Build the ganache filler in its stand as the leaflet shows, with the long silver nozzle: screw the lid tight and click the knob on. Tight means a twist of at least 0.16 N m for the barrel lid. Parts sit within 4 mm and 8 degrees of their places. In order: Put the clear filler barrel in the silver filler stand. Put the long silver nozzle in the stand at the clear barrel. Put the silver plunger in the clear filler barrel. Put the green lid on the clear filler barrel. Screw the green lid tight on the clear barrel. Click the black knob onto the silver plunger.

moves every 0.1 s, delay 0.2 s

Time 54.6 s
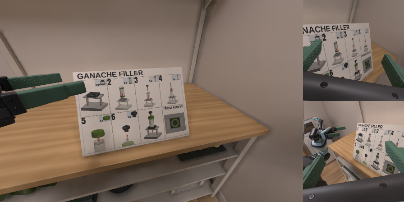C529 R566496282407506537537505593110e638568264 L459517301558507581582496442110e387578246 E486529

hold
B500500505
B500501518
B500503535
B500504550
B500505561
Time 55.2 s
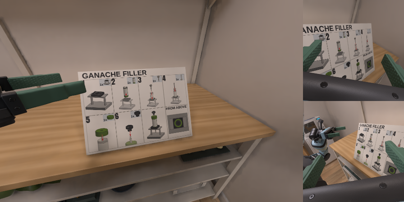C529 R566496282407506537537505593110e639568262 L459517301558507581582496443110e387578247 E486529

B500505565
B499505564
B499504557
B500504547
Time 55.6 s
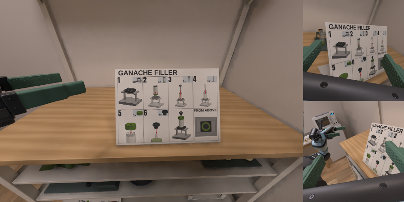C529 R566496282407506537537505593110e638567264 L459517301558507581582496442110e387577246 E486529

B500502531
B500501513
hold
hold
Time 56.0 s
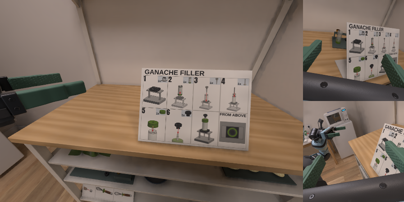C529 R566496282407507537537505593110e639567263 L459517301558507581582495442110e387577246 E486529

hold
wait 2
R500499500 L500499500
R500496499e501496498 L500495500e500496500
R500490499e501490496 L500490499e501491499
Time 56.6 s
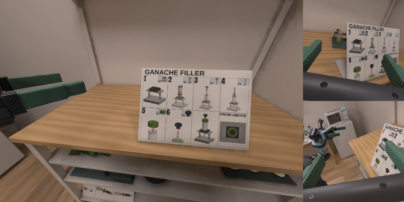C529 R566496282407506537537505593110e638567264 L459517301558507581582496442110e387577246 E486529

R501485499e501485496 L500485499e501486497
R500482499e501482496 L500481499e501482497
R500478500e503478495 L500478500e501478498
R500474500501500500500e505473493 L500474500e501475500
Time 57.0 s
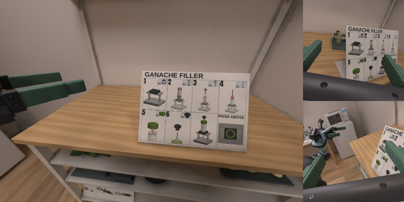C529 R566496282407506537537505593110e638567264 L459516302558507581582496442110e387577247 E486529

R500475500e504474494 L500474500501500500500e501476500
R500479500e502479497 L500479499e501480498
R500481500e501481497 L500482500e501482498
R500482500e501482497 L500482500e501482498
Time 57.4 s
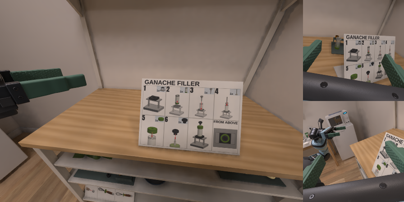C529 R565494285407506537537504593110e639564264 L458514304558506581582496442110e387575249 E486529

R500482499e500482497 L500481500e501481498
R500480500e501481497 L500480500e501480498
R500480500e501480498 L500480500e501480498
R501481500e500482498 L500481500e501481497
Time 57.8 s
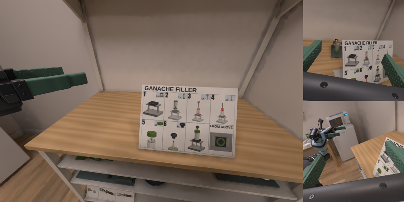C529 R565494286407506537537504593110e639565264 L458514306558506581582496442110e387576250 E486529

R501480500e500481497 L500480500e501480497
R500478499e501478497 L500478500e501478497
R500478499e501478497 L500478499e501478497
R500478499e500479497 L500478499e501478496
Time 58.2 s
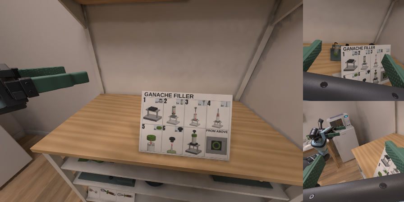C529 R564495289407506537537504593110e639565266 L457515308558506581582496442110e386576251 E486529

R500478500e500478497 L501477500e501477495
R500478500e500478497 L500478500e500477494
R500479500501500500500e500480497 L500479499e500478493
R500480499e500481496 L500480500e501479493
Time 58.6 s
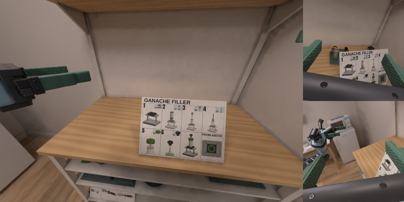C529 R563495293407506537537504593110e638564268 L456515312558506581582496442110e386575253 E486529

R500480499e499481496 L500480500e502479492
R500481501e499481496 L500481500e502480490
R499485502499500500500e498483496 L500485501e502482488
R499488502e497487496 L499490502e502485486
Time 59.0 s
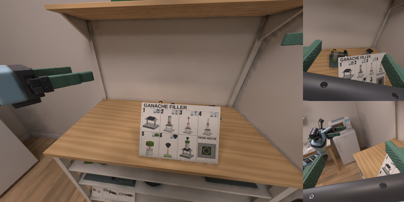C529 R562497297407505537537503593110e637567271 L455517316558506581582496442110e385578255 E486529

R499494502499500500500e498492496 L499496502499500500500e502492490
R499500503 L499501502e501498496
L500502502
hold
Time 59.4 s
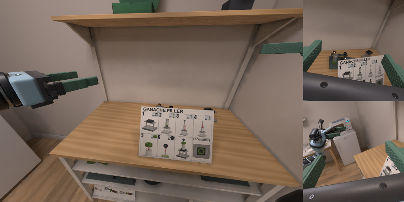C529 R560501304407506537537505593110e635572276 L453522323558507581582496442110e384582256 E486529

hold
hold
hold
Re506495491
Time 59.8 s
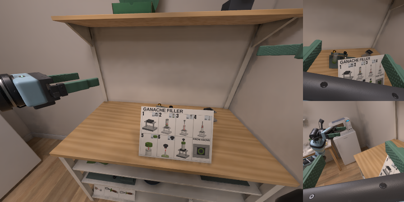C529 R560502305407506537537505593110e635572275 L453522324558507581582496442110e384582256 E486529

Re511491482
Re511491481
R501499499500500500500e509492484
R501500500e508493485
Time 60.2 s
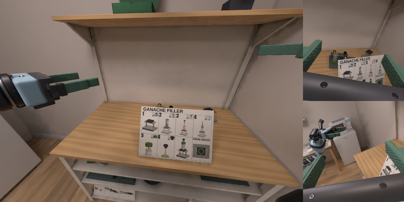C529 R560502305407506537537505593110e638569270 L453522324558507581582496442110e384582256 E486529

Re507493486
Re506493487
Re506493487
Re505494489
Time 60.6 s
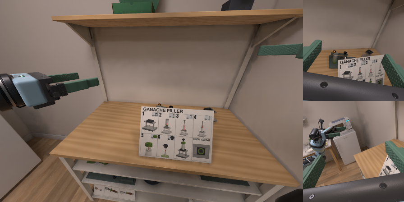C529 R560502305407506537537505593110e641567265 L453522324558507581582496442110e384582256 E486529

Re504495491
Re504494490
Re504494490
Re503493491
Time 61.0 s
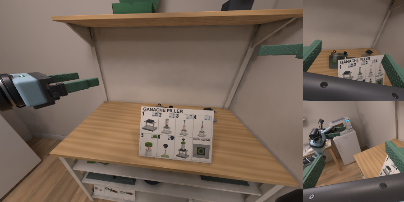C529 R560502304407506537537505593110e643565260 L453522324558507581582496442110e384582256 E486529

R501500500
R501499500500501500500e503494491
Re503494491
Re502493493
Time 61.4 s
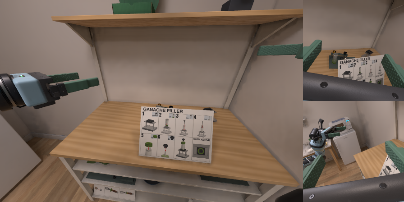C529 R560502305407506536537505593110e644563257 L453522324558507581582496442110e384582256 E486529

R500499499
Re502495493
Re502494492
Re502495493
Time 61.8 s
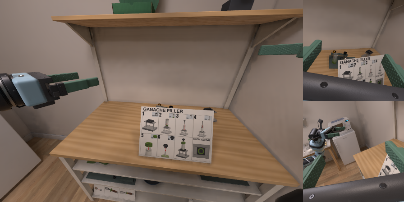C529 R560501304407506537537505593110e646560252 L453522324558507581582496442110e385582256 E486529

Re502495493
Re502495493
Re503494492
hold
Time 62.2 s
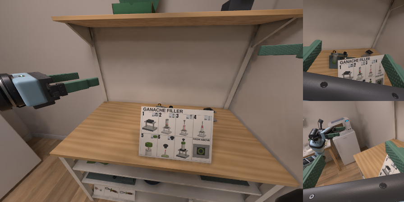C529 R560502305407506537537505593110e646558250 L453522324558507581582496442110e384582256 E486529

Re502496496
hold
hold
hold
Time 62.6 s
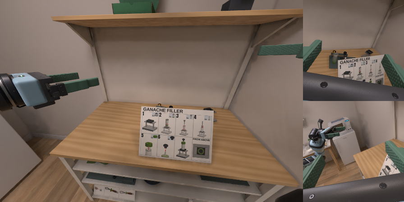C529 R560502305407506537537505593110e647556247 L453522324558507581582496442110e384582256 E486529

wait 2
B500499501
B501495506
B501491513
R502501501 B502486520
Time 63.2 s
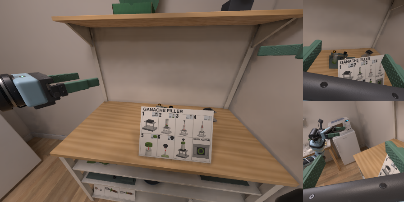C529 R560502305407506537537505593110e647556248 L453522324558507581582496442110e385582256 E486529

B503482526
B504478531
B504475536
B505472541
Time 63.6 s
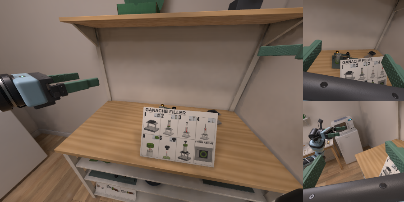C529 R560502305407506537537505593110e648556250 L453522324558507581582496442110e385582255 E486529

B505469544
B506466548
B507465551
B507464552
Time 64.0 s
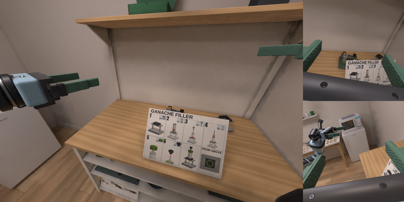C529 R560502305407506537537505593110e647556247 L453522324558507581582496442110e385582256 E486529

B507463553
B507463553
B506464552
B506465551
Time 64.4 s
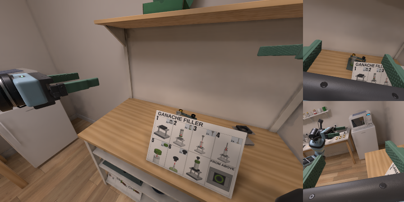C529 R560502305407506537537505593110e647556247 L453522324558507581582496442110e384582256 E486529

B506466549
B506468546
B505470542
B505473538
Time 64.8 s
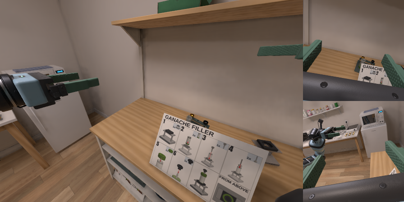C529 R560502305407506537537505593110e648556250 L453522324558507581582496442110e385582255 E486529

B504477533
B503481528
B502485522
B502490515
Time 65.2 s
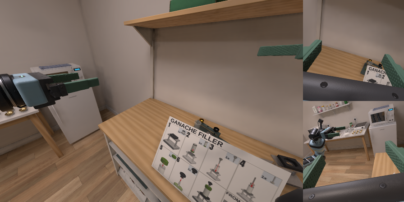C529 R560502305407506537537505593110e646556247 L453522324558507581582496442110e384582256 E486529

B501494509
hold
hold
hold
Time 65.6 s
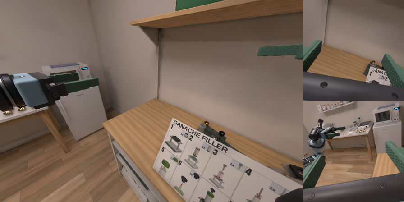C529 R560502305407506537537505593110e647556247 L453522324558507581582496442110e384582256 E486529

hold
hold
hold
E489502
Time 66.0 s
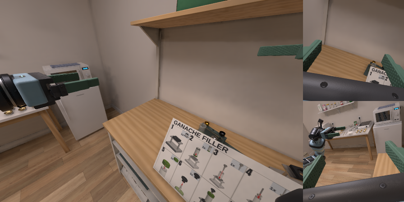C529 R560502305407506537537505593110e647556247 L453522324558507581582496442110e385582256 E486529

E465505
E432510
E399516
E375520
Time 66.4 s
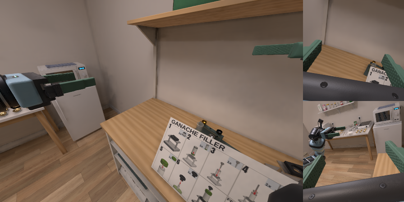C529 R554502309405506529530505595110e645556259 L445522320551507586586496449110e383582247 E481530

E362521
E364521
E379518
E407514
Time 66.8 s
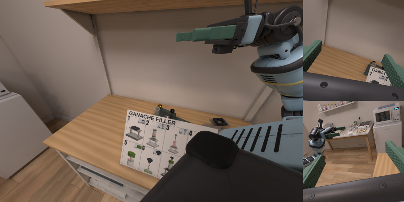C534 R505500325403506477477505597110e609554328 L406520279500507600600496500110e389580184 E451535

E443509
hold
hold
hold
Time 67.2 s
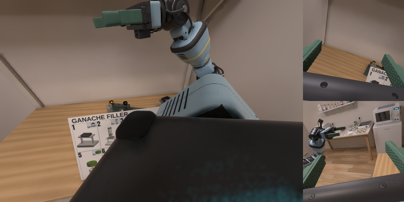C537 R469498320418506443443505582110e565553361 L394519241464507593593496536110e413578147 E429538

hold
hold
hold
R496511506501502498460
R492523513503505496460
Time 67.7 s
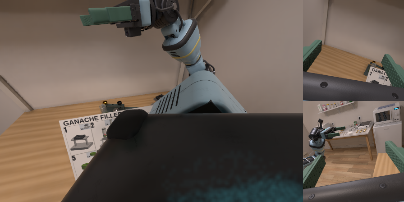C538 R466498319420506440440505580110e560553363 L393519237461507592592496540110e416578144 E427539

R489535519504508495460
R486542523505509493468
R485546525505510492500
R484547526505510492500e513502493
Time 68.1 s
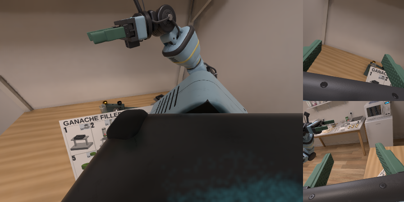C538 R461512326415515449449505586063e564556360 L393519237461507592592496540110e416578144 E427539

R485547526505510491500
R485547526505511491500
R485547526504511491500
R485547526503511491500
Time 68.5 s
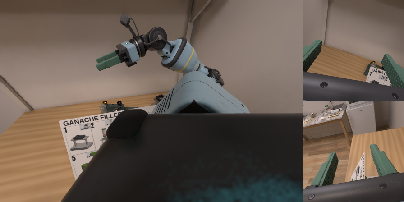C538 R453533338411530465464503593060e568557358 L393519238461507592592496540110e416579144 E427539

R486547527503511491500e498501502
R486547526503510491500e493504503 Le499501501
R486546526503510491500e491501504
R486545526503511491500e490499506 Le500500501
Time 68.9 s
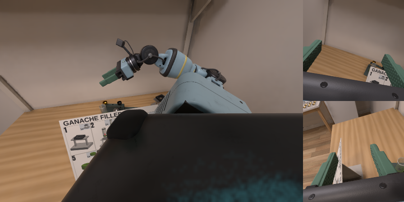C538 R447554349412543480479503598060e568557358 L394519237461507592592495540110e416578144 E427539

R486548526502511490500e486497507
R486544526501511490500e484493508
R487548526501511490500e482496508
R487546526501511491500
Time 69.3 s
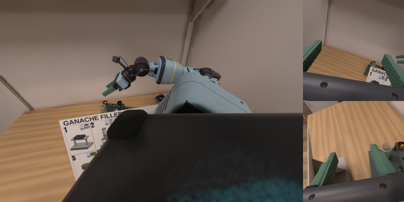C538 R441574361417556495496502600060e563556361 L394519237461507592592496540110e416578144 E427539

R487547526500511490500
R487545524500510490500
R488542523500510491500
R489537521499509493500
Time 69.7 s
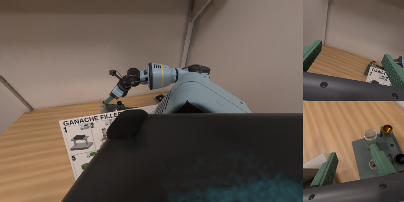C538 R434595372427568508511501599060e552552366 L393519237461507592592496540110e416579144 E427539

R492529516499507494500
R495520511500504496500
R498510505500502498500
hold
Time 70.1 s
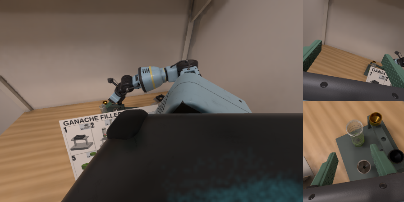C538 R431608379434574514521500598060e542548368 L393519237461507592592496540110e416579144 E427539

hold
hold
R494504501500506498500
R487508502499511495500
R483511502498513494500e463484504
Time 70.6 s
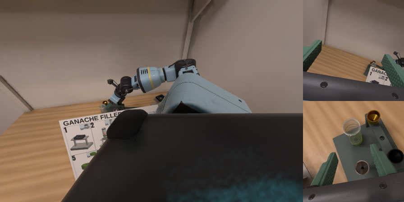C538 R430609380435575515523500597060e539548369 L393519237461507592592496540110e416579144 E427539

R483512503497515493500e459482501
R483511504498515493500e458483499
R483512502497514494500e459487497
R483519504497514494500e456491494
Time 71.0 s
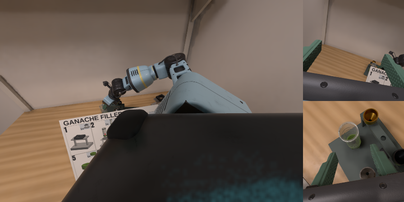C538 R424614381445580524540500591060e527542370 L393519238461507592592496540110e416579144 E427539

R481520506497512496500e455491491
R483524507498507497500e458491489
R487526508e466498490
R490519508500501500500e477500492
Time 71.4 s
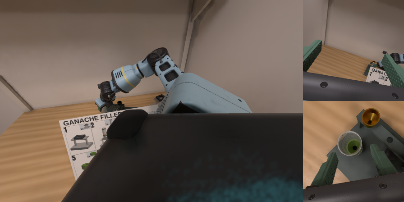C538 R416621382457585530558501582060e508537367 L394518237461507592592496540110e416578144 E427539

R494514506e483501494
R498508503e490499496
R499502501e497500499
hold
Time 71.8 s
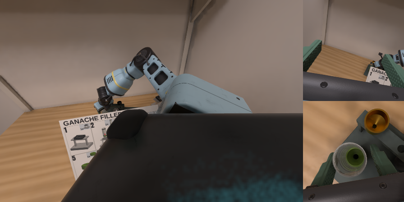C538 R411630385459586530560500580060e496537363 L393519237461507592592496540110e416579144 E427539

hold
R500499500501500500460
R500500500500500500460
R500500499500500500460
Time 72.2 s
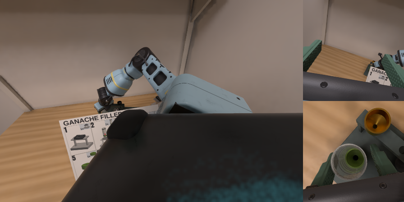C538 R411630385459586530560500580060e495537363 L394519237461507592592496540110e416578144 E427539

R500500500500500500490
R500498500500500500490
R501488500500500500490
R503476501500501500500
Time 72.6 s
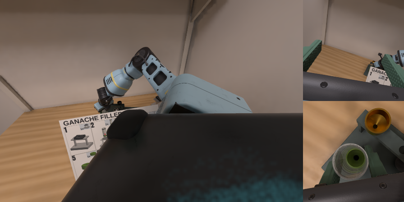C538 R411630385459586531560500580041e495536363 L394519237461507592592496540110e416578144 E427539

R510464502500504500500
R518457504500507500500
R526457506500510500500
R533461507500513500500
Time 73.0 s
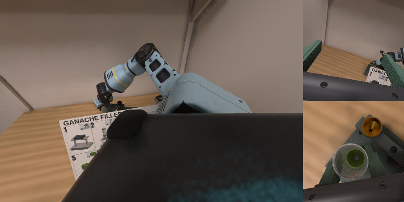C538 R414618386460586533563500577041e504530365 L394519237461507592592496540110e416578144 E427539

R539464509500515499500
R542468510500516499500
R546474510500516500500
R549481511500516500500
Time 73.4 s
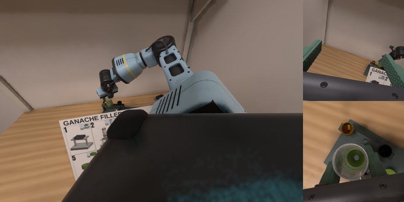C538 R429601390467586540577500564041e522527367 L394519237461507592592496540110e416579144 E427539

R552491512500517499500
R553499512500517499500
R553504511500516500500e539575493
R553508510500515500500
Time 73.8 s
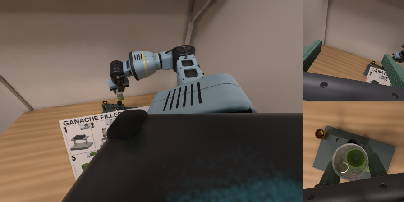C538 R451594395478586546590500543041e543545368 L394519237461507592592496540110e416579144 E427539

R556509512500516499500
R555509512500516498500
R555508512501516498500
R556508511501516499500e527524478
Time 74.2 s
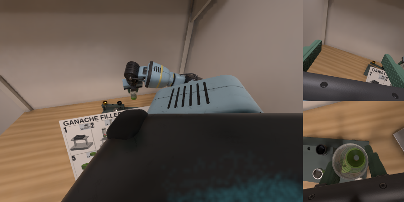C538 R474597400488586549598501522041e556572361 L393519237461507592592496540110e416579144 E427539

R556508511500516499500e531513479
R555508511500515499500e531502481
R551508510500514499500e529496483
R545506509501513499500e525495485
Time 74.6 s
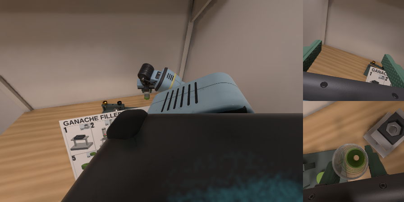C538 R495600404499586551600501502041e565580353 L393519237461507592592496540110e416579144 E427539

R535504507501510499500e517499488
R523503505500507500500
R511501503
R504500501
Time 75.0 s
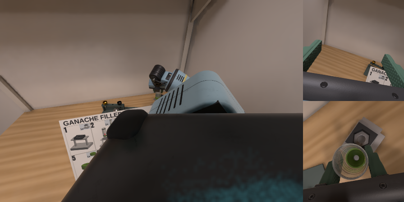C538 R514603408508586551599500484041e575578347 L394519237461507592592496540110e416579144 E427539

hold
hold
R503503511
R506507522
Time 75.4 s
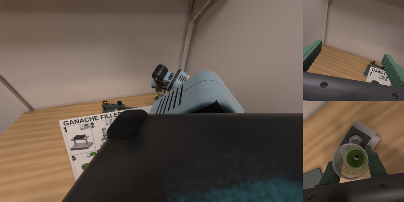C538 R517603409510586550598500481041e577579346 L394519237461507592592496540110e416578144 E427539

R506508523
R505506518
R503505510
R500506503
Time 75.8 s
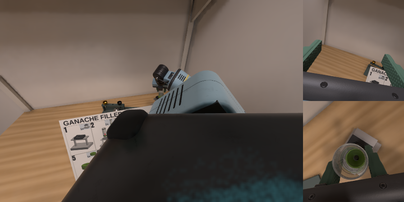C538 R519606416510586550598500481041e576579346 L394519237461507592592496540110e416578144 E427539

R500508500
R500509500
R500509500
R500509500
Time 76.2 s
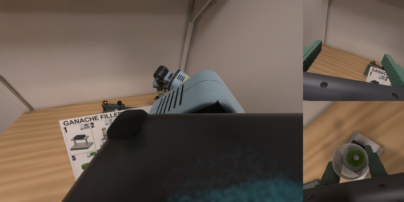C538 R519609418510586550598500481041e575579347 L394519237461507592592496540110e416578144 E427539

R500506500
hold
hold
R500503500500500500517
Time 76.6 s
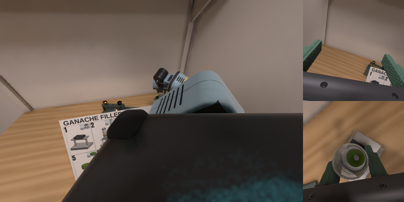C538 R519611419510586550598500481041e575580346 L394519237461507592592496540110e416578144 E427539

hold
hold
hold
R500498498
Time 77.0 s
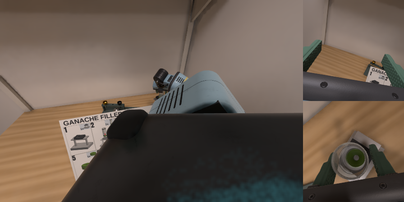C538 R519612418510586550598500481058e576580346 L394519237461507592592496540110e416578144 E427539

R499489493
R498479488
R496468482
R493461477500499500500e503485505
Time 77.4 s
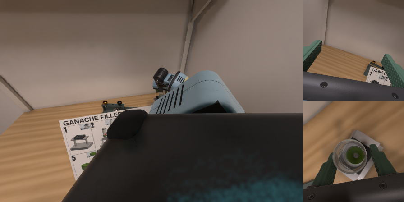C538 R519607416510586551598500481058e576580346 L394519237461507592592496540110e416578144 E427539

R482463475499492500500e503479508
R470471475499484499500
R458484479499477499500
R451497483499471500500
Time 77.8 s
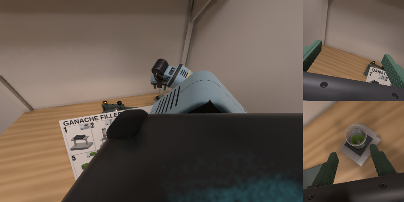C538 R511593405504586551600500493058e576573349 L393519237461507592592496540110e416579144 E427539

R448507483499468500500
R449513483500467501500
R449516483500468501500
R449517483499468501500
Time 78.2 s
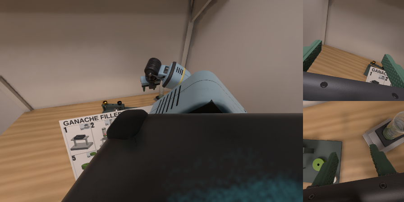C538 R492593398484586548595499532058e572571352 L394519237461507592592496540110e416579144 E427539

R450518482499467500500
R451518482499467501500
R452518482499468501500
R452518482500468501500
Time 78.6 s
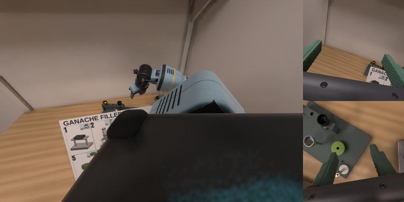C538 R470601390464587535569499573058e566568357 L394519237461507592592496540110e416578144 E427539

R455517483500470501500
R461515484500473500500
R471511488500479500500
R480508492499486501500
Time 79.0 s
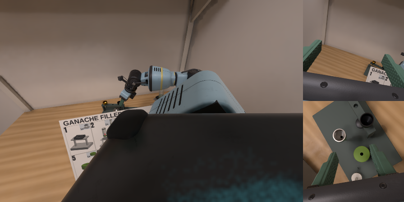C538 R451608382452587515530500596058e555559364 L394519237461507592592496540110e416578144 E427539

R490504496499493501500
hold
hold
R500500501
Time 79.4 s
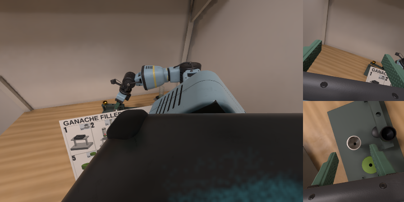C538 R443611379450587506512500599058e547551367 L394519237461507592592496540110e416578144 E427539

R499502501500500500494
R494510501
R489519502
R487523502
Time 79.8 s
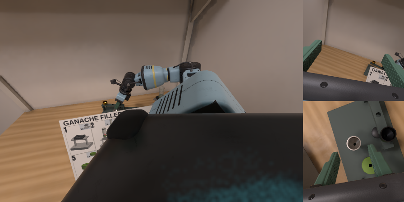C538 R443612379450586506512500599052e546551367 L394519237461507592592496540110e416579144 E427539

R488522502
R490518501
R493513501
R497507501
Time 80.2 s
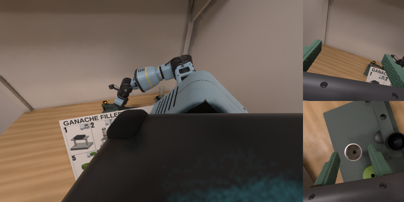C538 R437621380450587506512500599052e537545369 L394519237461507592592496540110e416579144 E427539

R499502500
hold
hold
R500500500500500500460
R500500500500500500460
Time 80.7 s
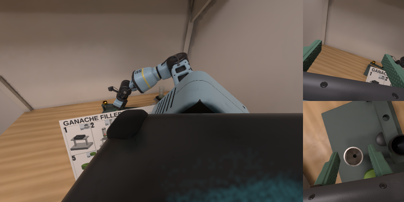C538 R436624380450586506512500599052e533543369 L394519237461507592592496540110e416578144 E427539

R500500500500500500460
R500500500500500500466
R501498500
R503488501
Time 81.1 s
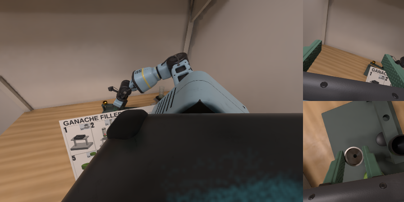C538 R436624380450586506512500599032e533543369 L394519237461507592592496540110e416579144 E427539

R506477504500502500500
R518470509500507500500
R530468513500511500500
R537468516500513500500e543536488
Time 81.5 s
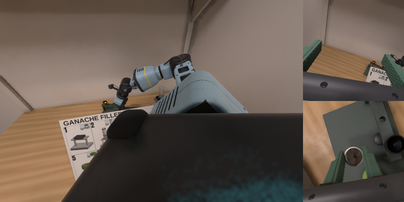C538 R438617382450586507514500599031e541547369 L394519237461507592592496540110e416579144 E427539

R539469518500514500500
R540470519501515499500
R540470519501515499500
R540469519500515499500
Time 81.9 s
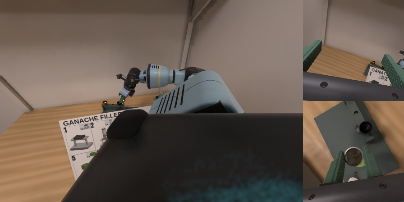C538 R452605388452586515531501595031e555559364 L393519237461507592592496540110e416579144 E427539

R540470519500515499500
R541469519500515499500
R541469519500514500500
R540469518500514500500
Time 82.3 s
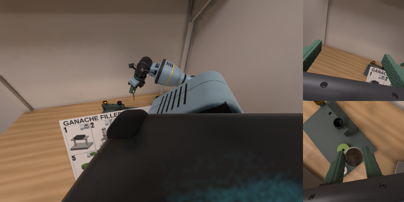C538 R472590397457586527554500584031e565569357 L393519237461507592592496540110e416579144 E427539

R540470518500515499500
R543473519500515499500
R545479520500515499500e508501495
R548489521500516499500e511503492
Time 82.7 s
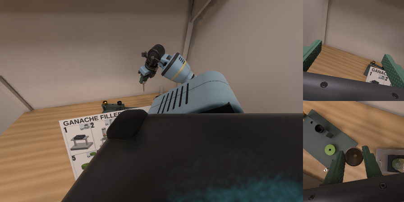C538 R490576405464586535571501571031e567572355 L393519237461507592592496540110e416579144 E427539

R548499521500515500500
R542508518501512500500
R534516515501510499500
R520522509500507499500
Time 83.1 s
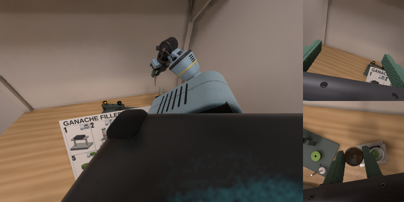C538 R508573413472586541583501555031e571574352 L393519237461507592592496540110e416579144 E427539

R508526504
R502529501
R500529500
R500525500
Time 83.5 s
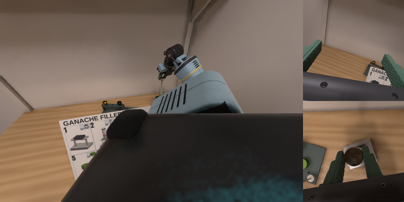C538 R518582417477587544589500546031e575579347 L393519237461507592592496540110e416579144 E427539

R500519500
R500511500
hold
hold
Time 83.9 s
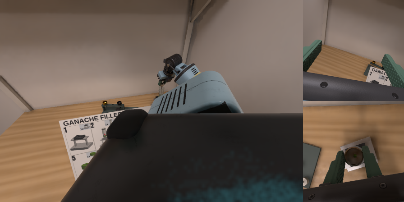C538 R518593418477587544589500546031e577583343 L393519237461507592592496540110e416579144 E427539

hold
R499500500
R499501500
R499503500
R500505500
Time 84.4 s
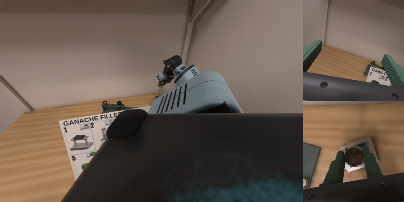C538 R518594418477587544589500547031e577583343 L393519237461507592592496540110e416579144 E427539

R500506500
R500506500
hold
hold
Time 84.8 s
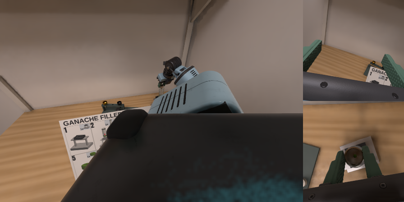C538 R518597418477587544589500547031e577584342 L393519237461507592592496540110e416579144 E427539

hold
R500500500500500500514
hold
hold
hold
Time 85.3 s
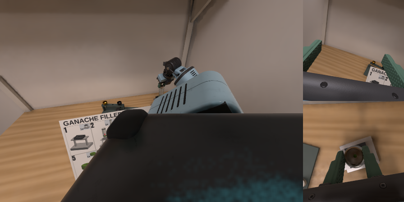C538 R518597418477587544589500547038e577584342 L393519237461507592592496540110e416579144 E427539

R500495496500499500500
R501486490500498500500
R494486480501490500500
R481494470501478501500
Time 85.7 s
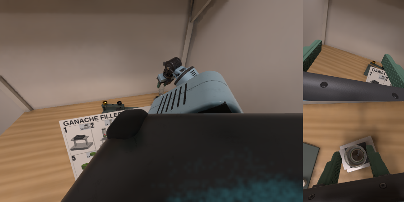C538 R518595416476587544588500547045e577584342 L393519237461507592592496540110e416579144 E427539

R470505466500470501500
R464513466500467501500
R461518467501465502500
R461520467500464503500
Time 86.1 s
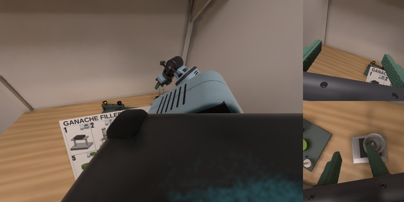C538 R508594404462586535567500574045e579586339 L393519238461507592592496540110e416579144 E427539

R462520466500464502500
R462520465500465502500
R464519467500467502500
R468517470499469502500
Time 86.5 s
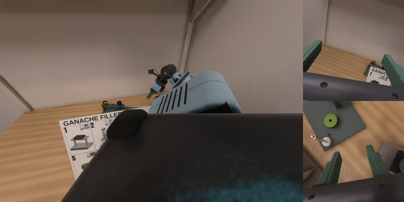C538 R494602390449585514526500597045e577588339 L393519238461507592592496540110e416579144 E427539

R474514475499474502500
R482510482499481502500
R489506489500488501500
R496502495
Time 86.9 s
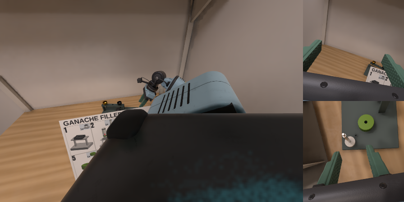C538 R480609377446583489481500598045e573587344 L393519237461507592592496540110e416579144 E427539

hold
hold
hold
R492511498499500500488
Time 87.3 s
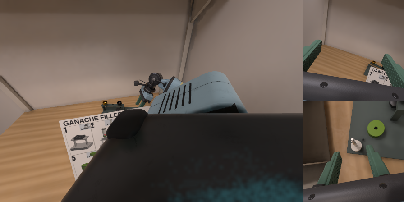C538 R477610374447583484470500595045e571586346 L393519237461507592592496540110e416579144 E427539

R485522495
R482526495
R483525496
R487520496
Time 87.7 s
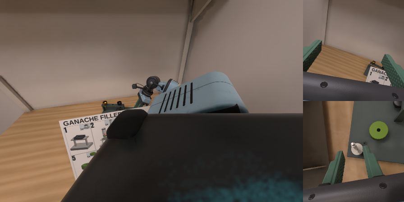C538 R473617373447583483470501595033e570587346 L393519237461507592592496540110e416579144 E427539

R491514497
R495508498
hold
hold
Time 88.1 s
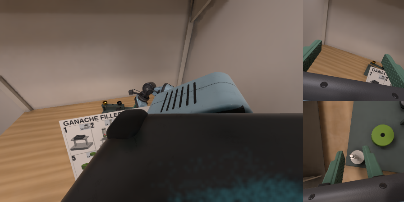C538 R468625371447583483470501595033e566588347 L393519237461507592592496540110e416579144 E427539

hold
R500500500500500500466
hold
hold
hold
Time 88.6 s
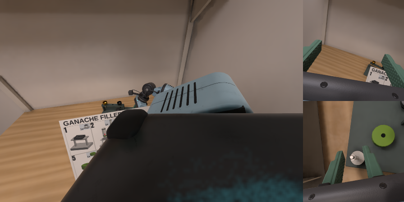C538 R468625371447583483470500595021e566588347 L393519237461507592592496540110e416579144 E427539

hold
hold
R501498501
R502487502500502500500
R506475505500506500500
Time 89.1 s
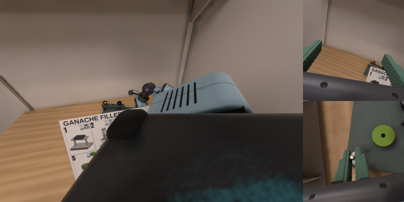C538 R468625371447583483470500595008e566588347 L393519237461507592592496540110e416579144 E427539

R516468513500516500500
R526464522500526500500
R531463526500531500500
R533464528501532499500
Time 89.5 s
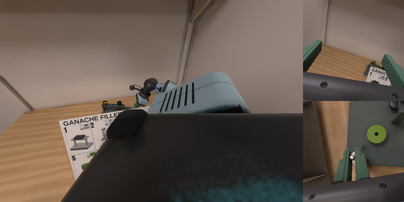C538 R471616374445583490482500598008e569587346 L393519237461507592592496540110e416579144 E427539

R534465528501533499500
R534465528500534500500
R535465528500534500500
R537465528500533499500
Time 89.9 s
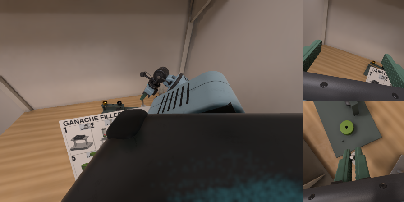C538 R487598387447583520535500594008e576587341 L393519237461507592592496540110e416579144 E427539

R538468528500533499500
R539473528500533499500
R540480528501532500500
R539487527501530500500
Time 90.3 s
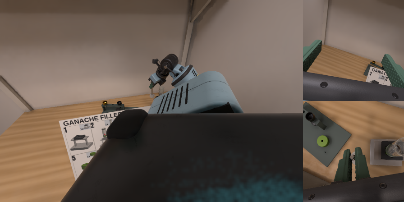C538 R501585398461583540572501570008e576585343 L393519237461507592592496540110e416579144 E427539

R531494522500523499500e506489502
R522497516500516499500e509485501
R511499508500508499500
hold
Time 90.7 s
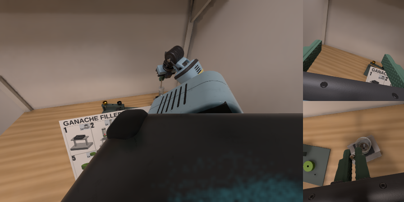C538 R518578410482583553595500531008e578579344 L393519237461507592592496540110e416579144 E427539

hold
R498501508
R496502516
R495502517
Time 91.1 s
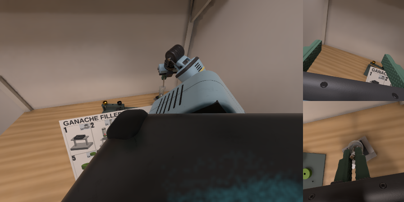C538 R520578411485583554596500527008e578578344 L393519237461507592592496540110e416579144 E427539

R496502513
R498503507
R499506502
R500508499
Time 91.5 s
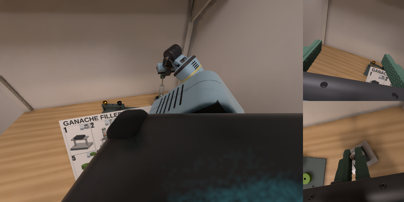C538 R518579418485583553596500527008e576576347 L393519237461507592592496540110e416579144 E427539

R500510499
R500516500
R500524500
R500526500
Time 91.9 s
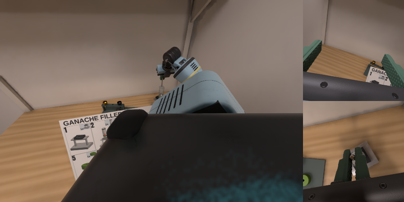C538 R518583418485583554596500527008e577578345 L393519237461507592592496540110e416579144 E427539

R500524499
R500520499
R500515500
R500508500
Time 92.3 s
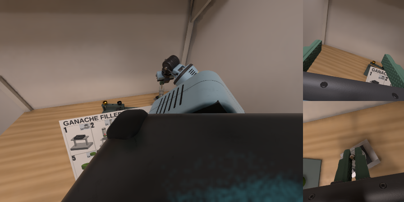C538 R518594418485583554596500527008e579582342 L393519237461507592592496540110e416579144 E427539

hold
hold
hold
R500504500499500500540
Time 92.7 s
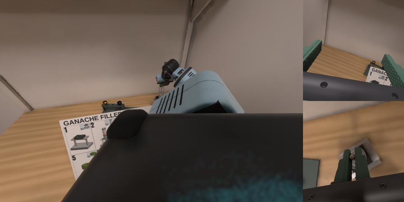C538 R518596418485583554596499527008e579582341 L393519237461507592592496540110e416579144 E427539

R500504500499500501540
R500502501500500501540
R500502500500500500535
hold
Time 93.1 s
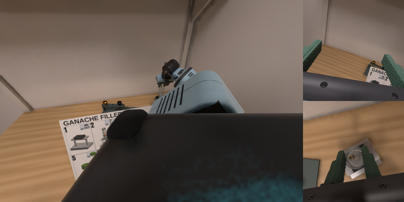C538 R518596418484583554596500527037e579583341 L393519237461507592592496540110e416579144 E427539

hold
R501496496499500500500
R501488489499499500500
R494486477497494499500
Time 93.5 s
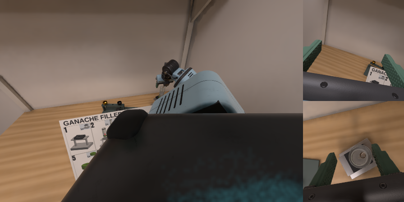C538 R518597418485583554596500527064e579583341 L393519237461507592592496540110e416579144 E427539

R483495465493488498500
R473506461491483497500
R467516465491480495500
R463522472490480494500e492490514
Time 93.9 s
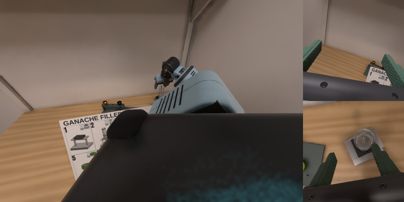C538 R512594404479587544591500542064e580582341 L393519237461507592592496540110e416579144 E427539

R459523478490479494500e486484521
R457523484491479494500e479481526
R456524489492480493500e474478529
R456524491492480492500e468473531
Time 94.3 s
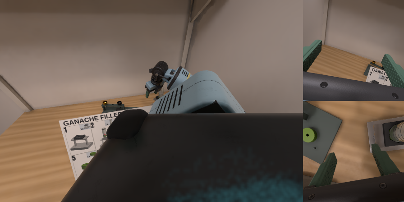C538 R497603395477594527576500565064e576578346 L393519237461507592592496540110e416579144 E427539

R455523491493480492500e463467531
R456522491494480492500e457460530
R458523492494480492500e451453527
R459520493495481492500
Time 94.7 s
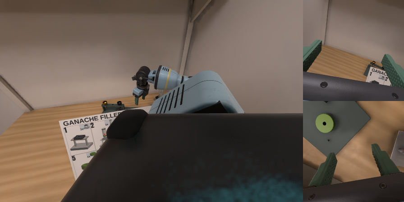C538 R475615389486599509549500587064e557561363 L393519237461507592592496540110e416579144 E427539

R463519494497482492500
R467516496498485493500
R475513497498489495500
R485508497499493497500
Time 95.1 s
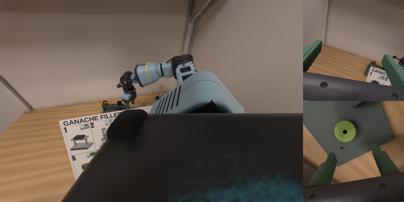C538 R459623387497600501525500597064e531540369 L393519237461507592592496540110e416579144 E427539

R494503499
R498500500500499500500
hold
R500500500
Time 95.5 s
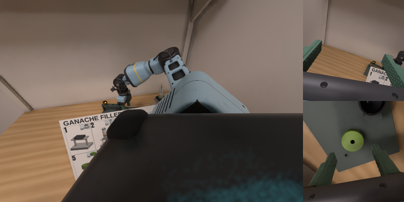C538 R455625386500600500519500598064e523537369 L393519237461507592592496540110e416579144 E427539

R500506500500500500504
R500517499
R500526498e492508500
R500529499
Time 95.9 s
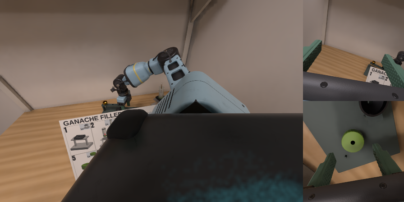C538 R454627386500600500518500598068e522537369 L393519237461507592592496540110e416579144 E427539

R500526500
R500520500
R500513500
hold
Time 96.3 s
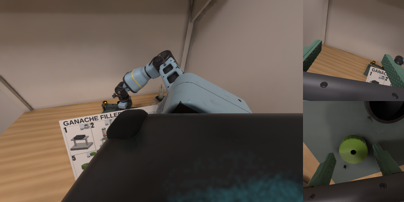C538 R454640385500600500518500598068e516541369 L393519237461507592592496540110e416579144 E427539

hold
hold
hold
R500500500500500500460
R500500500500500500460
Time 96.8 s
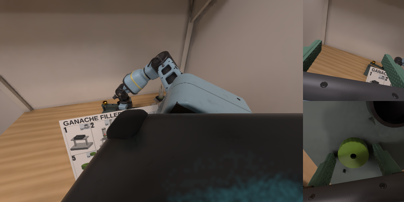C538 R454641385500600500518500598068e515542369 L393519237461507592592496540110e416579144 E427539

R500500500500500500460
R500500500500500500490
R501495501500499500490
R503484502500497500490
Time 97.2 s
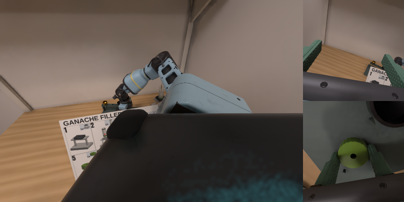C538 R454641385500600500518500598051e515542369 L393519237461507592592496540110e416579144 E427539

R509473505500491500500
R518466511500482500500
R527464516500474500500
R531464518499470500500
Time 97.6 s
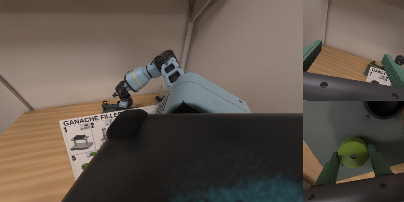C538 R456634387500600500512500599051e521540369 L393519237461507592592496540110e416579144 E427539

R532465520499468500500
R531465520500468500500
R531465520500468499500
R532465520500469499500
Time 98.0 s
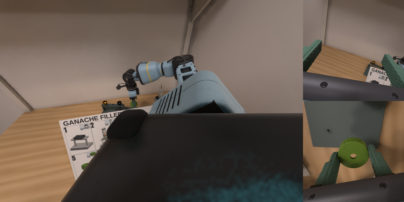C538 R471617396499600500463500593051e544549368 L393519237461507592592496540110e416579144 E427539

R533464520500468499500
R532465520500468499500e511509496
R533465521500468499500e508504497
R533468521500469499500e505503498
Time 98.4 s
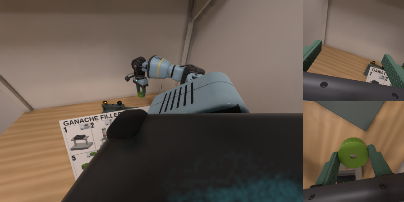C538 R483603403499600500428499570051e551556366 L393519237461507592592496540110e416579144 E427539

R534472522500469500500e505502498
R537478523500468499500
R538484523500468499500
R537491523500470499500
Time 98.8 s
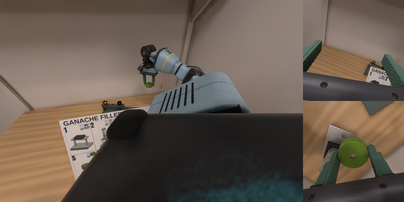C538 R499588413499600500403499523051e555559364 L393519237461507592592496540110e416579144 E427539

R532497520500475499500
R524500516500482500500
R515501510501489500500
R507501505501495499500
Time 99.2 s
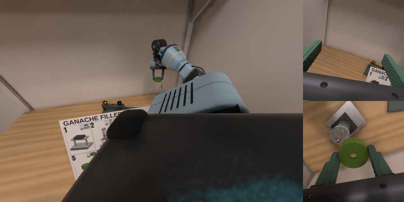C538 R513585421500600499401500485051e556559364 L393519237461507592592496540110e416579144 E427539

hold
R500499500500500500500
hold
hold
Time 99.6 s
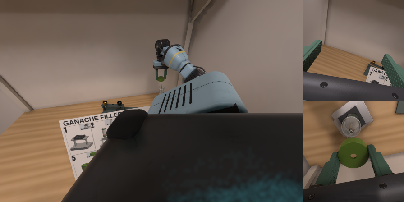C538 R517585424500600500403500475051e556559364 L393519237461507592592496540110e416579144 E427539

R501500491
R502501482e513507494
R503501480e517504492
R503501484e514502493
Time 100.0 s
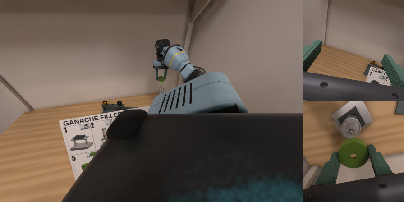C538 R517585423500600500403500475051e557560363 L393519237461507592592496540110e416579144 E427539

R502505491e509500496
R500509498e506499497
R500512500e505498498
R500515500e507497497
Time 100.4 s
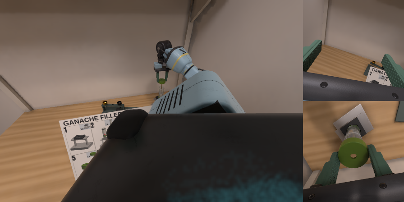C538 R518586416500600500403500475051e563561360 L393519237461507592592496540110e416579144 E427539

R500516500e507496497
R500515500e507495497
R500509500
hold
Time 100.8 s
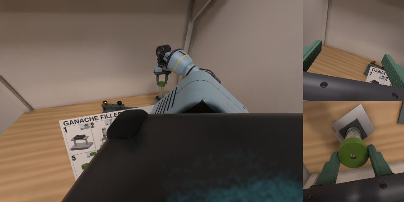C538 R518593416500600500403500475051e566559359 L393519237461507592592496540110e416579144 E427539

hold
hold
R500501500
hold
R500503500
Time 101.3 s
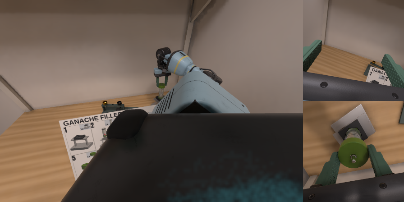C538 R518595416500600500403500475051e567559359 L393519237461507592592496540110e416579144 E427539

R500505500
R500506500
R500506500
hold
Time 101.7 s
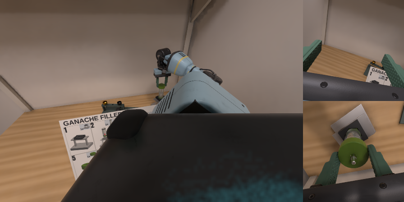C538 R518596416500600500403500475051e567560359 L393519237461507592592496540110e416579144 E427539

hold
R500503501500516500500
R500502501500534500500
R500502501500546500500
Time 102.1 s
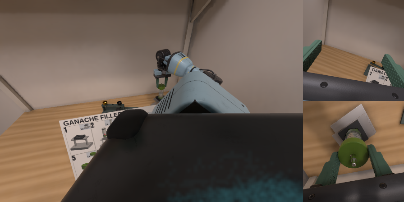C538 R518597416500600500403500475051e567560359 L393519237461507592592496540110e416579144 E427539

R500502500501554500500
R500501500501558500500
R500501501501558500500
R500501501500558500500e500500500
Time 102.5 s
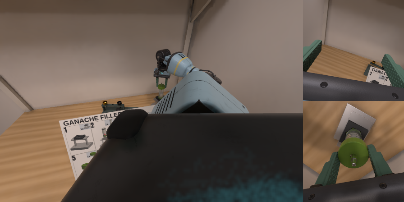C538 R518597416500600500412500548051e566561359 L393519237461507592592496540110e416579144 E427539

R500501501501558500500
R500501501501557499500
R499501501501558500500
R499501501501558500500
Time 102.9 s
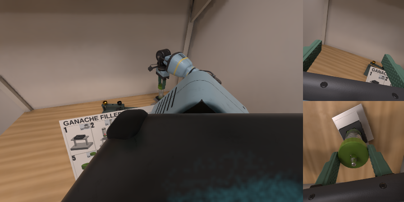C538 R518597416500600500481500598051e566562359 L393519237461507592592496540110e416579144 E427539

R500501501501557500500
R500501501501557500500
R500501500501558499500
R499501500501557499500
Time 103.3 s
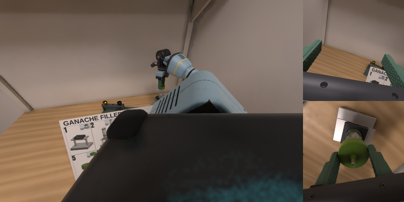C538 R518597416500600499563501578051e565564359 L393519237461507592592496540110e416579144 E427539

R500501501501557500500e500501500
R500502501501558500500
R500502501501558500500
R500502501500558499500
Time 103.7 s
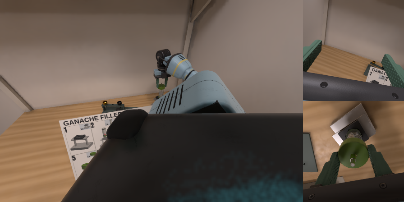C538 R518597416500600500600500502051e565565359 L393519237461507592592496540110e416579144 E427539

R500502500500557500500
R500502500501558500500
R500502500500557500500e498502501
R500501500500550500500e503492501
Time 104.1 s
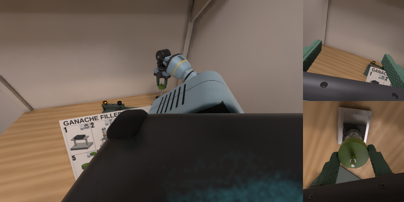C538 R518597416500600500574500432051e564567359 L393519237461507592592496540110e416579144 E427539

R500501500500540500500e506488500
R500501500500523500500
hold
hold
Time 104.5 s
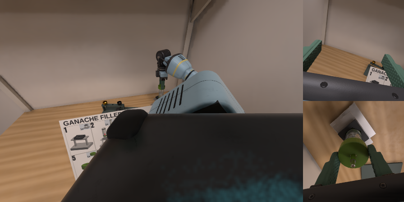C538 R518598416500600500504500400051e565565359 L393519238461507592592496540110e416579144 E427539

hold
R499501500500500500515
R499501500500500500512
hold
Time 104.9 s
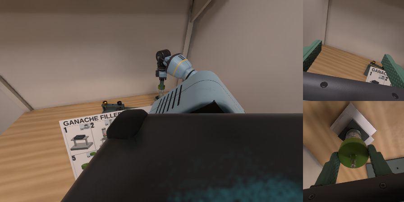C538 R518598416500600500501500400051e565565359 L393519238461507592592496540110e416579144 E427539

hold
R501500500500496500500
R501501500500478500500
R500502501499459500500
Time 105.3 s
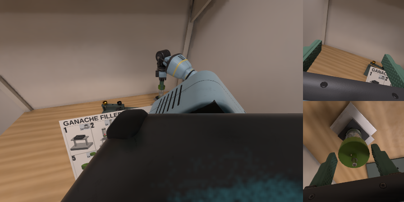C538 R518598416500600500502500400063e565565358 L393519237461507592592496540110e416579144 E427539

R500502501499448500500
R500502500500444500500
R500502500500442501500
R500501500499443501500
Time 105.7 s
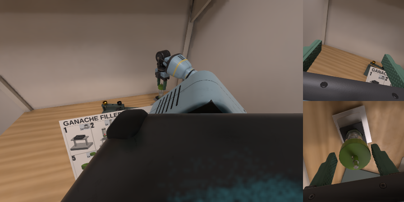C538 R518599416500600500569500427063e566564358 L393519237461507592592496540110e416579144 E427539

R500501501499443500500
R500500501500442500500
R500500500500443501500e503494500
R500500499500443501500
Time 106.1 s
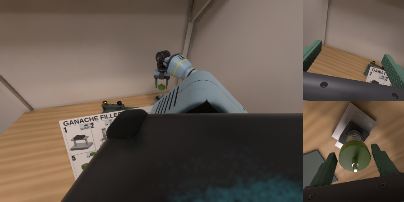C538 R518599417500600500600500506063e566563359 L393519237461507592592496540110e416579144 E427539

R500500500500443500500
R500500500499442500500
R500500500499442500500
R501500500500443501500
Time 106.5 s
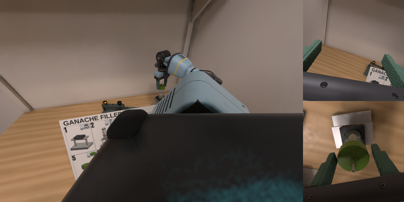C538 R518599416500600500560500580063e567561358 L394519237461507592592496540110e416579144 E427539

R501500500500442501500
R500500500499442500500
R499500500499443500500
R500500500500443500500
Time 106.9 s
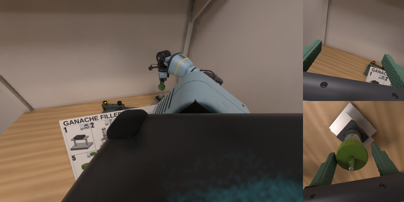C538 R518599416500600500487500599063e567560358 L394519237461507592592496540110e416579144 E427539

R501500500500443500500e502496500
R500500500499443500500
R500500500499445500500
R500500500499451501500
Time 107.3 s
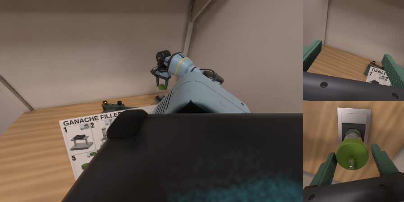C538 R518599416500600500411500545063e568559358 L394519237461507592592496540110e416579144 E427539

R500500500500471500500
R500500500500490500500
hold
hold
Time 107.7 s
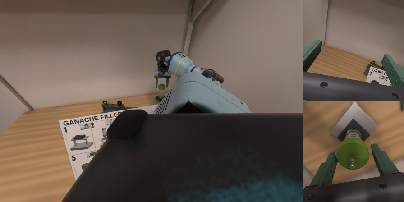C538 R518599416500600500400500500063e568558358 L394519237461507592592496540110e416578144 E427539

R500500500500500500460
R500500500500500500460
R500500500500500500460
R500500500500500500490
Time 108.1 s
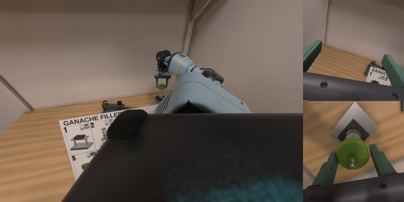C538 R518599416500600500400500500051e568558358 L394519237461507592592496540110e416579144 E427539

R500500500500504500490
R500500500500522500490
R501501500500542500500
R501501500501553500500e502500499
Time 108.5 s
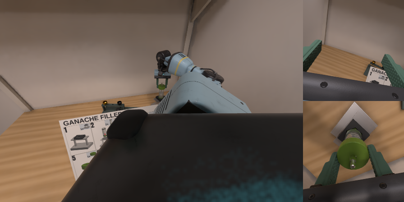C538 R518599416500600500401500514051e568559358 L394519237461507592592496540110e416579144 E427539

R501501499501557499500
R501501499500558499500
R501501500500558500500
R501501499501558500500
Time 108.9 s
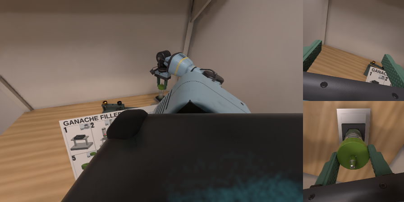C538 R518599416500600500435500576051e568559358 L393519237461507592592496540110e416579144 E427539

R500501499501557499500
R500501499500558499500e500500500
R500501500500557499500
R499501499500557499500
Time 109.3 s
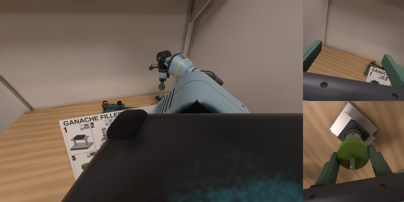C538 R519599416499600500516500599051e568561358 L393519237461507592592496540110e416579144 E427539

R499501499500557499500
R499501500500558499500
R500501500500558499500
R499501500500558499500
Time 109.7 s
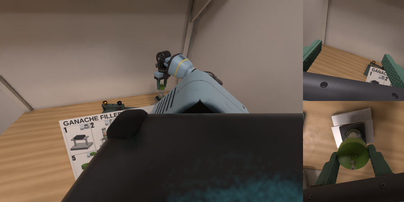C538 R518600416500600500586500552051e567562358 L393519237461507592592496540110e416579144 E427539

R499502500500558499500e500499500
R499502500500558499500
R500502500500558500500
R500502500500558500500
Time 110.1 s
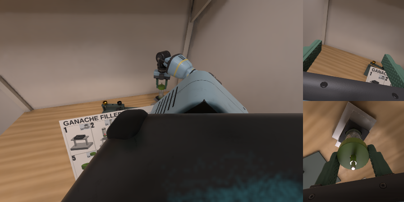C538 R518600416500600500595500468051e567563358 L393519237461507592592496540110e416579144 E427539

R500502501500558499500
R500502501500556499500
R500502501500550500500
R500502500499530500500
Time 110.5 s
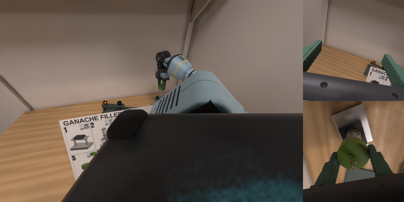C538 R518600416500600501526501404051e566565358 L394519237461507592592496540110e416579144 E427539

R500501500499511500500
hold
hold
R500501500499500500514
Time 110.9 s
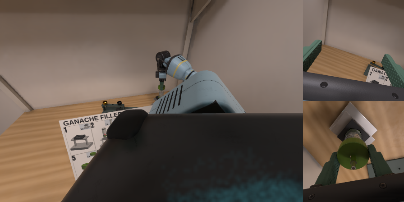C538 R518600416500600500499500400051e566565358 L394519237461507592592496540110e416579144 E427539

R500501500499500500512
hold
hold
R500500500500496500500
R500500500500478500500
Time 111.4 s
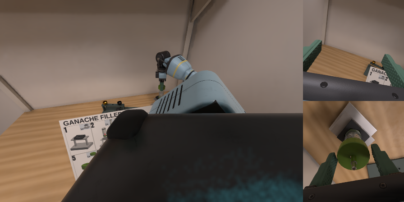C538 R518600416500600500499500400063e565565358 L394519237461507592592496540110e416579144 E427539

R501500500500458500500
R501499500500447501500
R501499500500444501500
R501500500500443500500e502493501
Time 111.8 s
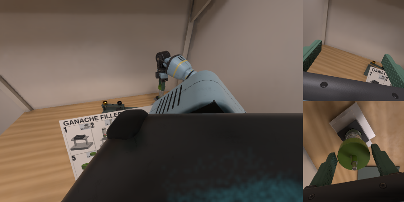C538 R518600416500600500542500409063e566565358 L394519237461507592592496540110e416579144 E427539

R500500500499443500500
R500500500499442500500
R500500500500442500500
R500499500500443501500
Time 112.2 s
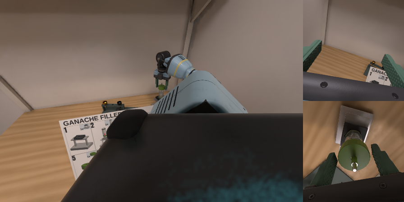C538 R518600416500600500593500462063e566563358 L393519237461507592592496540110e416579144 E427539

R500500500499442501500
R500500500500442500500
R500500500500442500500
R501500500499443500500
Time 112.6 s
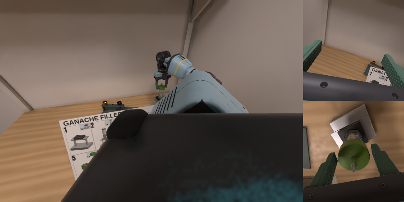C538 R518600416500600500583500556063e567562358 L393519237461507592592496540110e416579144 E427539

R500500500499442500500
R500500500500443501500e503494500
R500500500500442501500
R500500500499442500500
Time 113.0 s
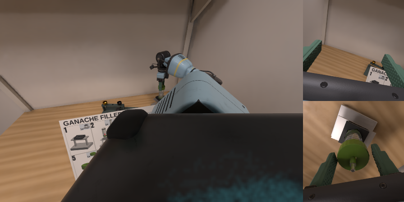C538 R518600416500600500510500599063e568560358 L393519237461507592592496540110e416579144 E427539

R500499500499442500500
R500500500499442500500
R500500500499443501500
R500500500500445501500
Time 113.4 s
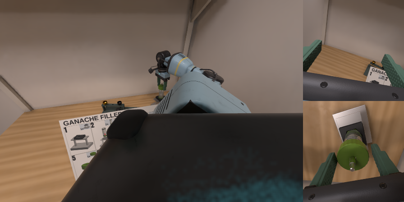C538 R518599416500600500439500579063e568559358 L394519237461507592592496540110e416578144 E427539

R501500500500450500500
R501500500500469500500
R500500500500489500500
hold
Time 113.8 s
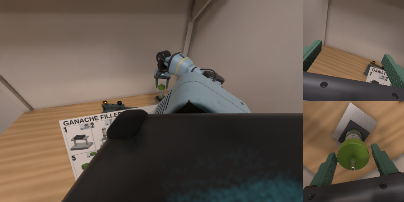C538 R518600416500600500400500509063e568559358 L394519237461507592592496540110e416579144 E427539

hold
R499500500500501500460
R499500500500501500460
R500500500500500500460
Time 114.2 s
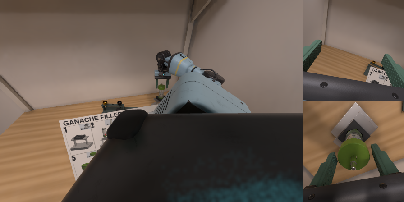C538 R519600416500600500400500499063e568559358 L394519237461507592592496540110e416579144 E427539

R500500500500500500460
R500500500500504500490
R500500500500522500490
R500501500500541500490e500500500
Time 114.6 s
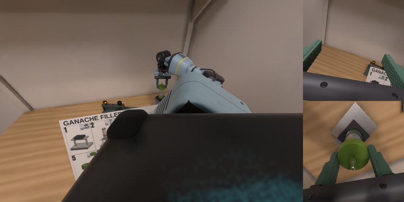C538 R518600416500600500400500500051e568559358 L394519237461507592592496540110e416579144 E427539

R500501500500552500500
R500501500500556500500
R500501500500557499500
R500501500500558499500
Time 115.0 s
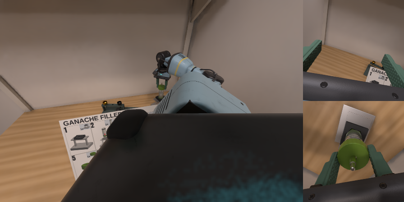C538 R518600416500600500414500551051e568559358 L393519237461507592592496540110e416579144 E427539

R500501499501558499500e501499500
R500501499501558500500
R500502500500558500500
R500502500500557500500
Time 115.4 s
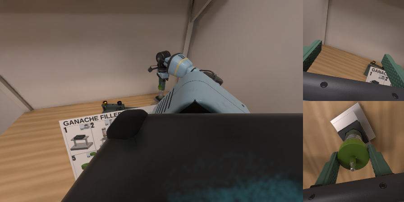C538 R518600416500600500494500600051e568560358 L393519237461507592592496540110e416579144 E427539

R500501500500557499500
R500502500500557499500
R500502500500558499500
R500502499500558499500
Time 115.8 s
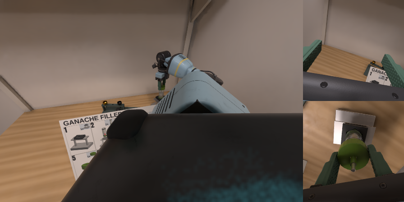C538 R518600416500600500565500576051e568561358 L394519237461507592592496540110e416579144 E427539

R500502499500558499500e500500500
R500502500500557500500
R500502500500557500500
R500502500500558499500
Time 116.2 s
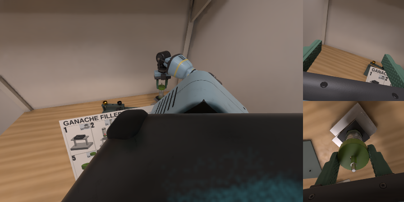C538 R518600416500600501600500499051e567563358 L394519237461507592592496540110e416579144 E427539

R499502500499558499500
R500502500500557500500
R500502499500555500500
R500502500500549500500
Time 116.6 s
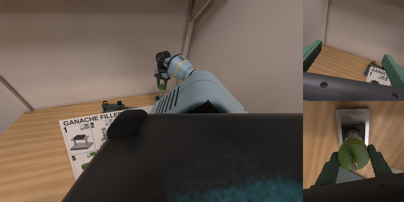C538 R518600416500600500564500423051e566564358 L393519237461507592592496540110e416579144 E427539

R500502500499530500500e500499500
R500502500499511500500
hold
hold
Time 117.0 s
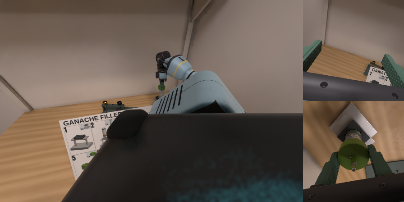C538 R518600416500600501502501400051e566565358 L393519237461507592592496540110e416579144 E427539

R500502499499499500515
R500502499499499500512
hold
hold
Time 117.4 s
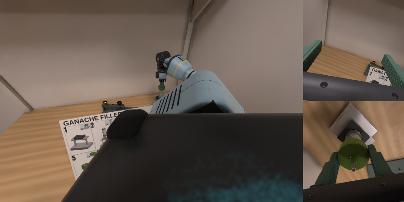C538 R518600416500600500500500400057e566565358 L393519237461507592592496540110e416579144 E427539

R499499500500496500500
R499499500500478500500
R500500500500458501500
R500500500500448501500
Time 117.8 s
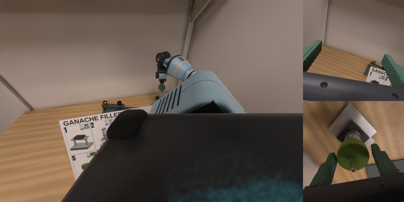C538 R518601416500600500503500400063e566565358 L393519237461507592592496540110e416579144 E427539

R500500500499444500500
R500500500499442500500
R500500500500442500500
R500499500500443501500
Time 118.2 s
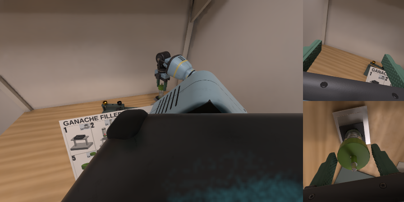C538 R518601416500600499576500435063e566564358 L393519237461507592592496540110e416579144 E427539

R500499500500442501500
R500500501500443500500
R500500500500443500500e502495500
R500500500499443500500
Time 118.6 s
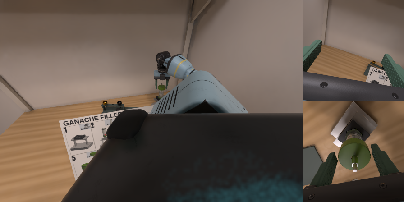C538 R518600416500600500599500517063e567563358 L393519237461507592592496540110e416579144 E427539

R500500500499443500500
R500500500499443501500
R500500500500442501500
R500500500500442500500
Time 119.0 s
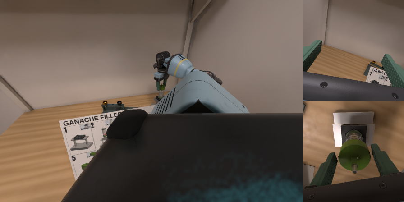C538 R518600416500600500551500586063e567561358 L393519237461507592592496540110e416579144 E427539

R500500500500442500500
R500500500499442500500e502494500
R501500500499443500500
R500500500499443500500
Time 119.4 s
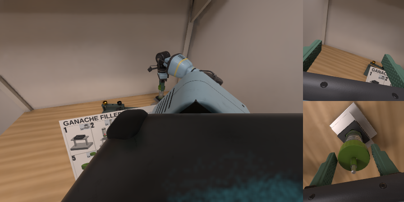C538 R518600416500600500477500597063e568561358 L393519237461507592592496540110e416579144 E427539

R500500500499443501500
R500500500499445501500
R500500500500450500500
R500500500500470500500
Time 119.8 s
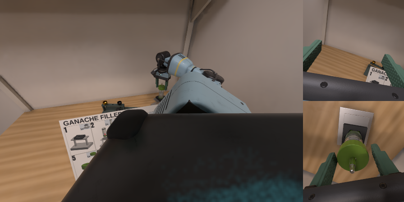C538 R518600416500600500411500546063e568559358 L394519237461507592592496540110e416579144 E427539

R500500500500490500500
hold
R500500500500500500500
hold
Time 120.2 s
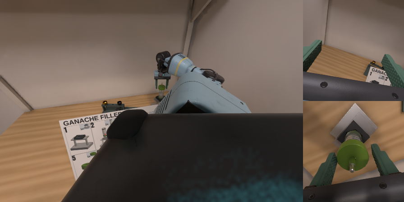C538 R518600416500600500400500499063e568559358 L394519237461507592592496540110e416579144 E427539

R500500500500500500460
R500500500500500500460
R500500500500500500460
R500500500500500500460
R500500500500503500490
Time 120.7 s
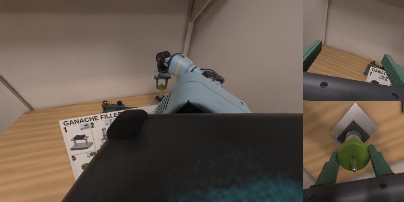C538 R518600416500600500400500499051e568559358 L394519237461507592592496540110e416579144 E427539

R500500500500517500490
R500501500500533500490
R500501500500546500500
R501501500500554500500e501499500
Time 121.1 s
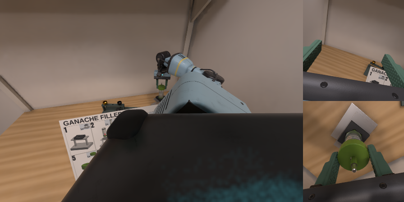C538 R518600416500600500403500524051e568559358 L394519237461507592592496540110e416579144 E427539

R501501500500557499500
R501501500500557499500
R501501500500558499500
R501501500500558499500
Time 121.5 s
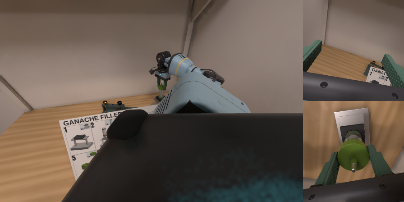C538 R518600416499600500444500583051e568559358 L394519237461507592592496540110e416579144 E427539

R500501500500557499500
R500501500500558499500
R501501500500557499500e499499501
R501501500500557499500
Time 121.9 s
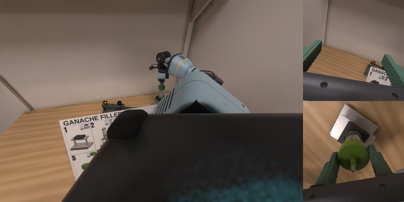C538 R518600416500600500539500592051e568561358 L394519237461507592592496540110e416578144 E427539

R500501500500558500500
R500501500500558500500
R500501500500558499500
R500501500500558499500
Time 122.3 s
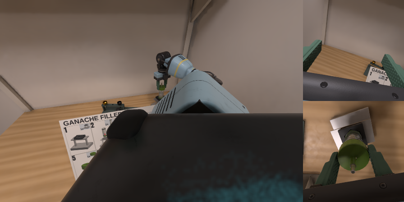C538 R518601416500600500592500540051e567562358 L393519237461507592592496540110e416579144 E427539

R500501500500558500500
R501501500500557500500e500501500
R500501500500551500500
R500501500500545499500
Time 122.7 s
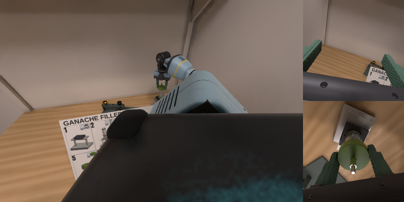C538 R518601416500600500585500447051e567563358 L393519237461507592592496540110e416579144 E427539

R500501500500538499500
R500501500500531500500
R500501500500529500500
R500501500500529500500
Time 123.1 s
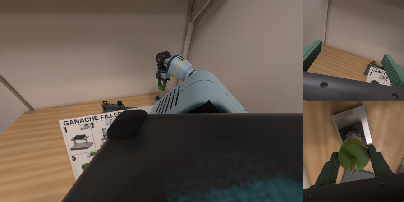C538 R519601416500600500541500409051e567564358 L394519237461507592592496540110e416578144 E427539

R500501500500526500500
R500501500500521500500
R501501500500513500500
R501501500500505500500
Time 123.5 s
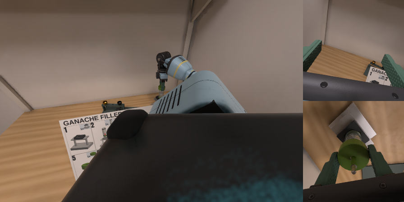C538 R519601416500600500505500400051e566566358 L394519237461507592592496540110e416578144 E427539

hold
hold
R500501500500503499514
R500501500500503499513
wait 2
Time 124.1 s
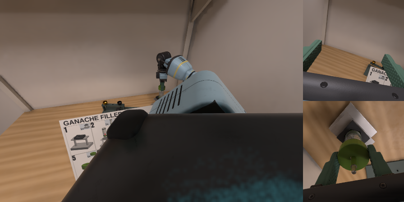C538 R519601416500600500502500400058e566566358 L394519237461507592592496540110e416579144 E427539

R500495500500498500500
R500488500500492500500e500492502
R499483500500486500500e501485503
R498481499500483500500
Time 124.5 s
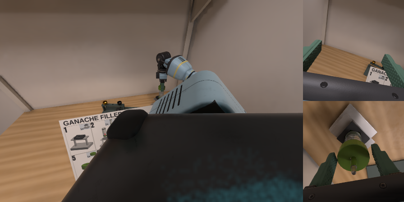C538 R519600416500600500502500400063e566565358 L394519237461507592592496540110e416578144 E427539

R495482497500482499500
R492484495500481498500
R487489491501482497500
R481496486502483496500
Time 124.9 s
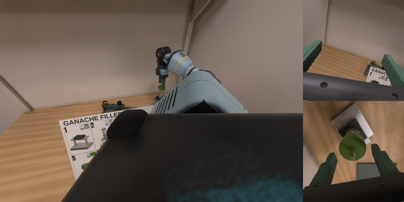C538 R517593415501600500526500403063e566561359 L393519237461507592592496540110e416579144 E427539

R473505481503483494500
R465513477504484493500
R461517474504486493500
R459518473505486493500
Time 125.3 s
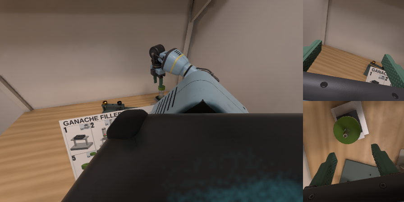C538 R507592408508600506554500416063e562558361 L393519237461507592592496540110e416579144 E427539

R459518473506486493500
R459519473506486493500
R458519476506486494500
R457520479507486495500
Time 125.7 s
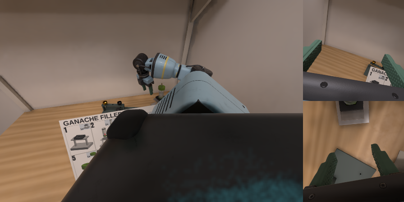C538 R489600396517597517571500429063e552552366 L393519237461507592592496540110e416579144 E427539

R456522483508485495500
R455524486508485495500
R454526491508484495500
R454526495509484496500e440482497
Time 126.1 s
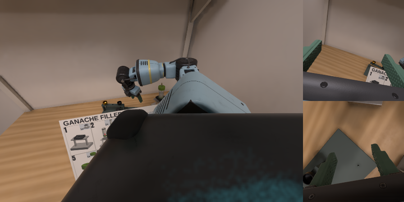C538 R473608388520593530583500444063e538545369 L393519237461507592592496540110e416579144 E427539

R454527500509485497500e438483492
R455528505509485497500e436486486
R457529509509485497500e439493482
R458525512509486499500e449500481
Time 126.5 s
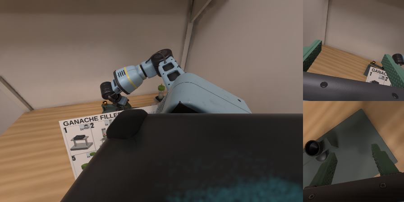C538 R452620385518587547594500465063e511538368 L393519237461507592592496540110e416579144 E427539

R467522512507489499500e461509484
R476516510505492500500
R486508507503495501500
R495503504
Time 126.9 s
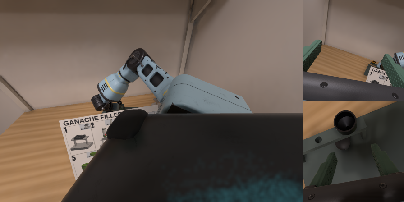C538 R434632389510579561599499486063e486539359 L393519237461507592592496540110e416579144 E427539

hold
R500500500
hold
R501503504500500500485
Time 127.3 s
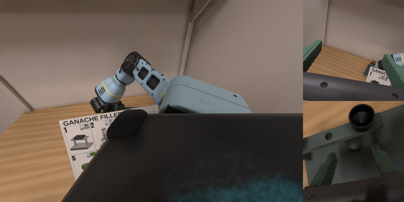C538 R431634391507577563599500489063e485540358 L393519237461507592592496540110e416579144 E427539

R502508511
R503512514
R503511513
R502509511
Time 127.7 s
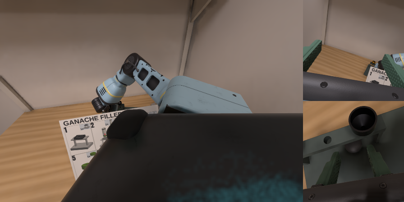C538 R432636394507577563599500488048e485541359 L393519237461507592592496540110e416579144 E427539

R501507510
R501505506
R500502503
hold
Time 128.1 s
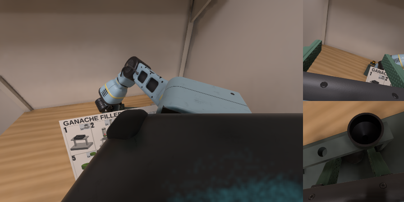C538 R433640398507578563599500488048e485544358 L393519237461507592592496540110e416579144 E427539

hold
hold
R500500500501500500460
R500500500501500500460
R500500500500500500461
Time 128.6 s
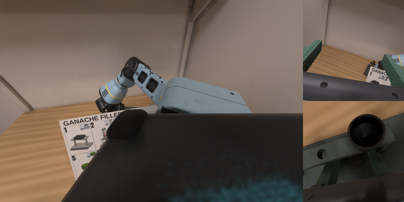C538 R433640399507577563599500489048e485545359 L393519237461507592592496540110e416579144 E427539

hold
R500498495
R499495485
R497489480
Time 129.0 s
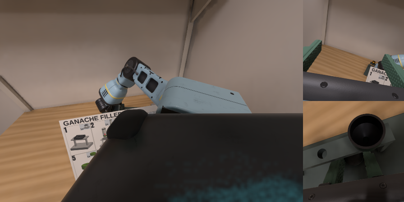C538 R433640398507577563599500488032e485544358 L393519237461507592592496540110e416579144 E427539

R497482481
R498472487
R500460495
R504453500e521476507
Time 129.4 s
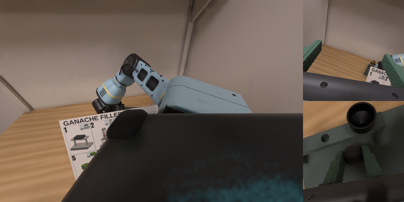C538 R432634391507577563599500489032e486538359 L393519237461507592592496540110e416579144 E427539

R511452502e529477509
R520454504500499500500e537480511
R529460506500498500500
R537467507500498499500
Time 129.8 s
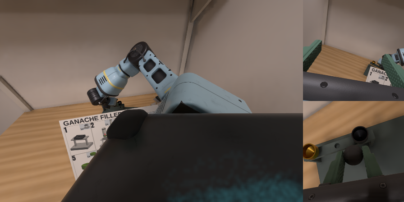C538 R434616390507577563599500489032e494530361 L393519237461507592592496540110e416579144 E427539

R541470508500498499500
R542472508500498500500
R543473508500497500500
R542477508
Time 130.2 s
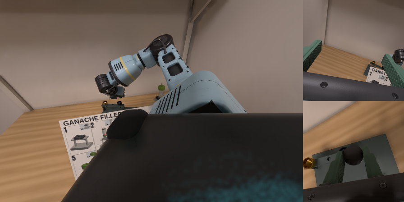C538 R451599394504577563600500493032e524528367 L393519237461507592592496540110e416579144 E427539

R537483507500498499500
R535485507500498499500e539576493
R540486508501498499500e533575485
R548487510501498499500e533564478
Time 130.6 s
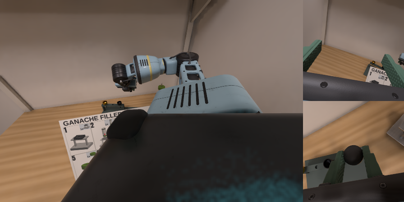C538 R467590397502578563600501496032e543545368 L393519237461507592592496540110e416579144 E427539

R552490511e535544476
R554492511501499499500e538523476
R553497511501498499500e542511474
R553498511500498499500e543505472
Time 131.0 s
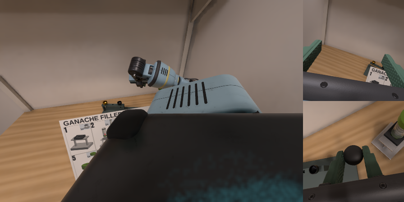C538 R488584401499578563600501501032e561575357 L393519237461507592592496540110e416579144 E427539

R549498510500498499500e539499473
R542500508e532501475
R533500506501499500500e522503479
R523500505e513505485
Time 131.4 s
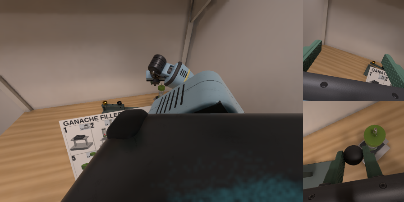C538 R510583405497578563600500505032e578576346 L393519237461507592592496540110e416579144 E427539

R511500503500499500500e505504493
R503500501
hold
hold
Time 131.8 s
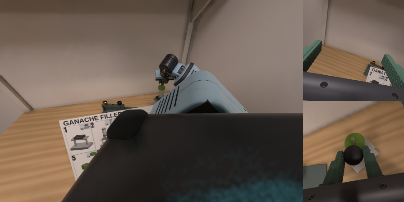C538 R519583407496577563600500506032e582577341 L394519237461507592592496540110e416578144 E427539

R500501512
R499502523
R498502524
R499502518
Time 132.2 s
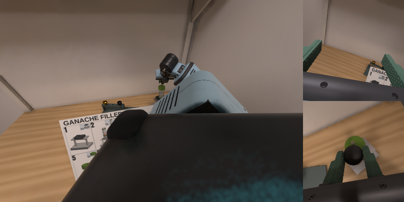C538 R519583411496577563600500506032e582577342 L394519237461507592592496540110e416578144 E427539

R500504510
R500506503
R500508500
R500509499
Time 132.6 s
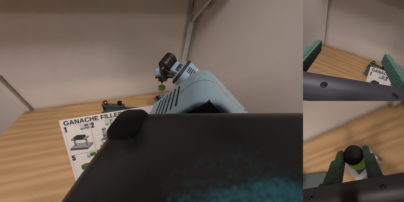C538 R518585417496577563600500506032e580576345 L394519237461507592592496540110e416578144 E427539

R500509500
R500508500
R500506499
hold
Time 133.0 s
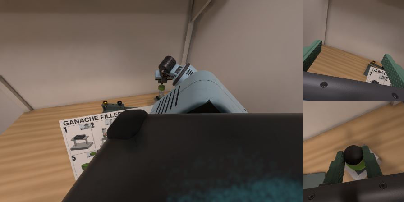C538 R518588417496577564600500506032e580577344 L394519237461507592592496540110e416578144 E427539

hold
R500503501
R500499501
R499496500
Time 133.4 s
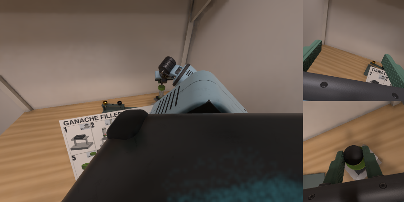C538 R518588417496576564600500506032e580577343 L394519237461507592592496540110e416579144 E427539

R499493500
hold
hold
R500499500
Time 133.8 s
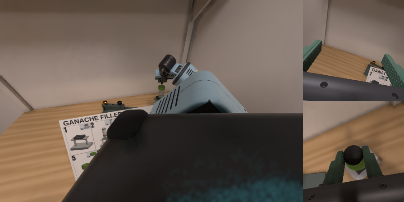C538 R518586417496577564600500506032e580577344 L394519237461507592592496540110e416578144 E427539

hold
hold
hold
R500505499
R500509499
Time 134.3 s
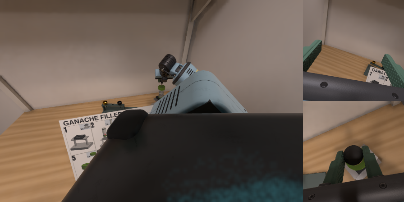C538 R518586417496577564600500506032e580576344 L394519237461507592592496540110e416578144 E427539

R500507500
R500503500
hold
hold
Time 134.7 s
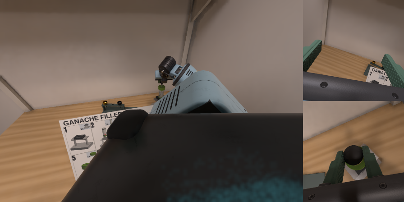C538 R518588417496577564600500506032e580577343 L394519237461507592592496540110e416578144 E427539

R500503500499500500538
hold
hold
hold
hold
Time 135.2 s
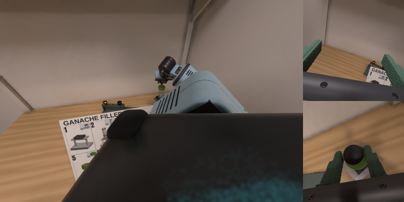C538 R518589417496577564600500506053e580577343 L394519237461507592592496540110e416578144 E427539

hold
R500494496
R500484488
R501476480
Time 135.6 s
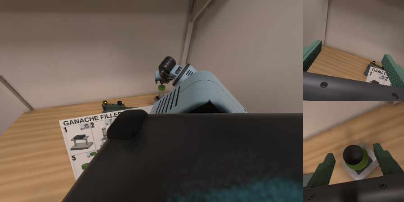C538 R518589417496577563600500506070e580577343 L394519237461507592592496540110e416578144 E427539

R502470475e503492501
R502468473e506484502
R502467474e508476503
R501472477e505478504
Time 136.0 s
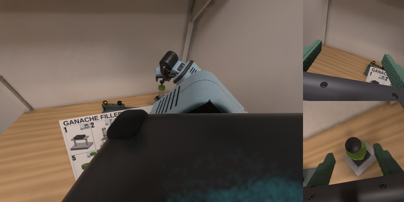C538 R519577408496577564600500506070e581574344 L393519237461507592592496540110e416579144 E427539

R500478482e502485504
R500487489e500490503
R500494496e501495501
hold
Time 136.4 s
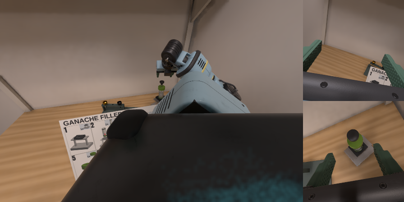C538 R519566399496577564600500506070e583567345 L393519237461507592592496540110e416579144 E427539

hold
hold
hold
hold
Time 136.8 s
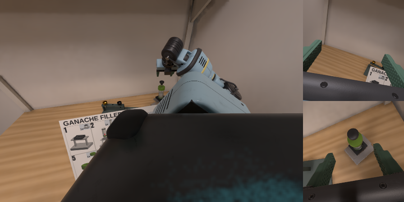C538 R519566398496577563600500506070e583567345 L393519238461507592592496540110e416579144 E427539

hold
hold
hold
hold
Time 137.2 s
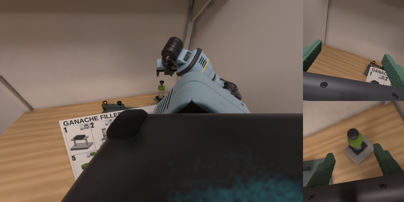C538 R519566398496577563600500506070e583567345 L393519237461507592592496540110e416579144 E427539

hold
hold
hold
hold
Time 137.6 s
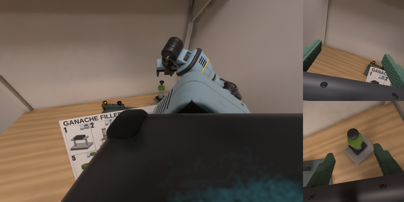C538 R519566398496577563600500506070e583567345 L393519237461507592592496540110e416579144 E427539

done
